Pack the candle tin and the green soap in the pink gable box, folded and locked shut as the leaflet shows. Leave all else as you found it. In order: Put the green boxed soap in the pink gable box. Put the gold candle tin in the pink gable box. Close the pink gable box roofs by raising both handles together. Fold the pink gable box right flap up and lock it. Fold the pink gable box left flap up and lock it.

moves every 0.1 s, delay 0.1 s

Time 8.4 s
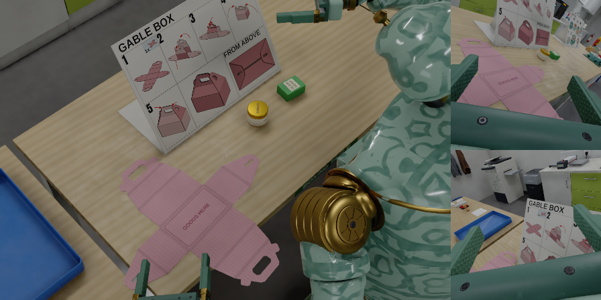C554 R522696486400506497497501600110e631734515 L474755366504508600596472498110e543755300

hold
B499502498
B496507493
R500499499 L500500499 B493513487
B489519481
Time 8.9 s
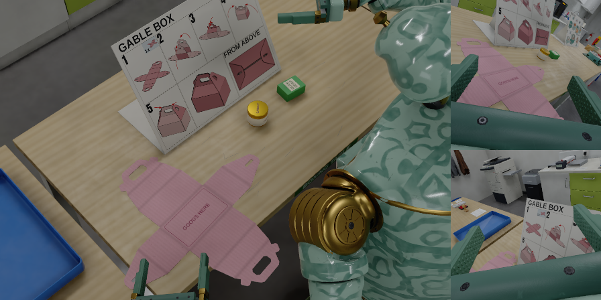C554 R523696486400506498498501600110e632734513 L473754366506508600596472497110e541756299

B486524475
B484529470
B481534466
B479537463
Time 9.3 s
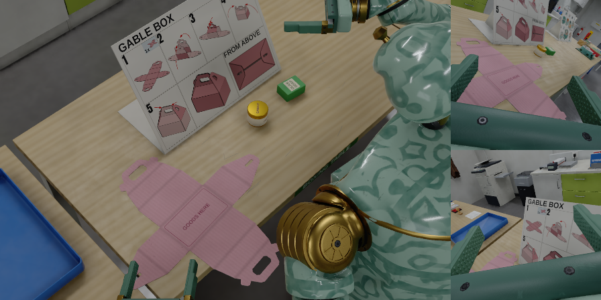C554 R527696479400506506507501600110e638733499 L468754364514508599595472489110e531755292

B479539461
B479540460
B478540460
B479539461
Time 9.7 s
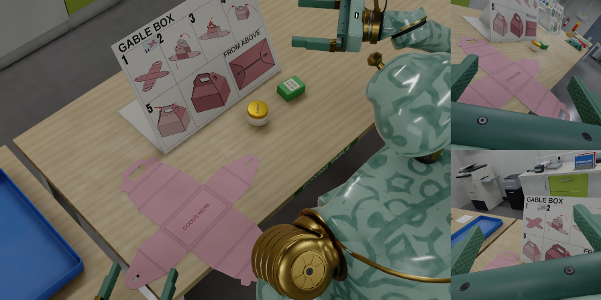C554 R532696468402506519519501598110e644733475 L459755361526508596593472477110e514755283

B480536464
B482532468
B485528472
B487523477
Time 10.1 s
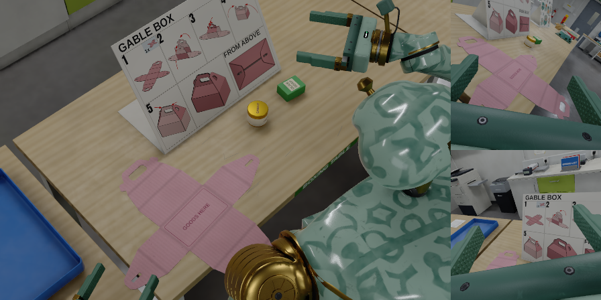C554 R535696458405506529529501596110e648733452 L451755360536508593590472467110e497755276

B490517483
B494511489
hold
hold
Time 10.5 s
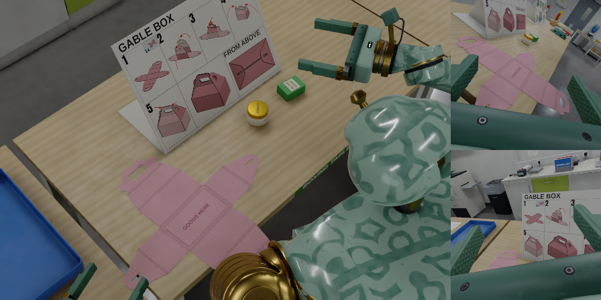C554 R536696454406506533534501594110e648733441 L448755359540508591589472463110e488755273

hold
hold
hold
hold
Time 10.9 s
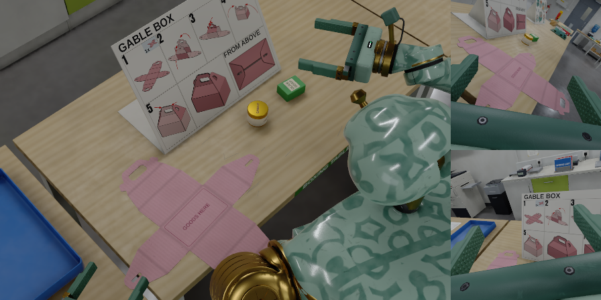C554 R536696454406506533533501594110e648733441 L448755359540508591589472463110e488755273

hold
R502511507498503498495 L511502519498501503492
R503523515496505495490 L522504538496503505483
R504528519496506494500 L526504545495503506500
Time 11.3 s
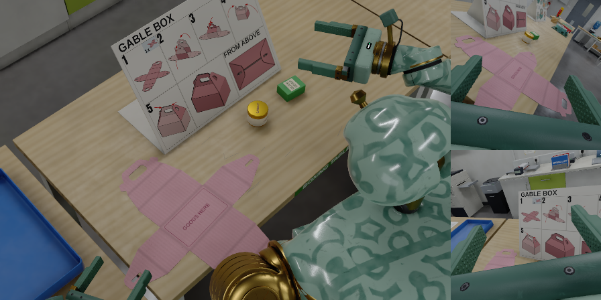C554 R536700456407509536536502593100e649734440 L451755365541511590589474462093e487756274

R504528518496507494500 L526504545494503507497
R504527517496507494500 L526503544494503507500
R504527517496506494500 L525503544495502506500
R504527517496506494500 L526504545495502506500e477508523
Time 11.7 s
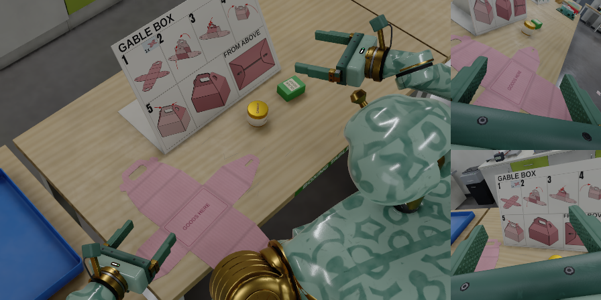C554 R538712464412520544545504589100e650736439 L463758385545522587589479460090e481759280

R504527517495507494497 L526504544495503507500e473507528
R504526517495507494500 L525503544495503507500e470504532
R505527517496506494500 L525503544495503506500e469503537
R505527517496506494500 L525504544495503506500e470503543
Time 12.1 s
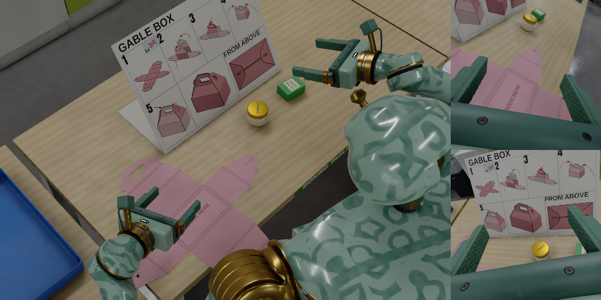C554 R540724472419531550554505584097e650738438 L474760405546533582589484457090e469762292

R504527517496506494500 L525504544494502507500e474503548
R504526516496507494500 L525503544494502507500e479503553
R505526516496507494500 L525503543495503507500e485503557
R505527517495506494500 L525504544495503506500e491502559
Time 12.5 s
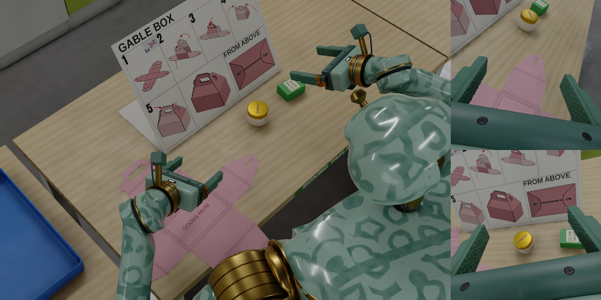C554 R541736480428541556563505578097e648741437 L485762425546545577588489454090e457764313

R505527517495506495500 L525504544495503506500e497500560
R505527516496507494500 L525503544495503507500e503498560
R505526516496507494500 L525503544495503507500
R505526516496506494500 L525504544494503506500
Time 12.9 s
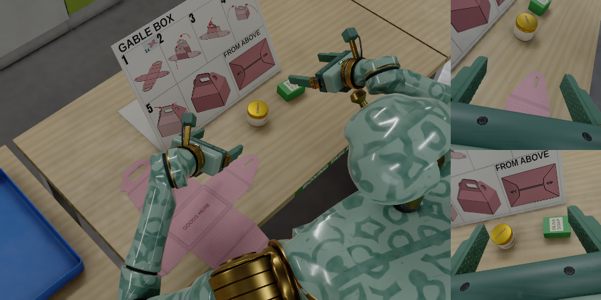C554 R543749488438551559571504571097e645743437 L496764445545555570586494450090e456764339

R505526516496506494500 L525504544494503506500
R505525516496507494500e488507500 L524503544495502507500
R505526515496507494500 L525503544495502507500
R505526515496506495500 L525503544495503507500e518475550
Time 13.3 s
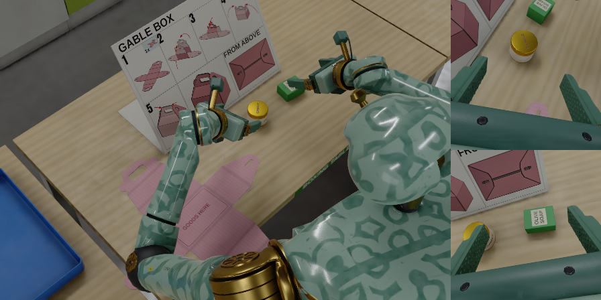C554 R545761496449560561577502563097e641745438 L507767465542565563584497446090e461759364

R505524515496506495500 L523502540495503506500e516471545
R503515508 L514501524497501504500e510480527
L505499508
R500498499500500499500 L500498500
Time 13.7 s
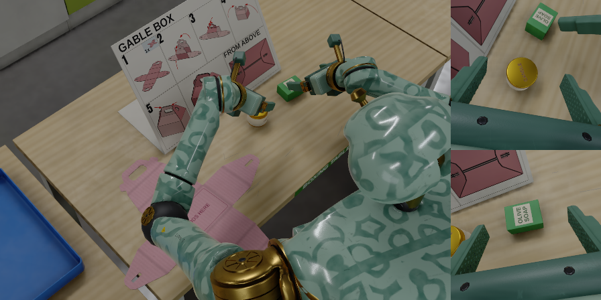C554 R547770501456566561582500558097e636747438 L515768479539572558583500444090e468749382

hold
hold
R492517506 L503519505
R484534512 L506536509
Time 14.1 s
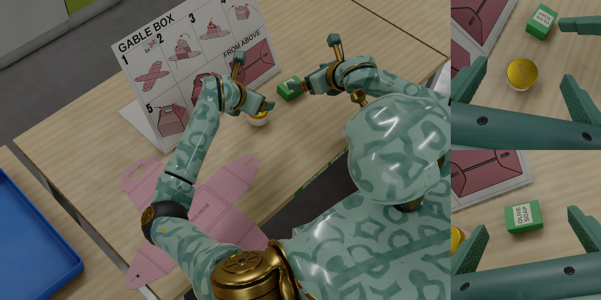C554 R546770501457566561582500558097e636746438 L515769479539571558583500444090e468749382

R484537513500499500500 L506538509
R487530511 L505532508
R491523508 L505524507
R493519507 L505518505
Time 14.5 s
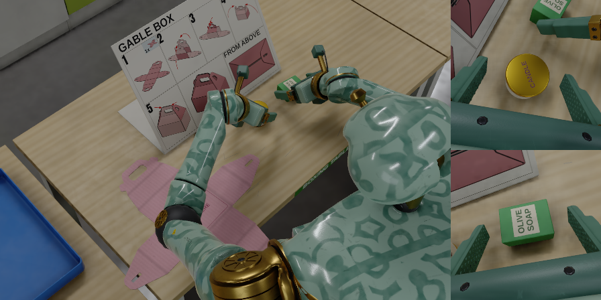C554 R539785507456567561581500558097e628750437 L517785483540571558583500444090e474754382

R495514506 L504513504
R497510504 L502509504
R499507503 L501505503
L500502502
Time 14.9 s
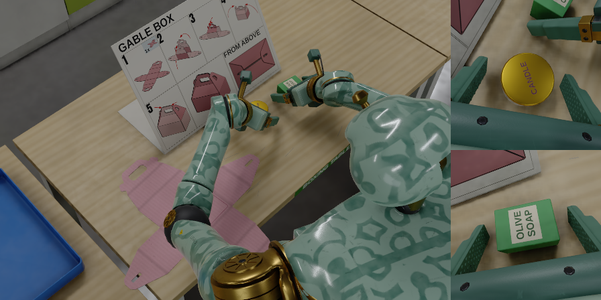C554 R538789509455566561581501559097e624751437 L519790484539571558583500444090e478755384

hold
R499507502500500499460 L500500501500500500460
R499507502500500499460 L499500501500500500460
R500507503500501499471 L499500501500500500460
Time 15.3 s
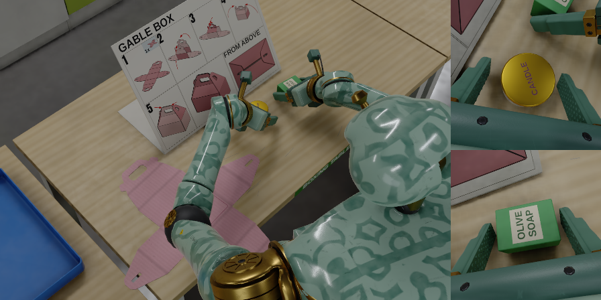C554 R538789509455566561581501559065e624751437 L519790484539571558583500444067e479755384

L499501501
hold
hold
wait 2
R500492502 L500486501
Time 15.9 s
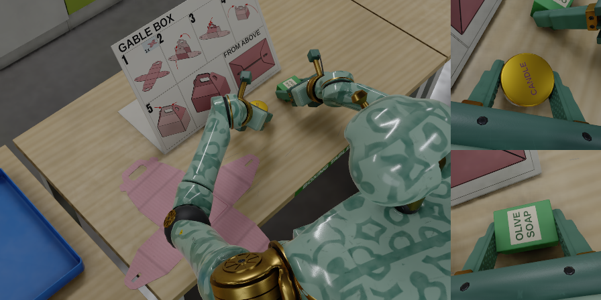C554 R538789509455565561581501559062e624751437 L519790485539571558583500444053e478755384

R500477501 L499472500
R500466499 L499466498
R502468495 L499469495
R500473493500499500500 L498475495e487488502
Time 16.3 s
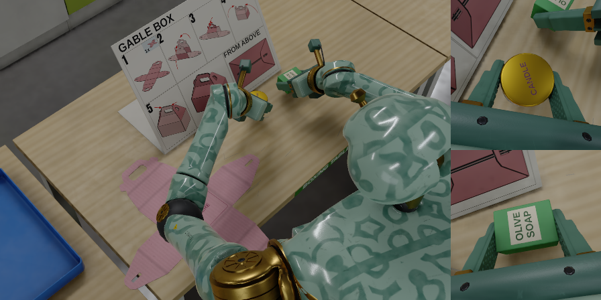C554 R538779509456566561581500559062e625748439 L518779484539571558583500444053e475752385

R496478487 L495480493500501500500
R487480475500498500500 L488482483
R478482463500497500500e491506497 L480483472
R474488457500497500500 L474487465
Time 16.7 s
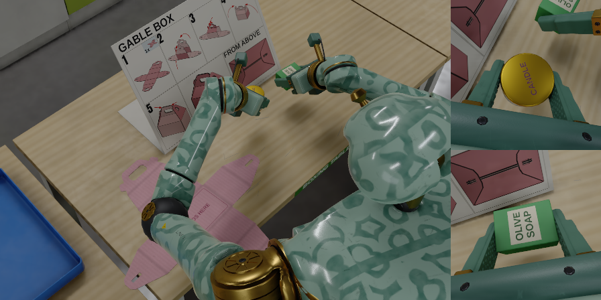C554 R534770500455566560579500561062e626746440 L514770479539571558583501444053e468748383

R475494457500497500500 L471490463500501499500
R477498459500497500500 L473494464
R477499461500497501500 L475496466499501500500
R477499461500497500500 L475497467
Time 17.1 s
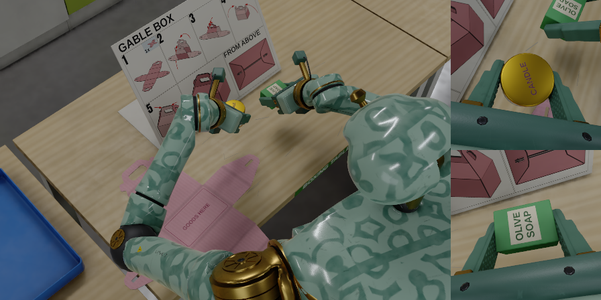C554 R524767482452566558577500564062e620750438 L502766463540571558582500443053e455748370

R478499460500497500500 L475498467500501500500
R478499460500497500500 L475499467
R478499461500497500500 L475498468500501500500
R478499462500497500500 L475498468
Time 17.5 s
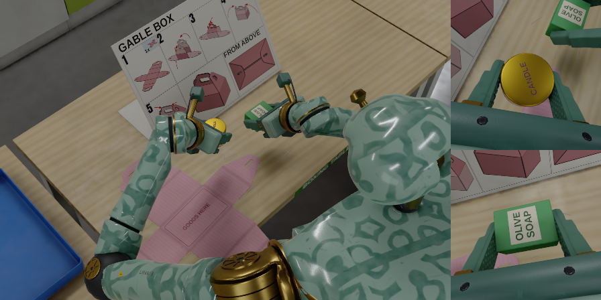C554 R514767464449566555574500568062e612754434 L491765449540571558582500442053e445747355

R478500461499497500500 L475498467500501500500e486493463
R478500460499496500500 L475497467
R478499461500496500500 L476498467499501500500
R479499462500497500500 L475499468
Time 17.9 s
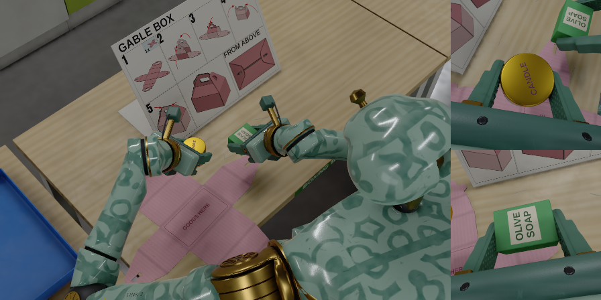C554 R504767447447566552570500572062e602758430 L480764434541571557581500441053e438743338

R479500462500497501500e476507481 L475501468500501500500
R479502461500497501500 L475503467
R479505461500497500500 L475504467
R479510462500497500500 L475505468500501500500
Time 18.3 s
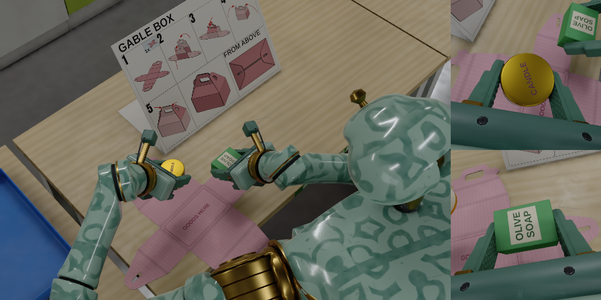C554 R494768430444566550567500575062e591761422 L469765420542571557581500441053e434734320

R481512465500497500500 L477506471
R489507479 L487504482
R497501493
L500499500
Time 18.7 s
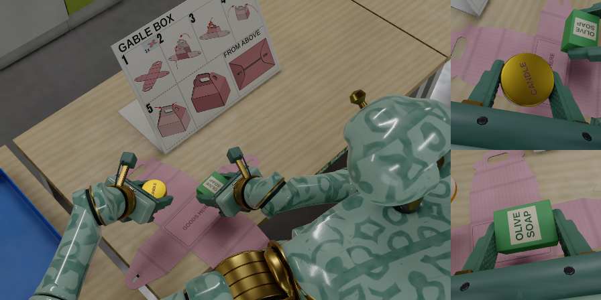C554 R488772418443566549564500576062e584762415 L462767410542571556580500440053e432718308

hold
R500503500
R496518502500499500500
R493533504 L501500500
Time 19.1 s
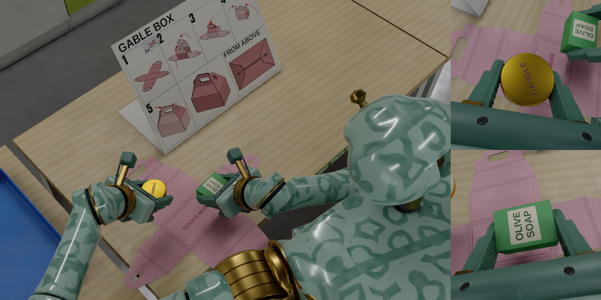C554 R487774418443566548564500577062e584762415 L461767410542571556580500440053e432717308

R494534504500499501500
R496527501
R498519500
R500512500
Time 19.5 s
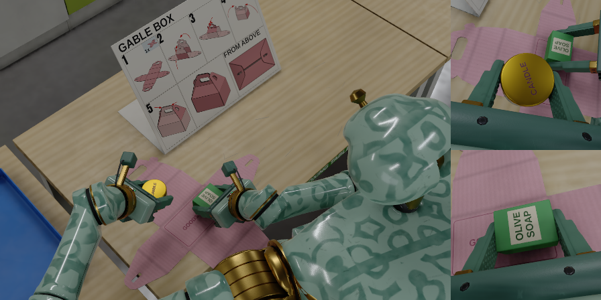C554 R485788420442566548563500577062e585762416 L462767410542571556580500440053e432718308

R501506500
R501504500500500500517
hold
R501504500499500499500
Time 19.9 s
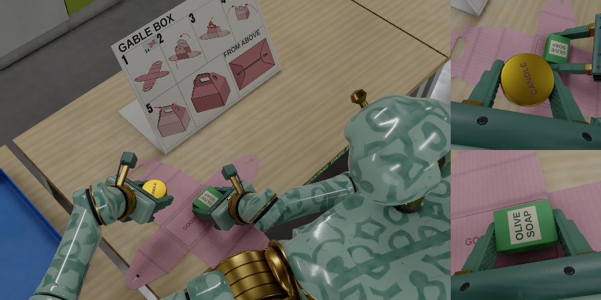C554 R485789420441565548563500577077e586762416 L462767410542571556580500440053e432718308

hold
hold
hold
R506487496 L513503495
R510471493 L525508491e499487498
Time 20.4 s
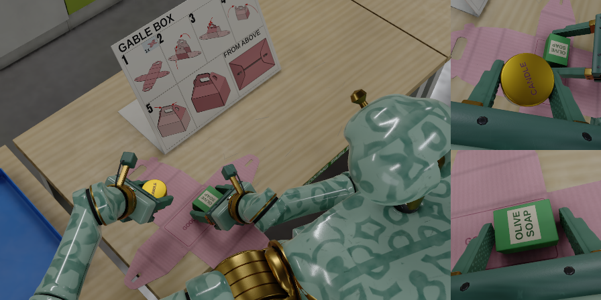C554 R485789420442566548563500577079e586762416 L462767410542571556580500440053e432718308

R512461491 L530509489500499500500e499488500
R511463491 L528507489e499492499
R507478495 L517504493e500498499
L505501498
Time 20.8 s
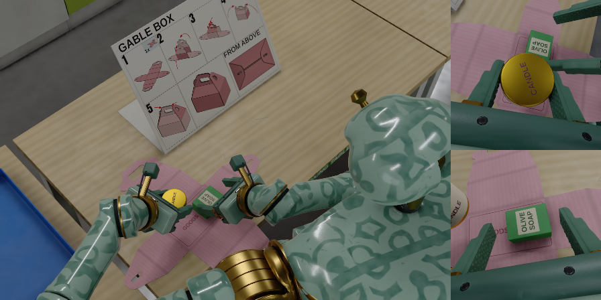C554 R489775416442566547563500578079e586763415 L473771406541571557581500441053e432713307

R500498500
hold
hold
L501499500
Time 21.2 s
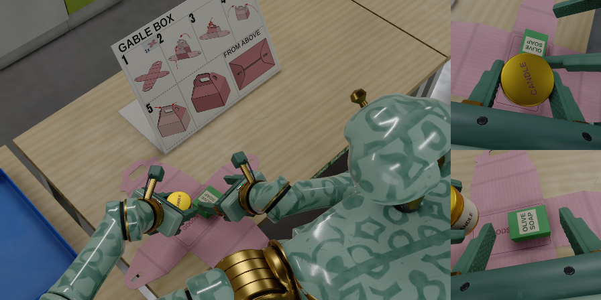C554 R490773416442566547563500577079e585763414 L474771405542571557581500441053e432714307

R501499499
hold
R500499499
hold
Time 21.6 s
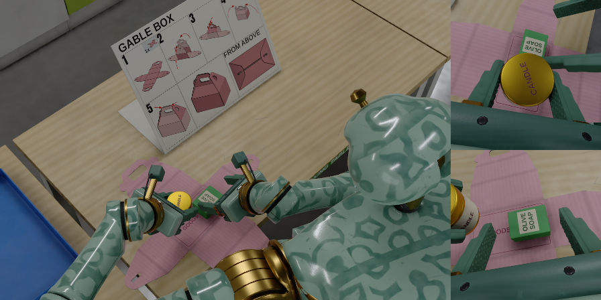C554 R490773416442566547563500577079e585763414 L475771405542571557581500441053e432714307

hold
hold
L501518500
L504536500
L504536501
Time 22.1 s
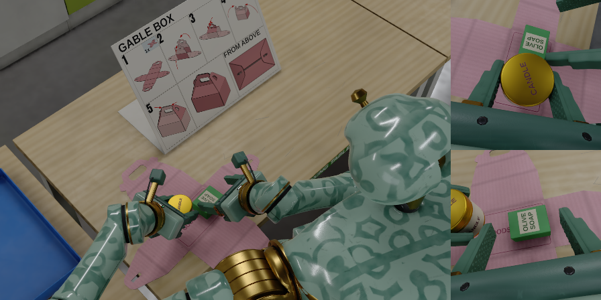C554 R490773416442566547563500577079e585763414 L475777405542571556580500441053e433718306

L503527500
L502518500
L500512500
L500506499
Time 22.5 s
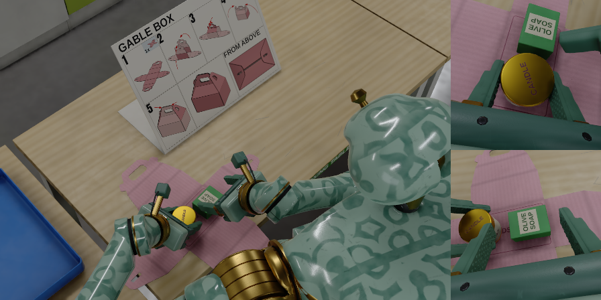C554 R490773416442566547563500577079e585763414 L476788405542571557580500441053e437731306

L500502500500500500517
hold
hold
hold
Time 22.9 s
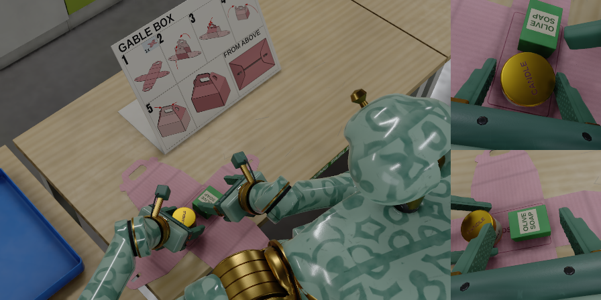C554 R490773416442566547563500577079e585763414 L476789405542571556580500441070e437732306

hold
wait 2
R505497493500492501478 L496480493
R509495486500484502460 L492463487
R510495484500482502464 L496463488500501500500e483409513
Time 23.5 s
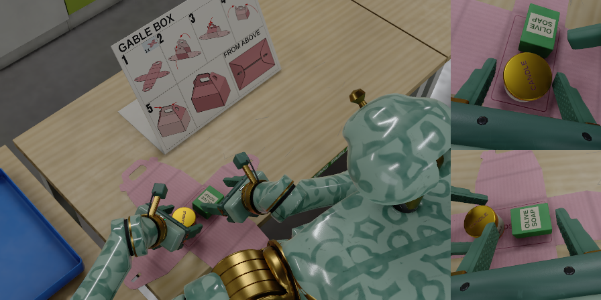C554 R491772414438566542556500583055e587763416 L474783403542571557581500441070e436728305

R510497484500482502490 L498471493500501500493e489411523
R510498484499482502500 L495481497e499448514
R510499483499482501500 L495489500501500499476
R510499482500482501500 L491496509502501498500
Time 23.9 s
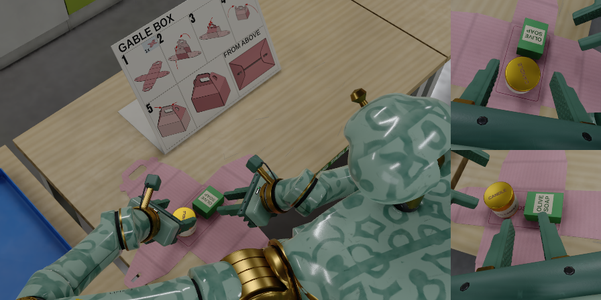C554 R496771407427564524532502595030e596761424 L473772401542571556580500440049e431695311

R510499484500482502500 L484502519502501498492
R511500484499482502500e519493512 L481504524502500499500e506575490
R511499483499482502500e518493511 L480503526502500499500e508565502
R512499483500482502500e516490512 L483501527503501498500e506547514
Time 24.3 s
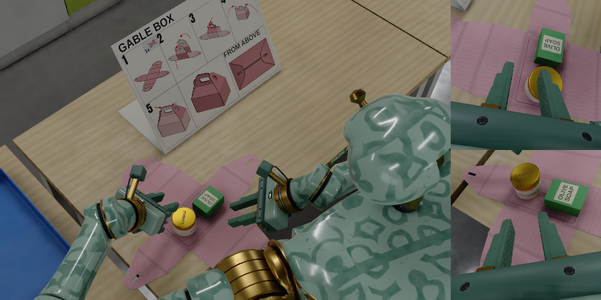C554 R500771399422562503506502600030e604757430 L466773409544568558580500440031e432715307

R512500483500481501500e515488513 L483501526503501498500e505533518
R512500483499481501500 L483500525502501499500e504526520
R513499483499481502500 L483499524502500499500
R514499483500481502500 L483499524503500499500
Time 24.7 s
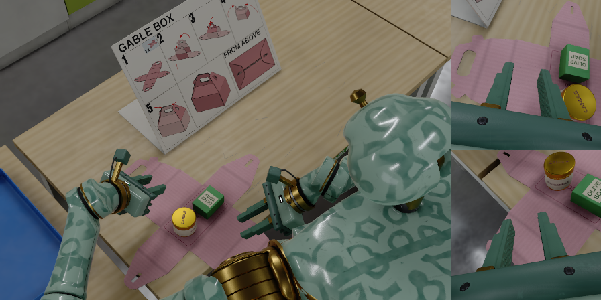C554 R506771392423560481478503597030e610753435 L458774421548564560578500438031e435733315

R513499483500481502500 L482498525503500498500
R513500482499481501500 L482498525503501498500
R514500483499482501500 L482499524502501499500
R512501486500484501500 L485500520502500499500
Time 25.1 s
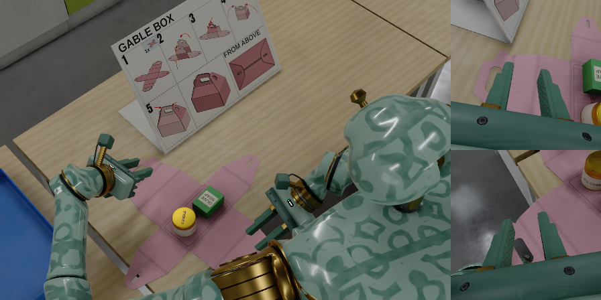C554 R512771384429558460451502587030e614746441 L450773432551560562577500437031e436739326

R509502486500486502500e493473513 L490501515
R507504487499488502500e479439523 L492503512501500499500
R508506490499490501500e464415521 L491503512502500499500
R511510489500487500500e451408507 L488509515502500499500
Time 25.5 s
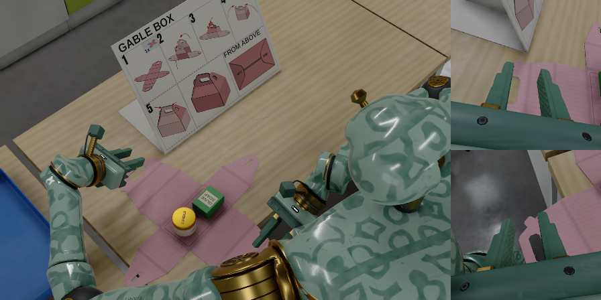C554 R515772379437556446435500576030e610730447 L445774439552558563577499436031e437742335

R515514487500484500500e445422491 L487515517502500499500
R511511493500489500500 L492511512
L497504504
hold
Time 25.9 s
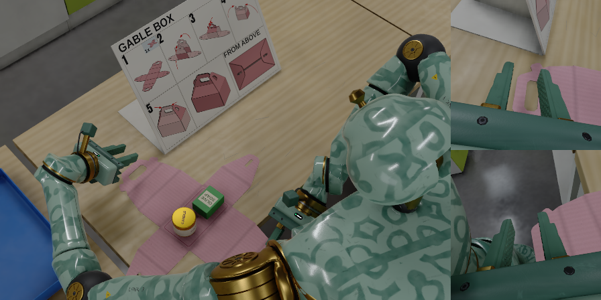C554 R520777375447556436423500564030e591701447 L441779445554556564577500436031e440744343

R501500499
hold
hold
hold
L500499499
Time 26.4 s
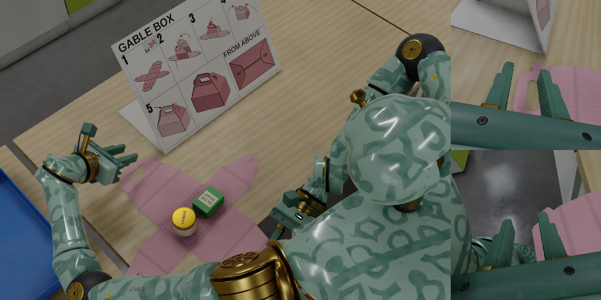C554 R520777375447556436423500564030e591700447 L441779445553556564577500436031e440744343

hold
hold
hold
R499514504 L501513499
R498527507e496520499 L501527499
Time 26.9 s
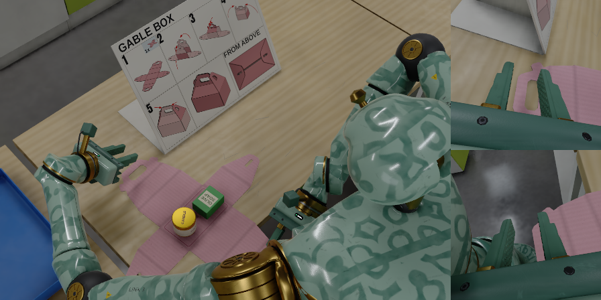C554 R520777375447556436423500564030e591700447 L441779444553556564577500436031e440744343

R499527506e499523500 L500527499
R500522504e501520500 L500520499
R500516501e501515500 L501514499
R500511500e501511500 L501510500
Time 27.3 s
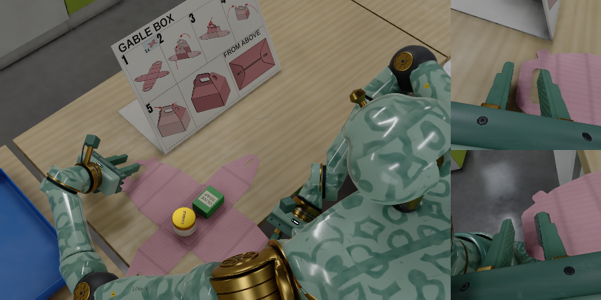C554 R519788378447556436423500564030e589708446 L441790444553556564577500436031e442748345

R501506500 L500505500
hold
hold
R500499500500500500483 L500503500500500501482
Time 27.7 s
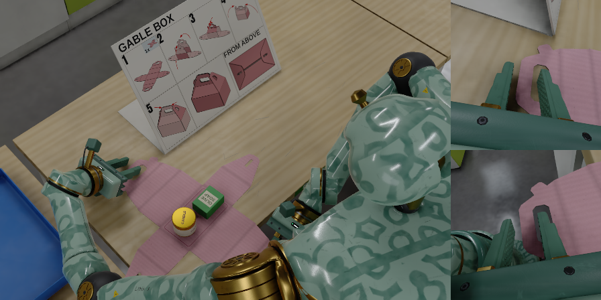C554 R519791378447556436423500564030e590712446 L441792444553555564577500436031e443749345

hold
R499500500
hold
L498503501
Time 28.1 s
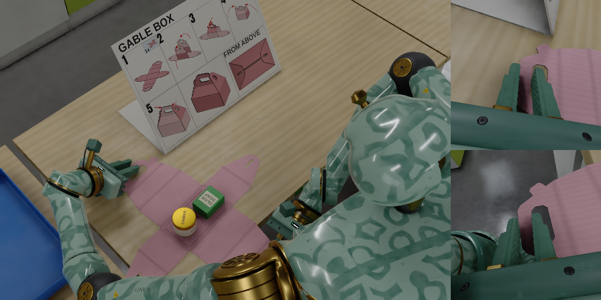C554 R519791378447556436423500564016e590712446 L442792444554555564577500436016e443749345

hold
hold
R500493500497500496500 L499496501502499504500
R500486500494500493500e484472494 L499489500505499508500
R499482500492499491500e480467490 L500482499509499511500
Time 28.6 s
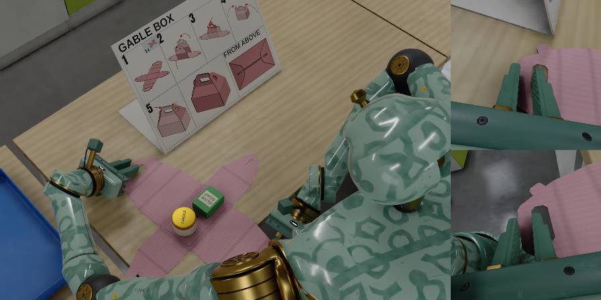C554 R519789378449556435424505564016e588709446 L441791444551556565577504436016e443749344

R498481501490499488500e480467488 L501479497510500512500
R497481502490500487500 L503479497511500512500
R497482503490500487500e484476487 L503480497511500513500
R496482503490500488500e489483490 L505480495511501513500
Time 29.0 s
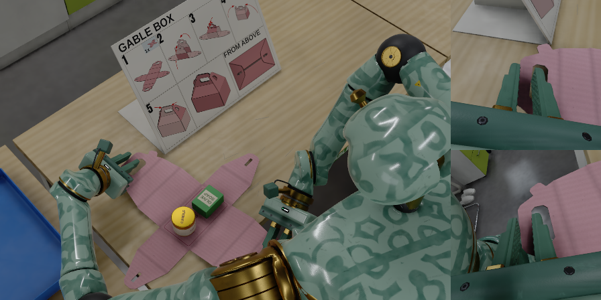C554 R518781379459554426426528561016e579695440 L442783443540554574574528439016e441748335

R495482504490500488500e490489491 L506480494511501512500
R493482505489500488500e492494493 L507481494511500512500
R492482506490500488500e494497495 L508481493510500512500
R492482507490500488500e496500497 L510481492510501512500
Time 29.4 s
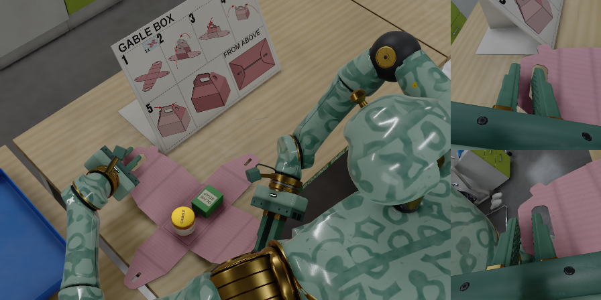C554 R515773381470548418434552555016e574689436 L445775441530548583566552446016e440747325

R491482508489500488500e497505499 L511481492510501512500
R489482509490501488500e496507499 L512482491511500512500
R489484508491501488510e497508500 L511483491510500512510
R493490505494501493505 L508489493506501507505
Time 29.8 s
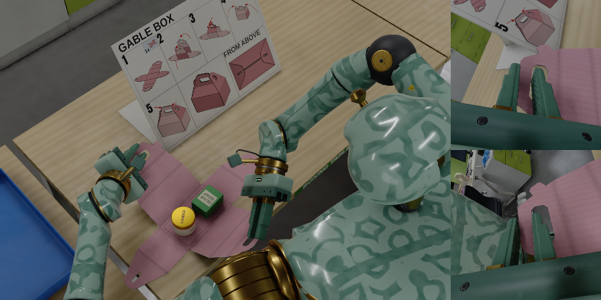C554 R511764385478539411446572545017e573690435 L449767437521539590554572456016e440745317

hold
hold
R501500499500500500509 L501500500500500500509
hold
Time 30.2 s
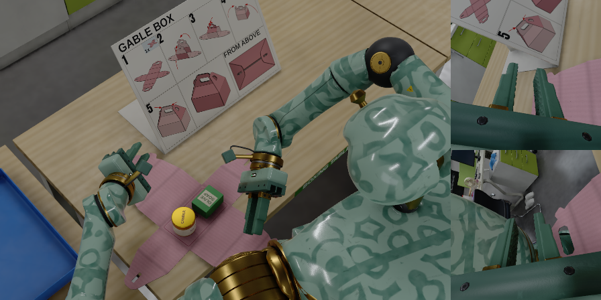C554 R510763386479537409449575542021e572692435 L450765436520537591551575458024e440744314

R500500500
hold
R501500499501500501500 L500499500499500499512
R504498496506500506500e508492504 L500497501494500495500
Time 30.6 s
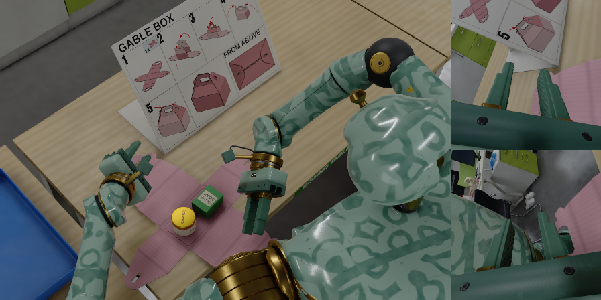C554 R510763386479537409449575542030e572692435 L450765436520537591551575458042e440744314

R508495492511499510505e516486508 L499496502489500490513
R510495491512499511500e520487510 L499496502488499489500
R509497491512499512500e519489509 L499498502488499489510
R508499491513499512500e516488506 L499499502487500488500
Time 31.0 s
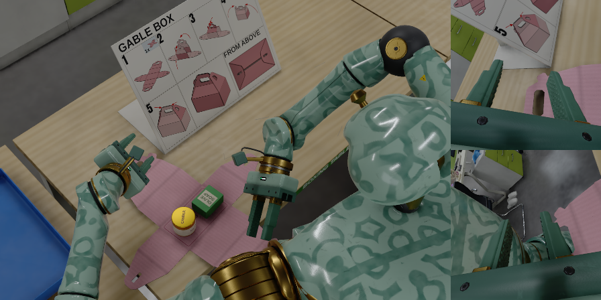C554 R513762382474547416439560552035e578687438 L450764437525547585561560448065e438741318

R509500491513500512495e513490504 L499501502487500488509
R509503491512500512500 L499503501487499489500
R509506491512499512496 L499505501487499489509
R509508492513499511500 L498507502487499488500
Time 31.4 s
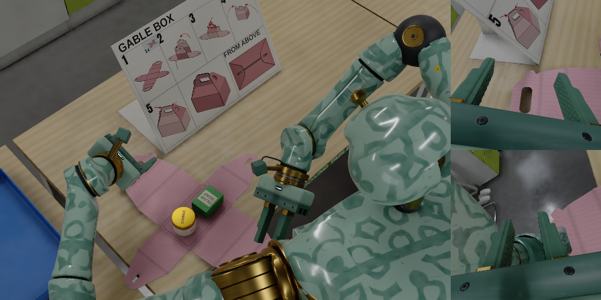C554 R517763378465557426430536561026e584683441 L449765438534557574571537439083e436739325

R510510493513499511496 L498508502488499489509
R510513492513499512500 L499510501488500489500
R510515492512500512496 L499512500487500489509
R509516493512500511500 L498514500487499489500
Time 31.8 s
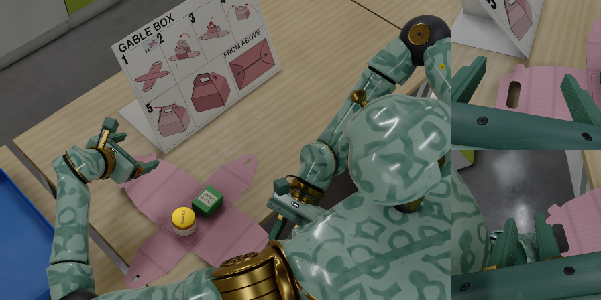C554 R521769375455564437424510565018e588686443 L449769439545564563575511435101e436739332

R506511495508500507500 L499514501489499489500
R503505497503500503500 L499508500493500494500
R501501499501500501500
L500500499500500500500
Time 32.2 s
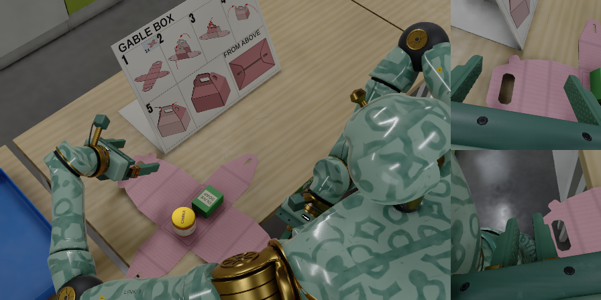C554 R524773373449565443424497565018e590692445 L448774439553565554576492435101e437740339

hold
hold
R503520497503499503496 L501517502498499498509
R505538493506499505500 L502533503495499496500
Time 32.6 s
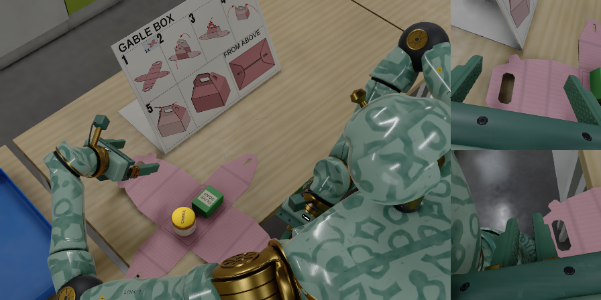C554 R524774373449565444424496565018e590691445 L448774439553565554576492436101e437740339

R504538494507500506500 L502533503495499496500
R502528497507500507500 L502523502495499496500
R500516499506499506500 L503512499495499496500
R498506501505500504500e501510500 L504504498496499497500
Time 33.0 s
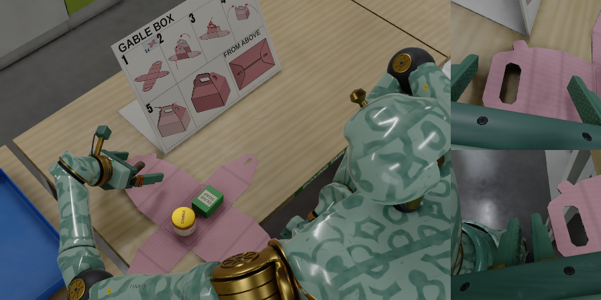C554 R525789371443565449424482563014e589708446 L449788440557566550576481438110e440744344

R495501503504500503500 L505498496497499497500
R494497505503500503500 L507493494498500497500
R495488505503500503500 L506485495498500497500
R495478505503500504500 L505476495497500496500
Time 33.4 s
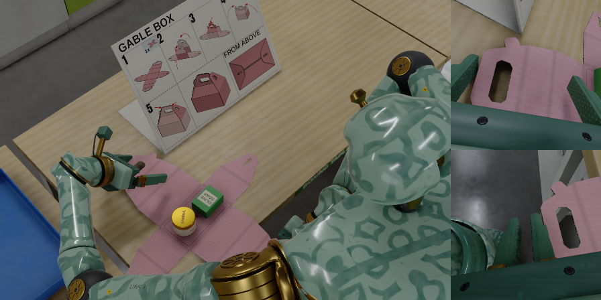C554 R523789373440565453425475561014e589711446 L451786438559565547576475440110e440744344

R491469508503500504500 L508465493497500496500e494491495
R486462512504500504500 L514459489496501496500
R480460516503501504500 L520459484496501496500
R477462518 L523460481498500496500
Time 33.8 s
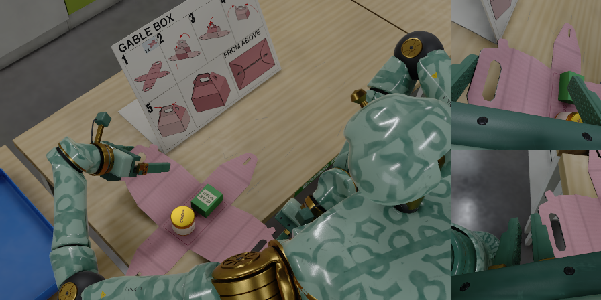C554 R518774377437564456426467559014e589698446 L455770435563564544574468441110e437740341

R474466522 L525465479498500497500
R472470523499500498500 L527470478498501497500
R469474525498500497500 L528476478
R467478527497500496500 L528481477
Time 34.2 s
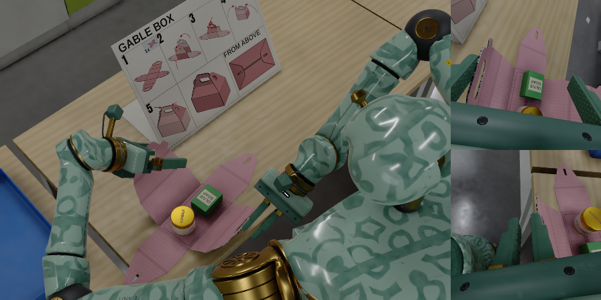C554 R507759386437564456426469560014e589681442 L466755426565563543573464442110e434735333

R465485529496500495500 L528487477499500498500
R464491530496501494500 L526491478
R466496528495501493500 L522494482500501499500
R471499525494500493500e476506487 L518496486
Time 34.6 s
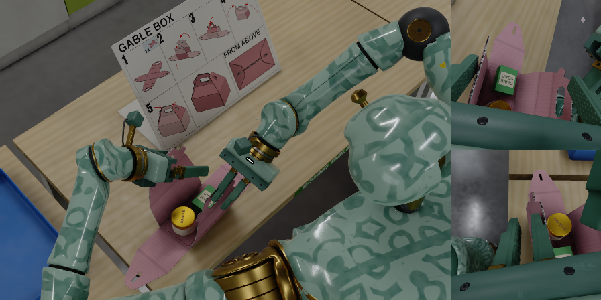C554 R491753399442566451424479561014e583676437 L478750417565563543573463442110e433731324

R478502519495500494500e477510489 L513498490501500501500
R484502513496501495500e484512494 L509500493502500502500e501500493
R492501506497501497500e493510498 L505503497505501506500
R498500502 L502507500507501511500
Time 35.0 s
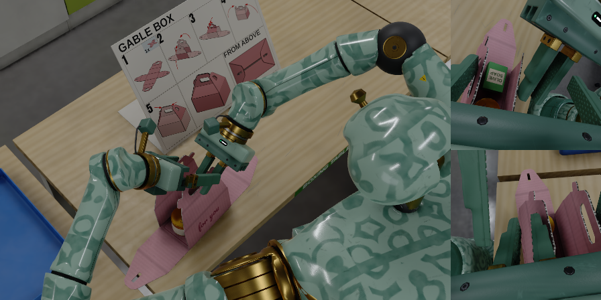C554 R482753406449567446423491563014e573680432 L483749413563564544574468441110e433729320

L501509500507500513500
L501509500508500513500
L501509500508500513500
R501498501 L501508500507500512500
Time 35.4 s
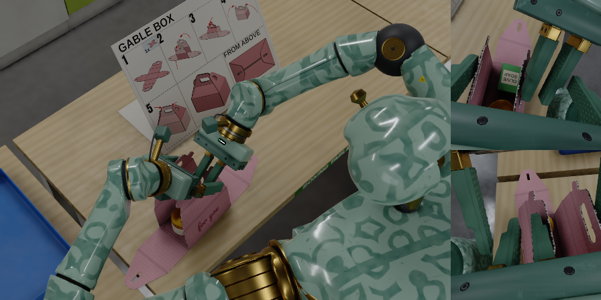C554 R482753406449566446423491563014e573681432 L483754413550569552578490438110e432728318

R507488507 L501504500504501507500
R514479514 L501501500501500502461
R518481519500500499500 L500501499
R519487522500500497500 L500503499500500500460
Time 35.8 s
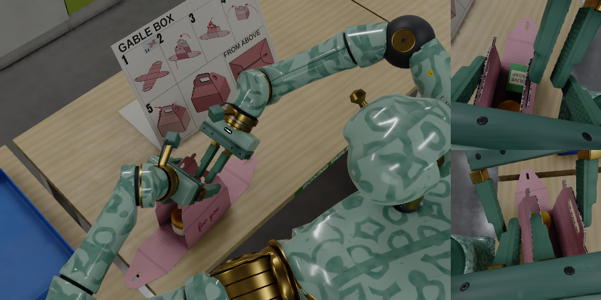C554 R486747410448566446423491563014e577677434 L483755413544571555578500438078e432727317

R517492527499500496500 L499504499500500500460
R516495533499500495500e509504508 L499505499
R515497539499500494500e509514512
R513498539499500495500e508519513 Le500502501
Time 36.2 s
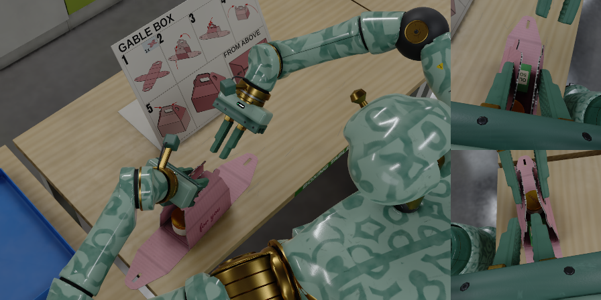C554 R493744424453569446423497563014e582676437 L483757413544570556578500438031e432726316

R508500525500500497500e504514508
L501501499
R500500499
hold
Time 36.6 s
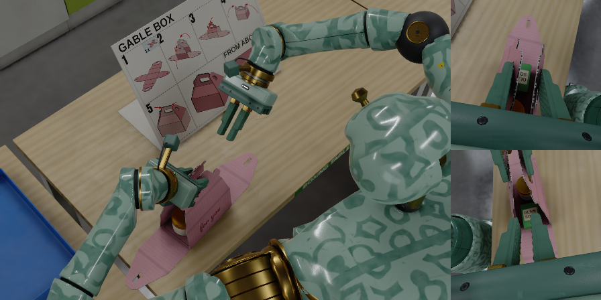C554 R496744432455571445423500563014e585681440 L483757413544571556578500438031e433726315

R500500501
L501503500
L501511500
L500516500
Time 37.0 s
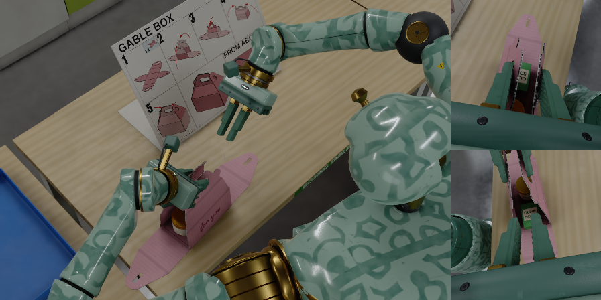C554 R496744433455571445423500563014e585681440 L483758413544571555578500438031e433726315

L500514500
L500514500
L499509500
L500506500499500501468
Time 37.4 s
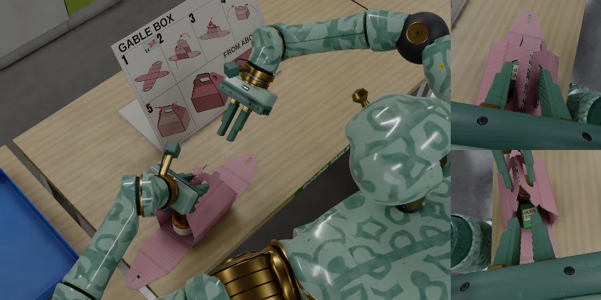C554 R496744433455571445423500563014e585681440 L483762413544570556578500438032e433728315

L501506499
L500506499
hold
hold
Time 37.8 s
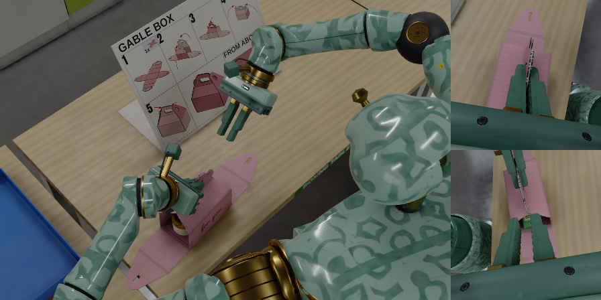C554 R496744433455571445423500563014e585681440 L483764413544571556578501438003e434728315

hold
R514511505499503500500 L501492499
R528522511499506501503 L501482499499501500500
R534525513498506502500 L501479500
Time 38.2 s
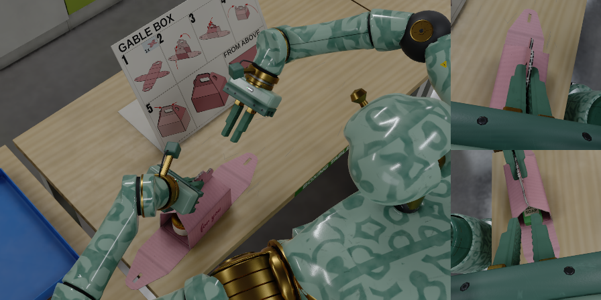C554 R500747434453570446425500566017e587682441 L483761413544571555578500438003e433728315

R533524512498506502500 L501480500500501500500
R532525512499507501500 L500483499501504500500
R533525512499507501500 L500485498501507500500
R534525513498506502500 L501489499500510500500
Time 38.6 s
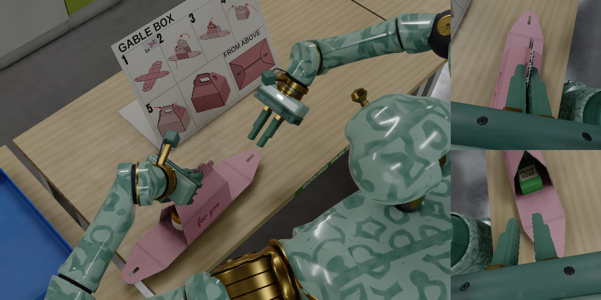C554 R514759441446568450432500573017e603686448 L483754413546571553575500434003e432726317

R533525513498506502503 L502494499500512500500
R532525513499506501500 L502497499500512500500
R530523511499506501500e533523504 L501498499500511500500
R519514506 L501499499500507500500
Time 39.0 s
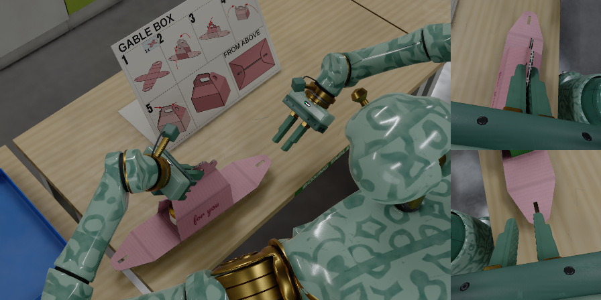C554 R529770447439565454439500579020e618694451 L483751412555571544562500422003e432726320

hold
hold
hold
hold
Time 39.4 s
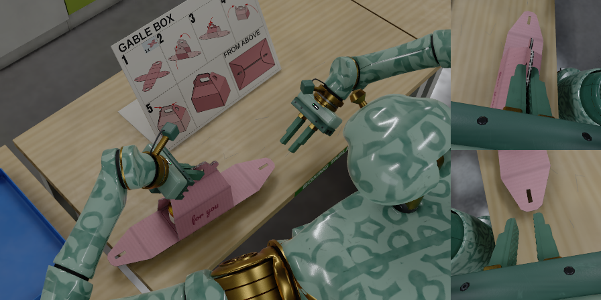C554 R532772448438564455441500580020e623698452 L483751412557571542559500419003e432728322

R501500500500501500500 L500499500
hold
R500499499500500500500
hold
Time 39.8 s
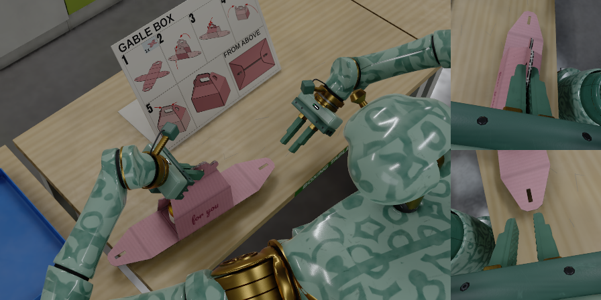C554 R532772448438564455441500581020e624698452 L483751412557571542559500419003e432728322

R500503500
R497521501
R494538501
R492537500
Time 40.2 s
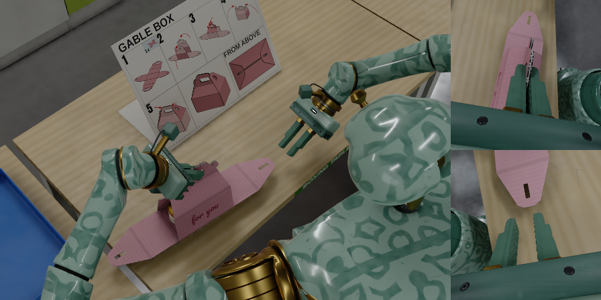C554 R531779448438564455441500581020e622701452 L483751412557571542559500419003e432728322

R491525497
R490512495
R489503493
R487500490
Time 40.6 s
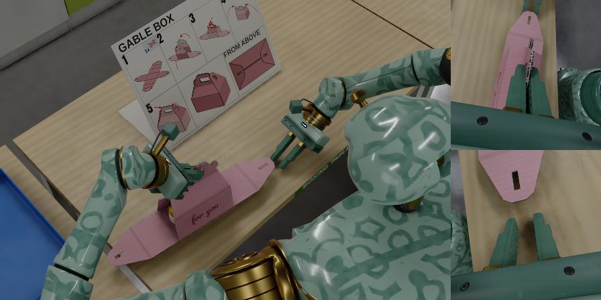C554 R527788447438564455441500581020e617711452 L483751412557571542559500419003e432728322

R485496488 L500501499
R484483488 L500508499
R483468487e490474500 L500516500
R482463486e489470499 L501518500
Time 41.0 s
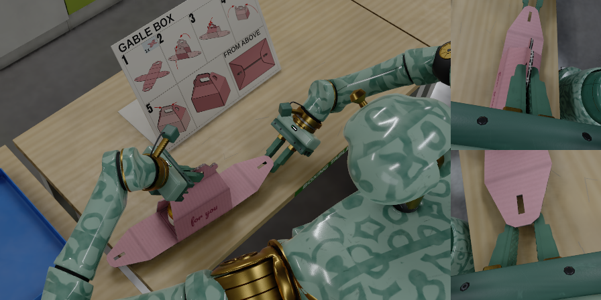C554 R520783442438564455441500581020e612709452 L483754412556571542559500420003e432728321

R480464485e488472497 L501516500
R477467483 L501514500
R475473482 L500513499
R484485489 L500512498
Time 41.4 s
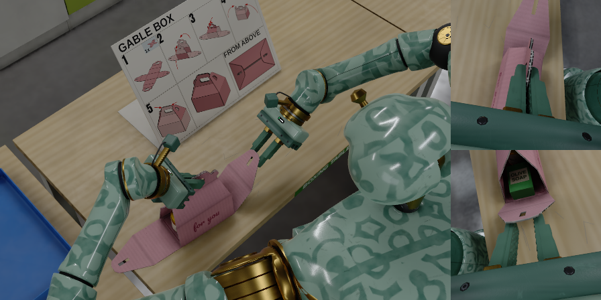C554 R510768435438565455441500581020e607697451 L484761413557570542559500419003e433730320

R494494496 L499511499
R491494494 L499508499
R483491488
R480492486
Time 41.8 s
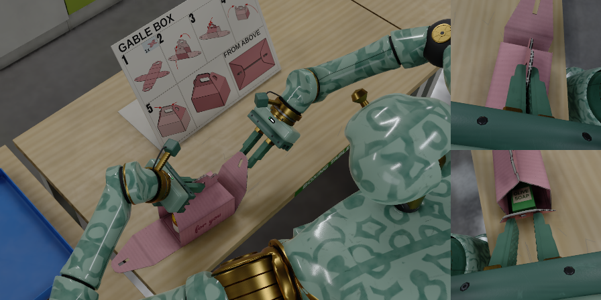C554 R505764431438565455441500581020e602693449 L484764412557570542559500419003e433731320

R482494486
R483496488
R485497489
R491499493
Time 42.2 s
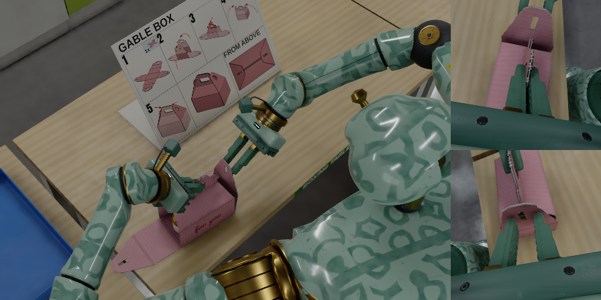C554 R497762425438565455441500581020e595692447 L484764412557570542559500419003e433732320

hold
hold
hold
R495500496 L499503499
R491501493 L499504499
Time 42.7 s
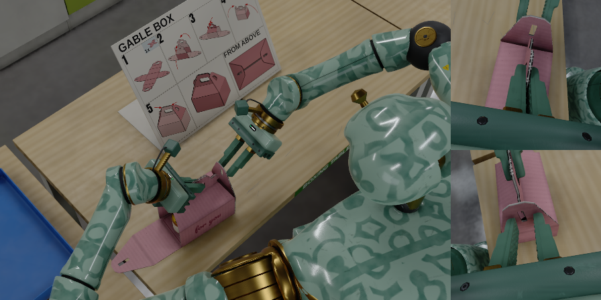C554 R496762424438565455441500581020e593692446 L484764412557570542559500419003e433732320

R489502492
R490503493 L499504499
R491504493
R492505494
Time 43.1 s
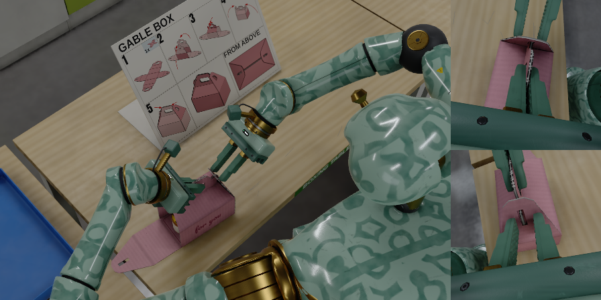C554 R492763421438565455441500581020e589693445 L484765412557570542559500419003e434732320

R494503495
R496503496
L501503500
hold
R497500497 L501503500499500501510
R505487503501500498500e502480497 L501503500499500501506
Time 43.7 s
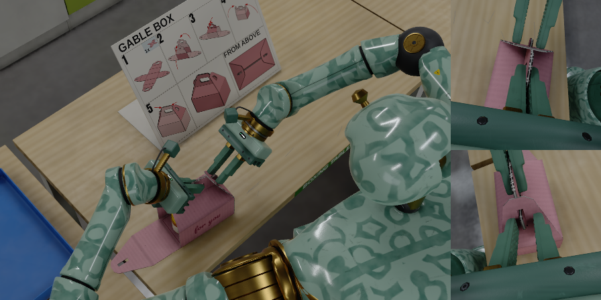C554 R490764420438564455441500581020e587694445 L483765412557570542559500419003e433731319

R510471507503500496503e505466495 L501503500499500501514
R500469500504500495500e495467489
R483476488503500496500e479474482 L500502499499500501517
R474490481 L495493495
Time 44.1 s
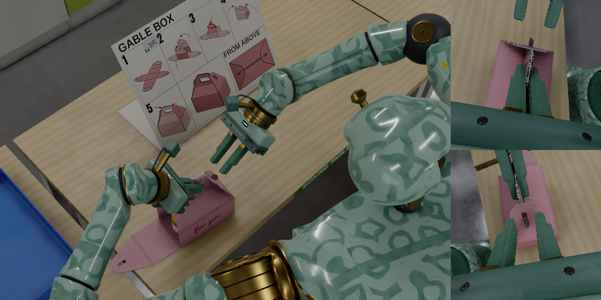C554 R492754421441569457441500581023e587683442 L483765412557570542559500420003e433732319

R473501481 L488481491
R479508484500500500500 L480473484
R484512487 L473474478
R488515490 L468481475500501500500
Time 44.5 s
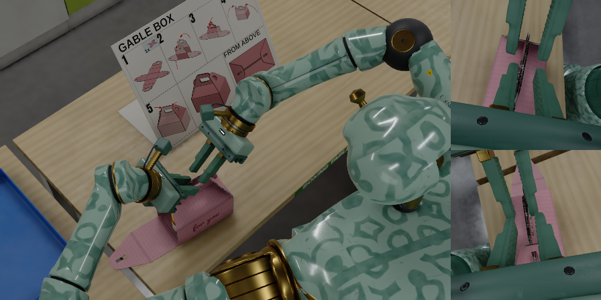C554 R481754413443571458441500581023e576682435 L478758408557571542559500420020e432723315

R492517493 L467489475e505414480
R496511497 L477494484e507445490
R499504500 L490497494e503484496
R500500500
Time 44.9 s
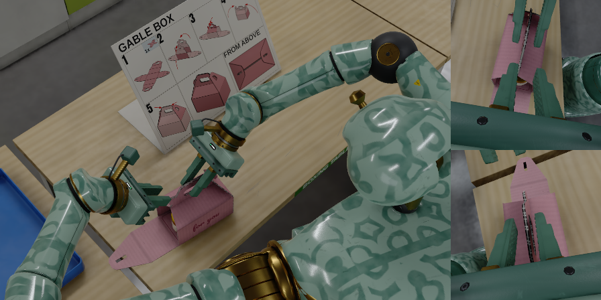C554 R477760410443571458441500581023e572687434 L465752399557571542559501419020e433693306

R501500499500500500477
hold
hold
hold
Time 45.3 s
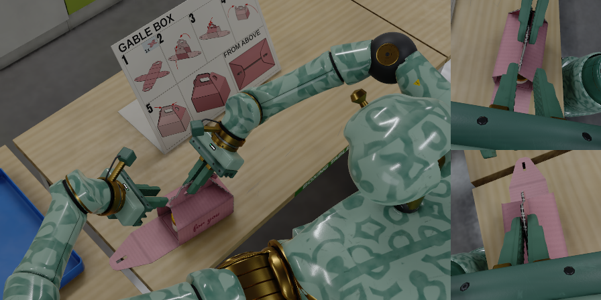C554 R477760410443571458441500581004e572687434 L465752399557571542559500419020e433693306

hold
R500500500
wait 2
R501488501 L493508506501503499500
R503477503500501500500 L485516512501506498500
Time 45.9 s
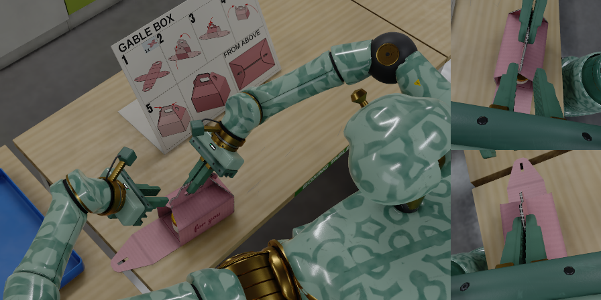C554 R477760410443571458441500581003e572687434 L464752399557571541558500419020e433693306

R509479509500504500500 L481520513501506498500
R517487515500506500500 L482520512501506499500
R526493524500507500500 L484520513501506499500
R532496530500508500500 L484520514500506499500
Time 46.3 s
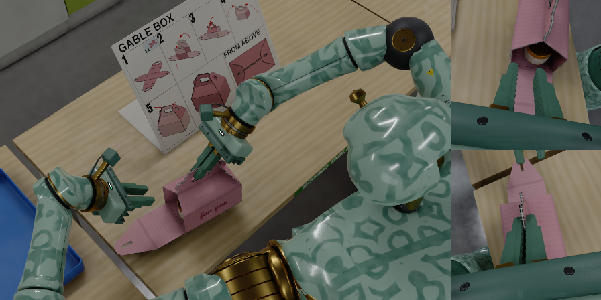C554 R482752416440571463447500585003e577680435 L456761404564568537550500413020e432719312

R533498530500508500500 L484520513500507499500
R531498528500508500500 L484519513501507498500
R530499527500508500500 L483519513501507499500
R527500525499508499500 L484518512501506499500
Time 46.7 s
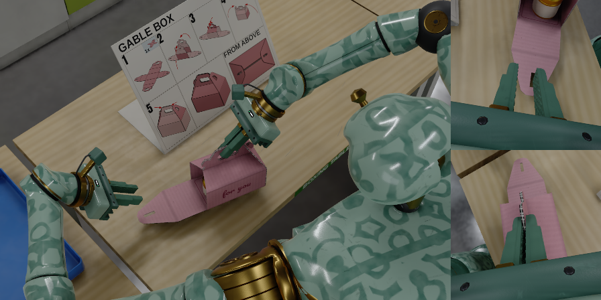C554 R496752429436571471458499591003e592676441 L449770410569565530541499409020e433731323

R517500515499505499500 L491511507501504500500
L497503502
R500499499
hold
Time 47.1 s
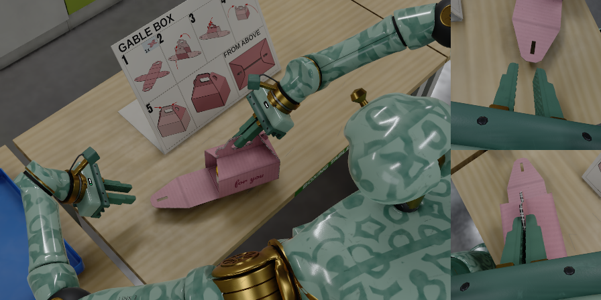C554 R502752435434571474464501593003e599674443 L446774413571564528536500407020e434734331

L501503500
L504521499
L507538497
L509536497
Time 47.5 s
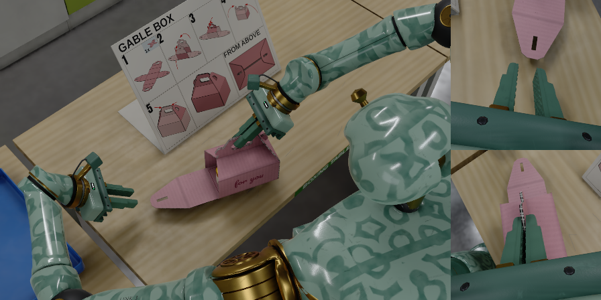C554 R502752435434571474464500593003e599674443 L447781413571565528536500407020e434736331

L510525499
R501498500 L513512501
L514503503
L515499506
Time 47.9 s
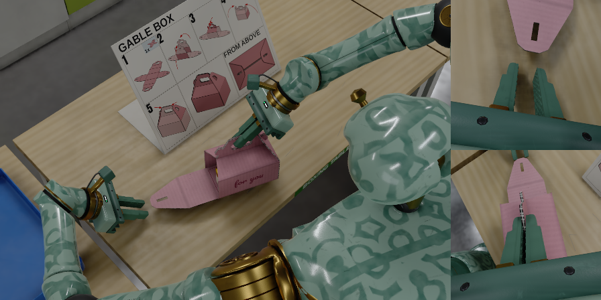C554 R502752435435571474464501593003e599674443 L452790413571565528536500407020e437741331

R500500499e497498498 L518496507
R501505499 L519483507
R501510500 L520469507
R500511499500500501500 L522462507
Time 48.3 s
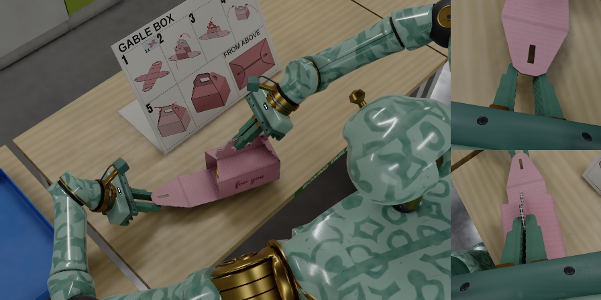C554 R502754435435571474464500593003e598674443 L459785416571565528536500407020e437742331

R500511499 L523463508500500499500
R500511500 L527468509
R501510500 L531473511
R501506500 L531479511e505507513
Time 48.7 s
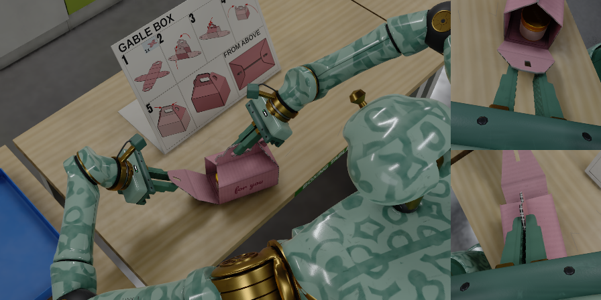C554 R502759435434571474464500593003e597679444 L470771420571565527536500407020e436739333

L530485510
L527491510
L525494509
L521497508
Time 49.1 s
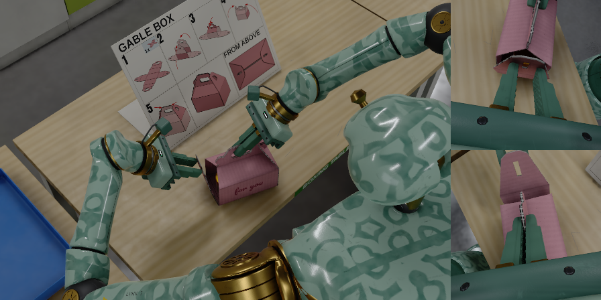C554 R502760435434571474464500593003e597680445 L483765425571565527536500407020e438742339

L517499506
L513500504
L510501504
L509502504
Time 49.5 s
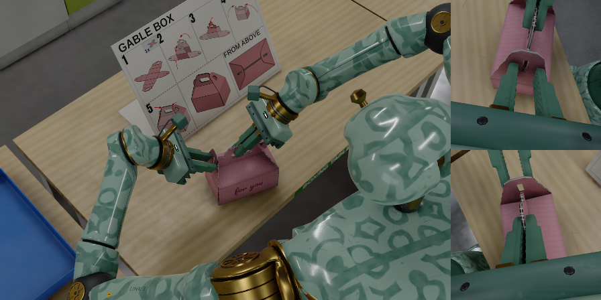C554 R502760435434571474464500593003e597680445 L490765428571565527536500407020e440744343

L509503503
L509504503
L509505503
hold
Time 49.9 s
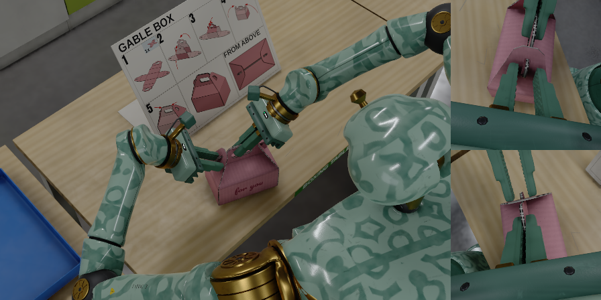C554 R502760435434570474464500593003e598680445 L494766429571564527536500407020e441746345

hold
L503502500
hold
R499500498500501499510 L501500499
R498500499500501499508 L489490495499500501500
R499500499500500500509 L476478490499500503519
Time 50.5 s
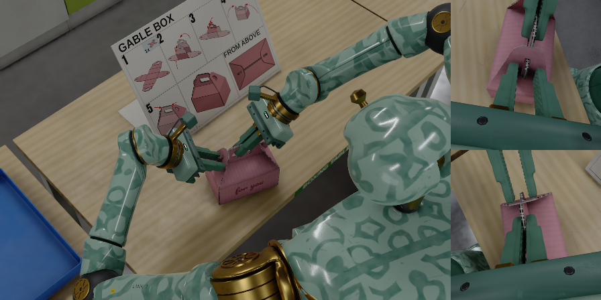C554 R502760435434571475464500593014e598680445 L494766429571564528536500407020e442746345

R500500499500500500500 L472470488499500504500
R502498500500500500504 L476467489499500504539
R507490503 L480464492498500504500
R515480505500500500514 L484464493498500503500
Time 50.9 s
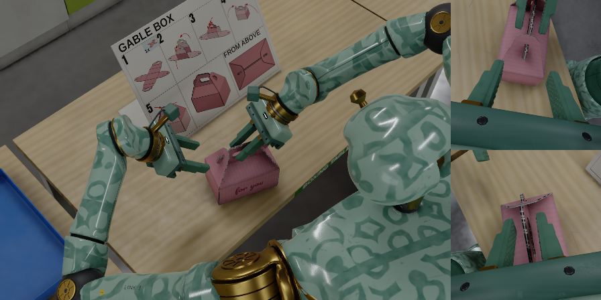C554 R502760435434571475464500593026e597680445 L483755425568568527536501407069e436737342

R524470508 L492477495
R530463511500500500530 L498492498
R531462512
R529466511
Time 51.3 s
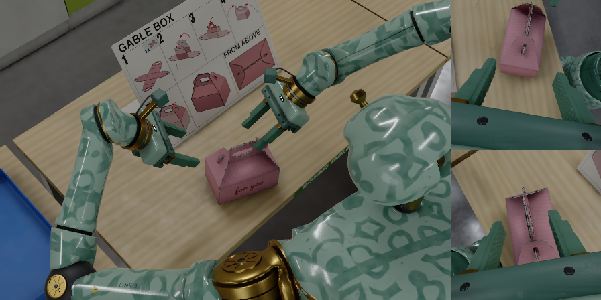C554 R512748438434571475464500593069e609671444 L479744423566571526536500407071e434731342

R518480506
R506493502
R500499500
hold
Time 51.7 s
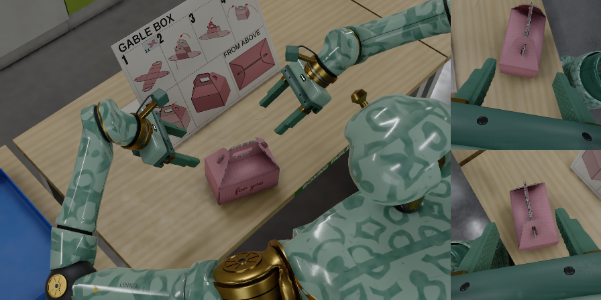C554 R520738441434571475464500593070e618666441 L479745423566571526536500407071e434731342

hold
hold
L501499500
R500500500
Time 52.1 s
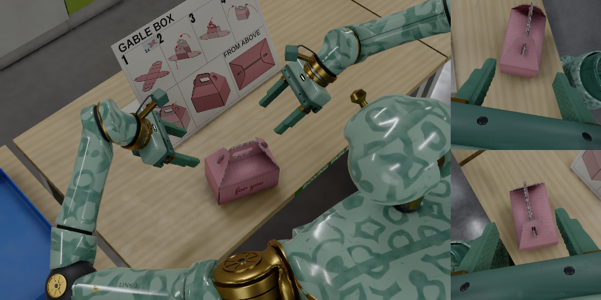C554 R520738441434571475464500593070e618666441 L479745423566571526536500407071e434731343

hold
hold
hold
hold
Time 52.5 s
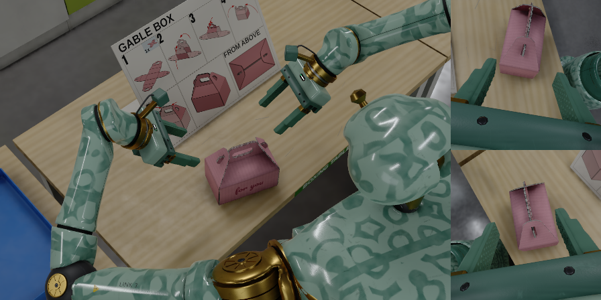C554 R520739442434571475464500593070e618666441 L479744424566571526536500407071e434731343

hold
hold
hold
hold
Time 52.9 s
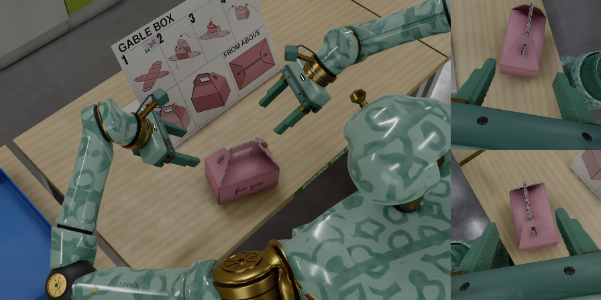C554 R520739442434571475464500593070e618666441 L479744424566571526536500407071e434731343

done
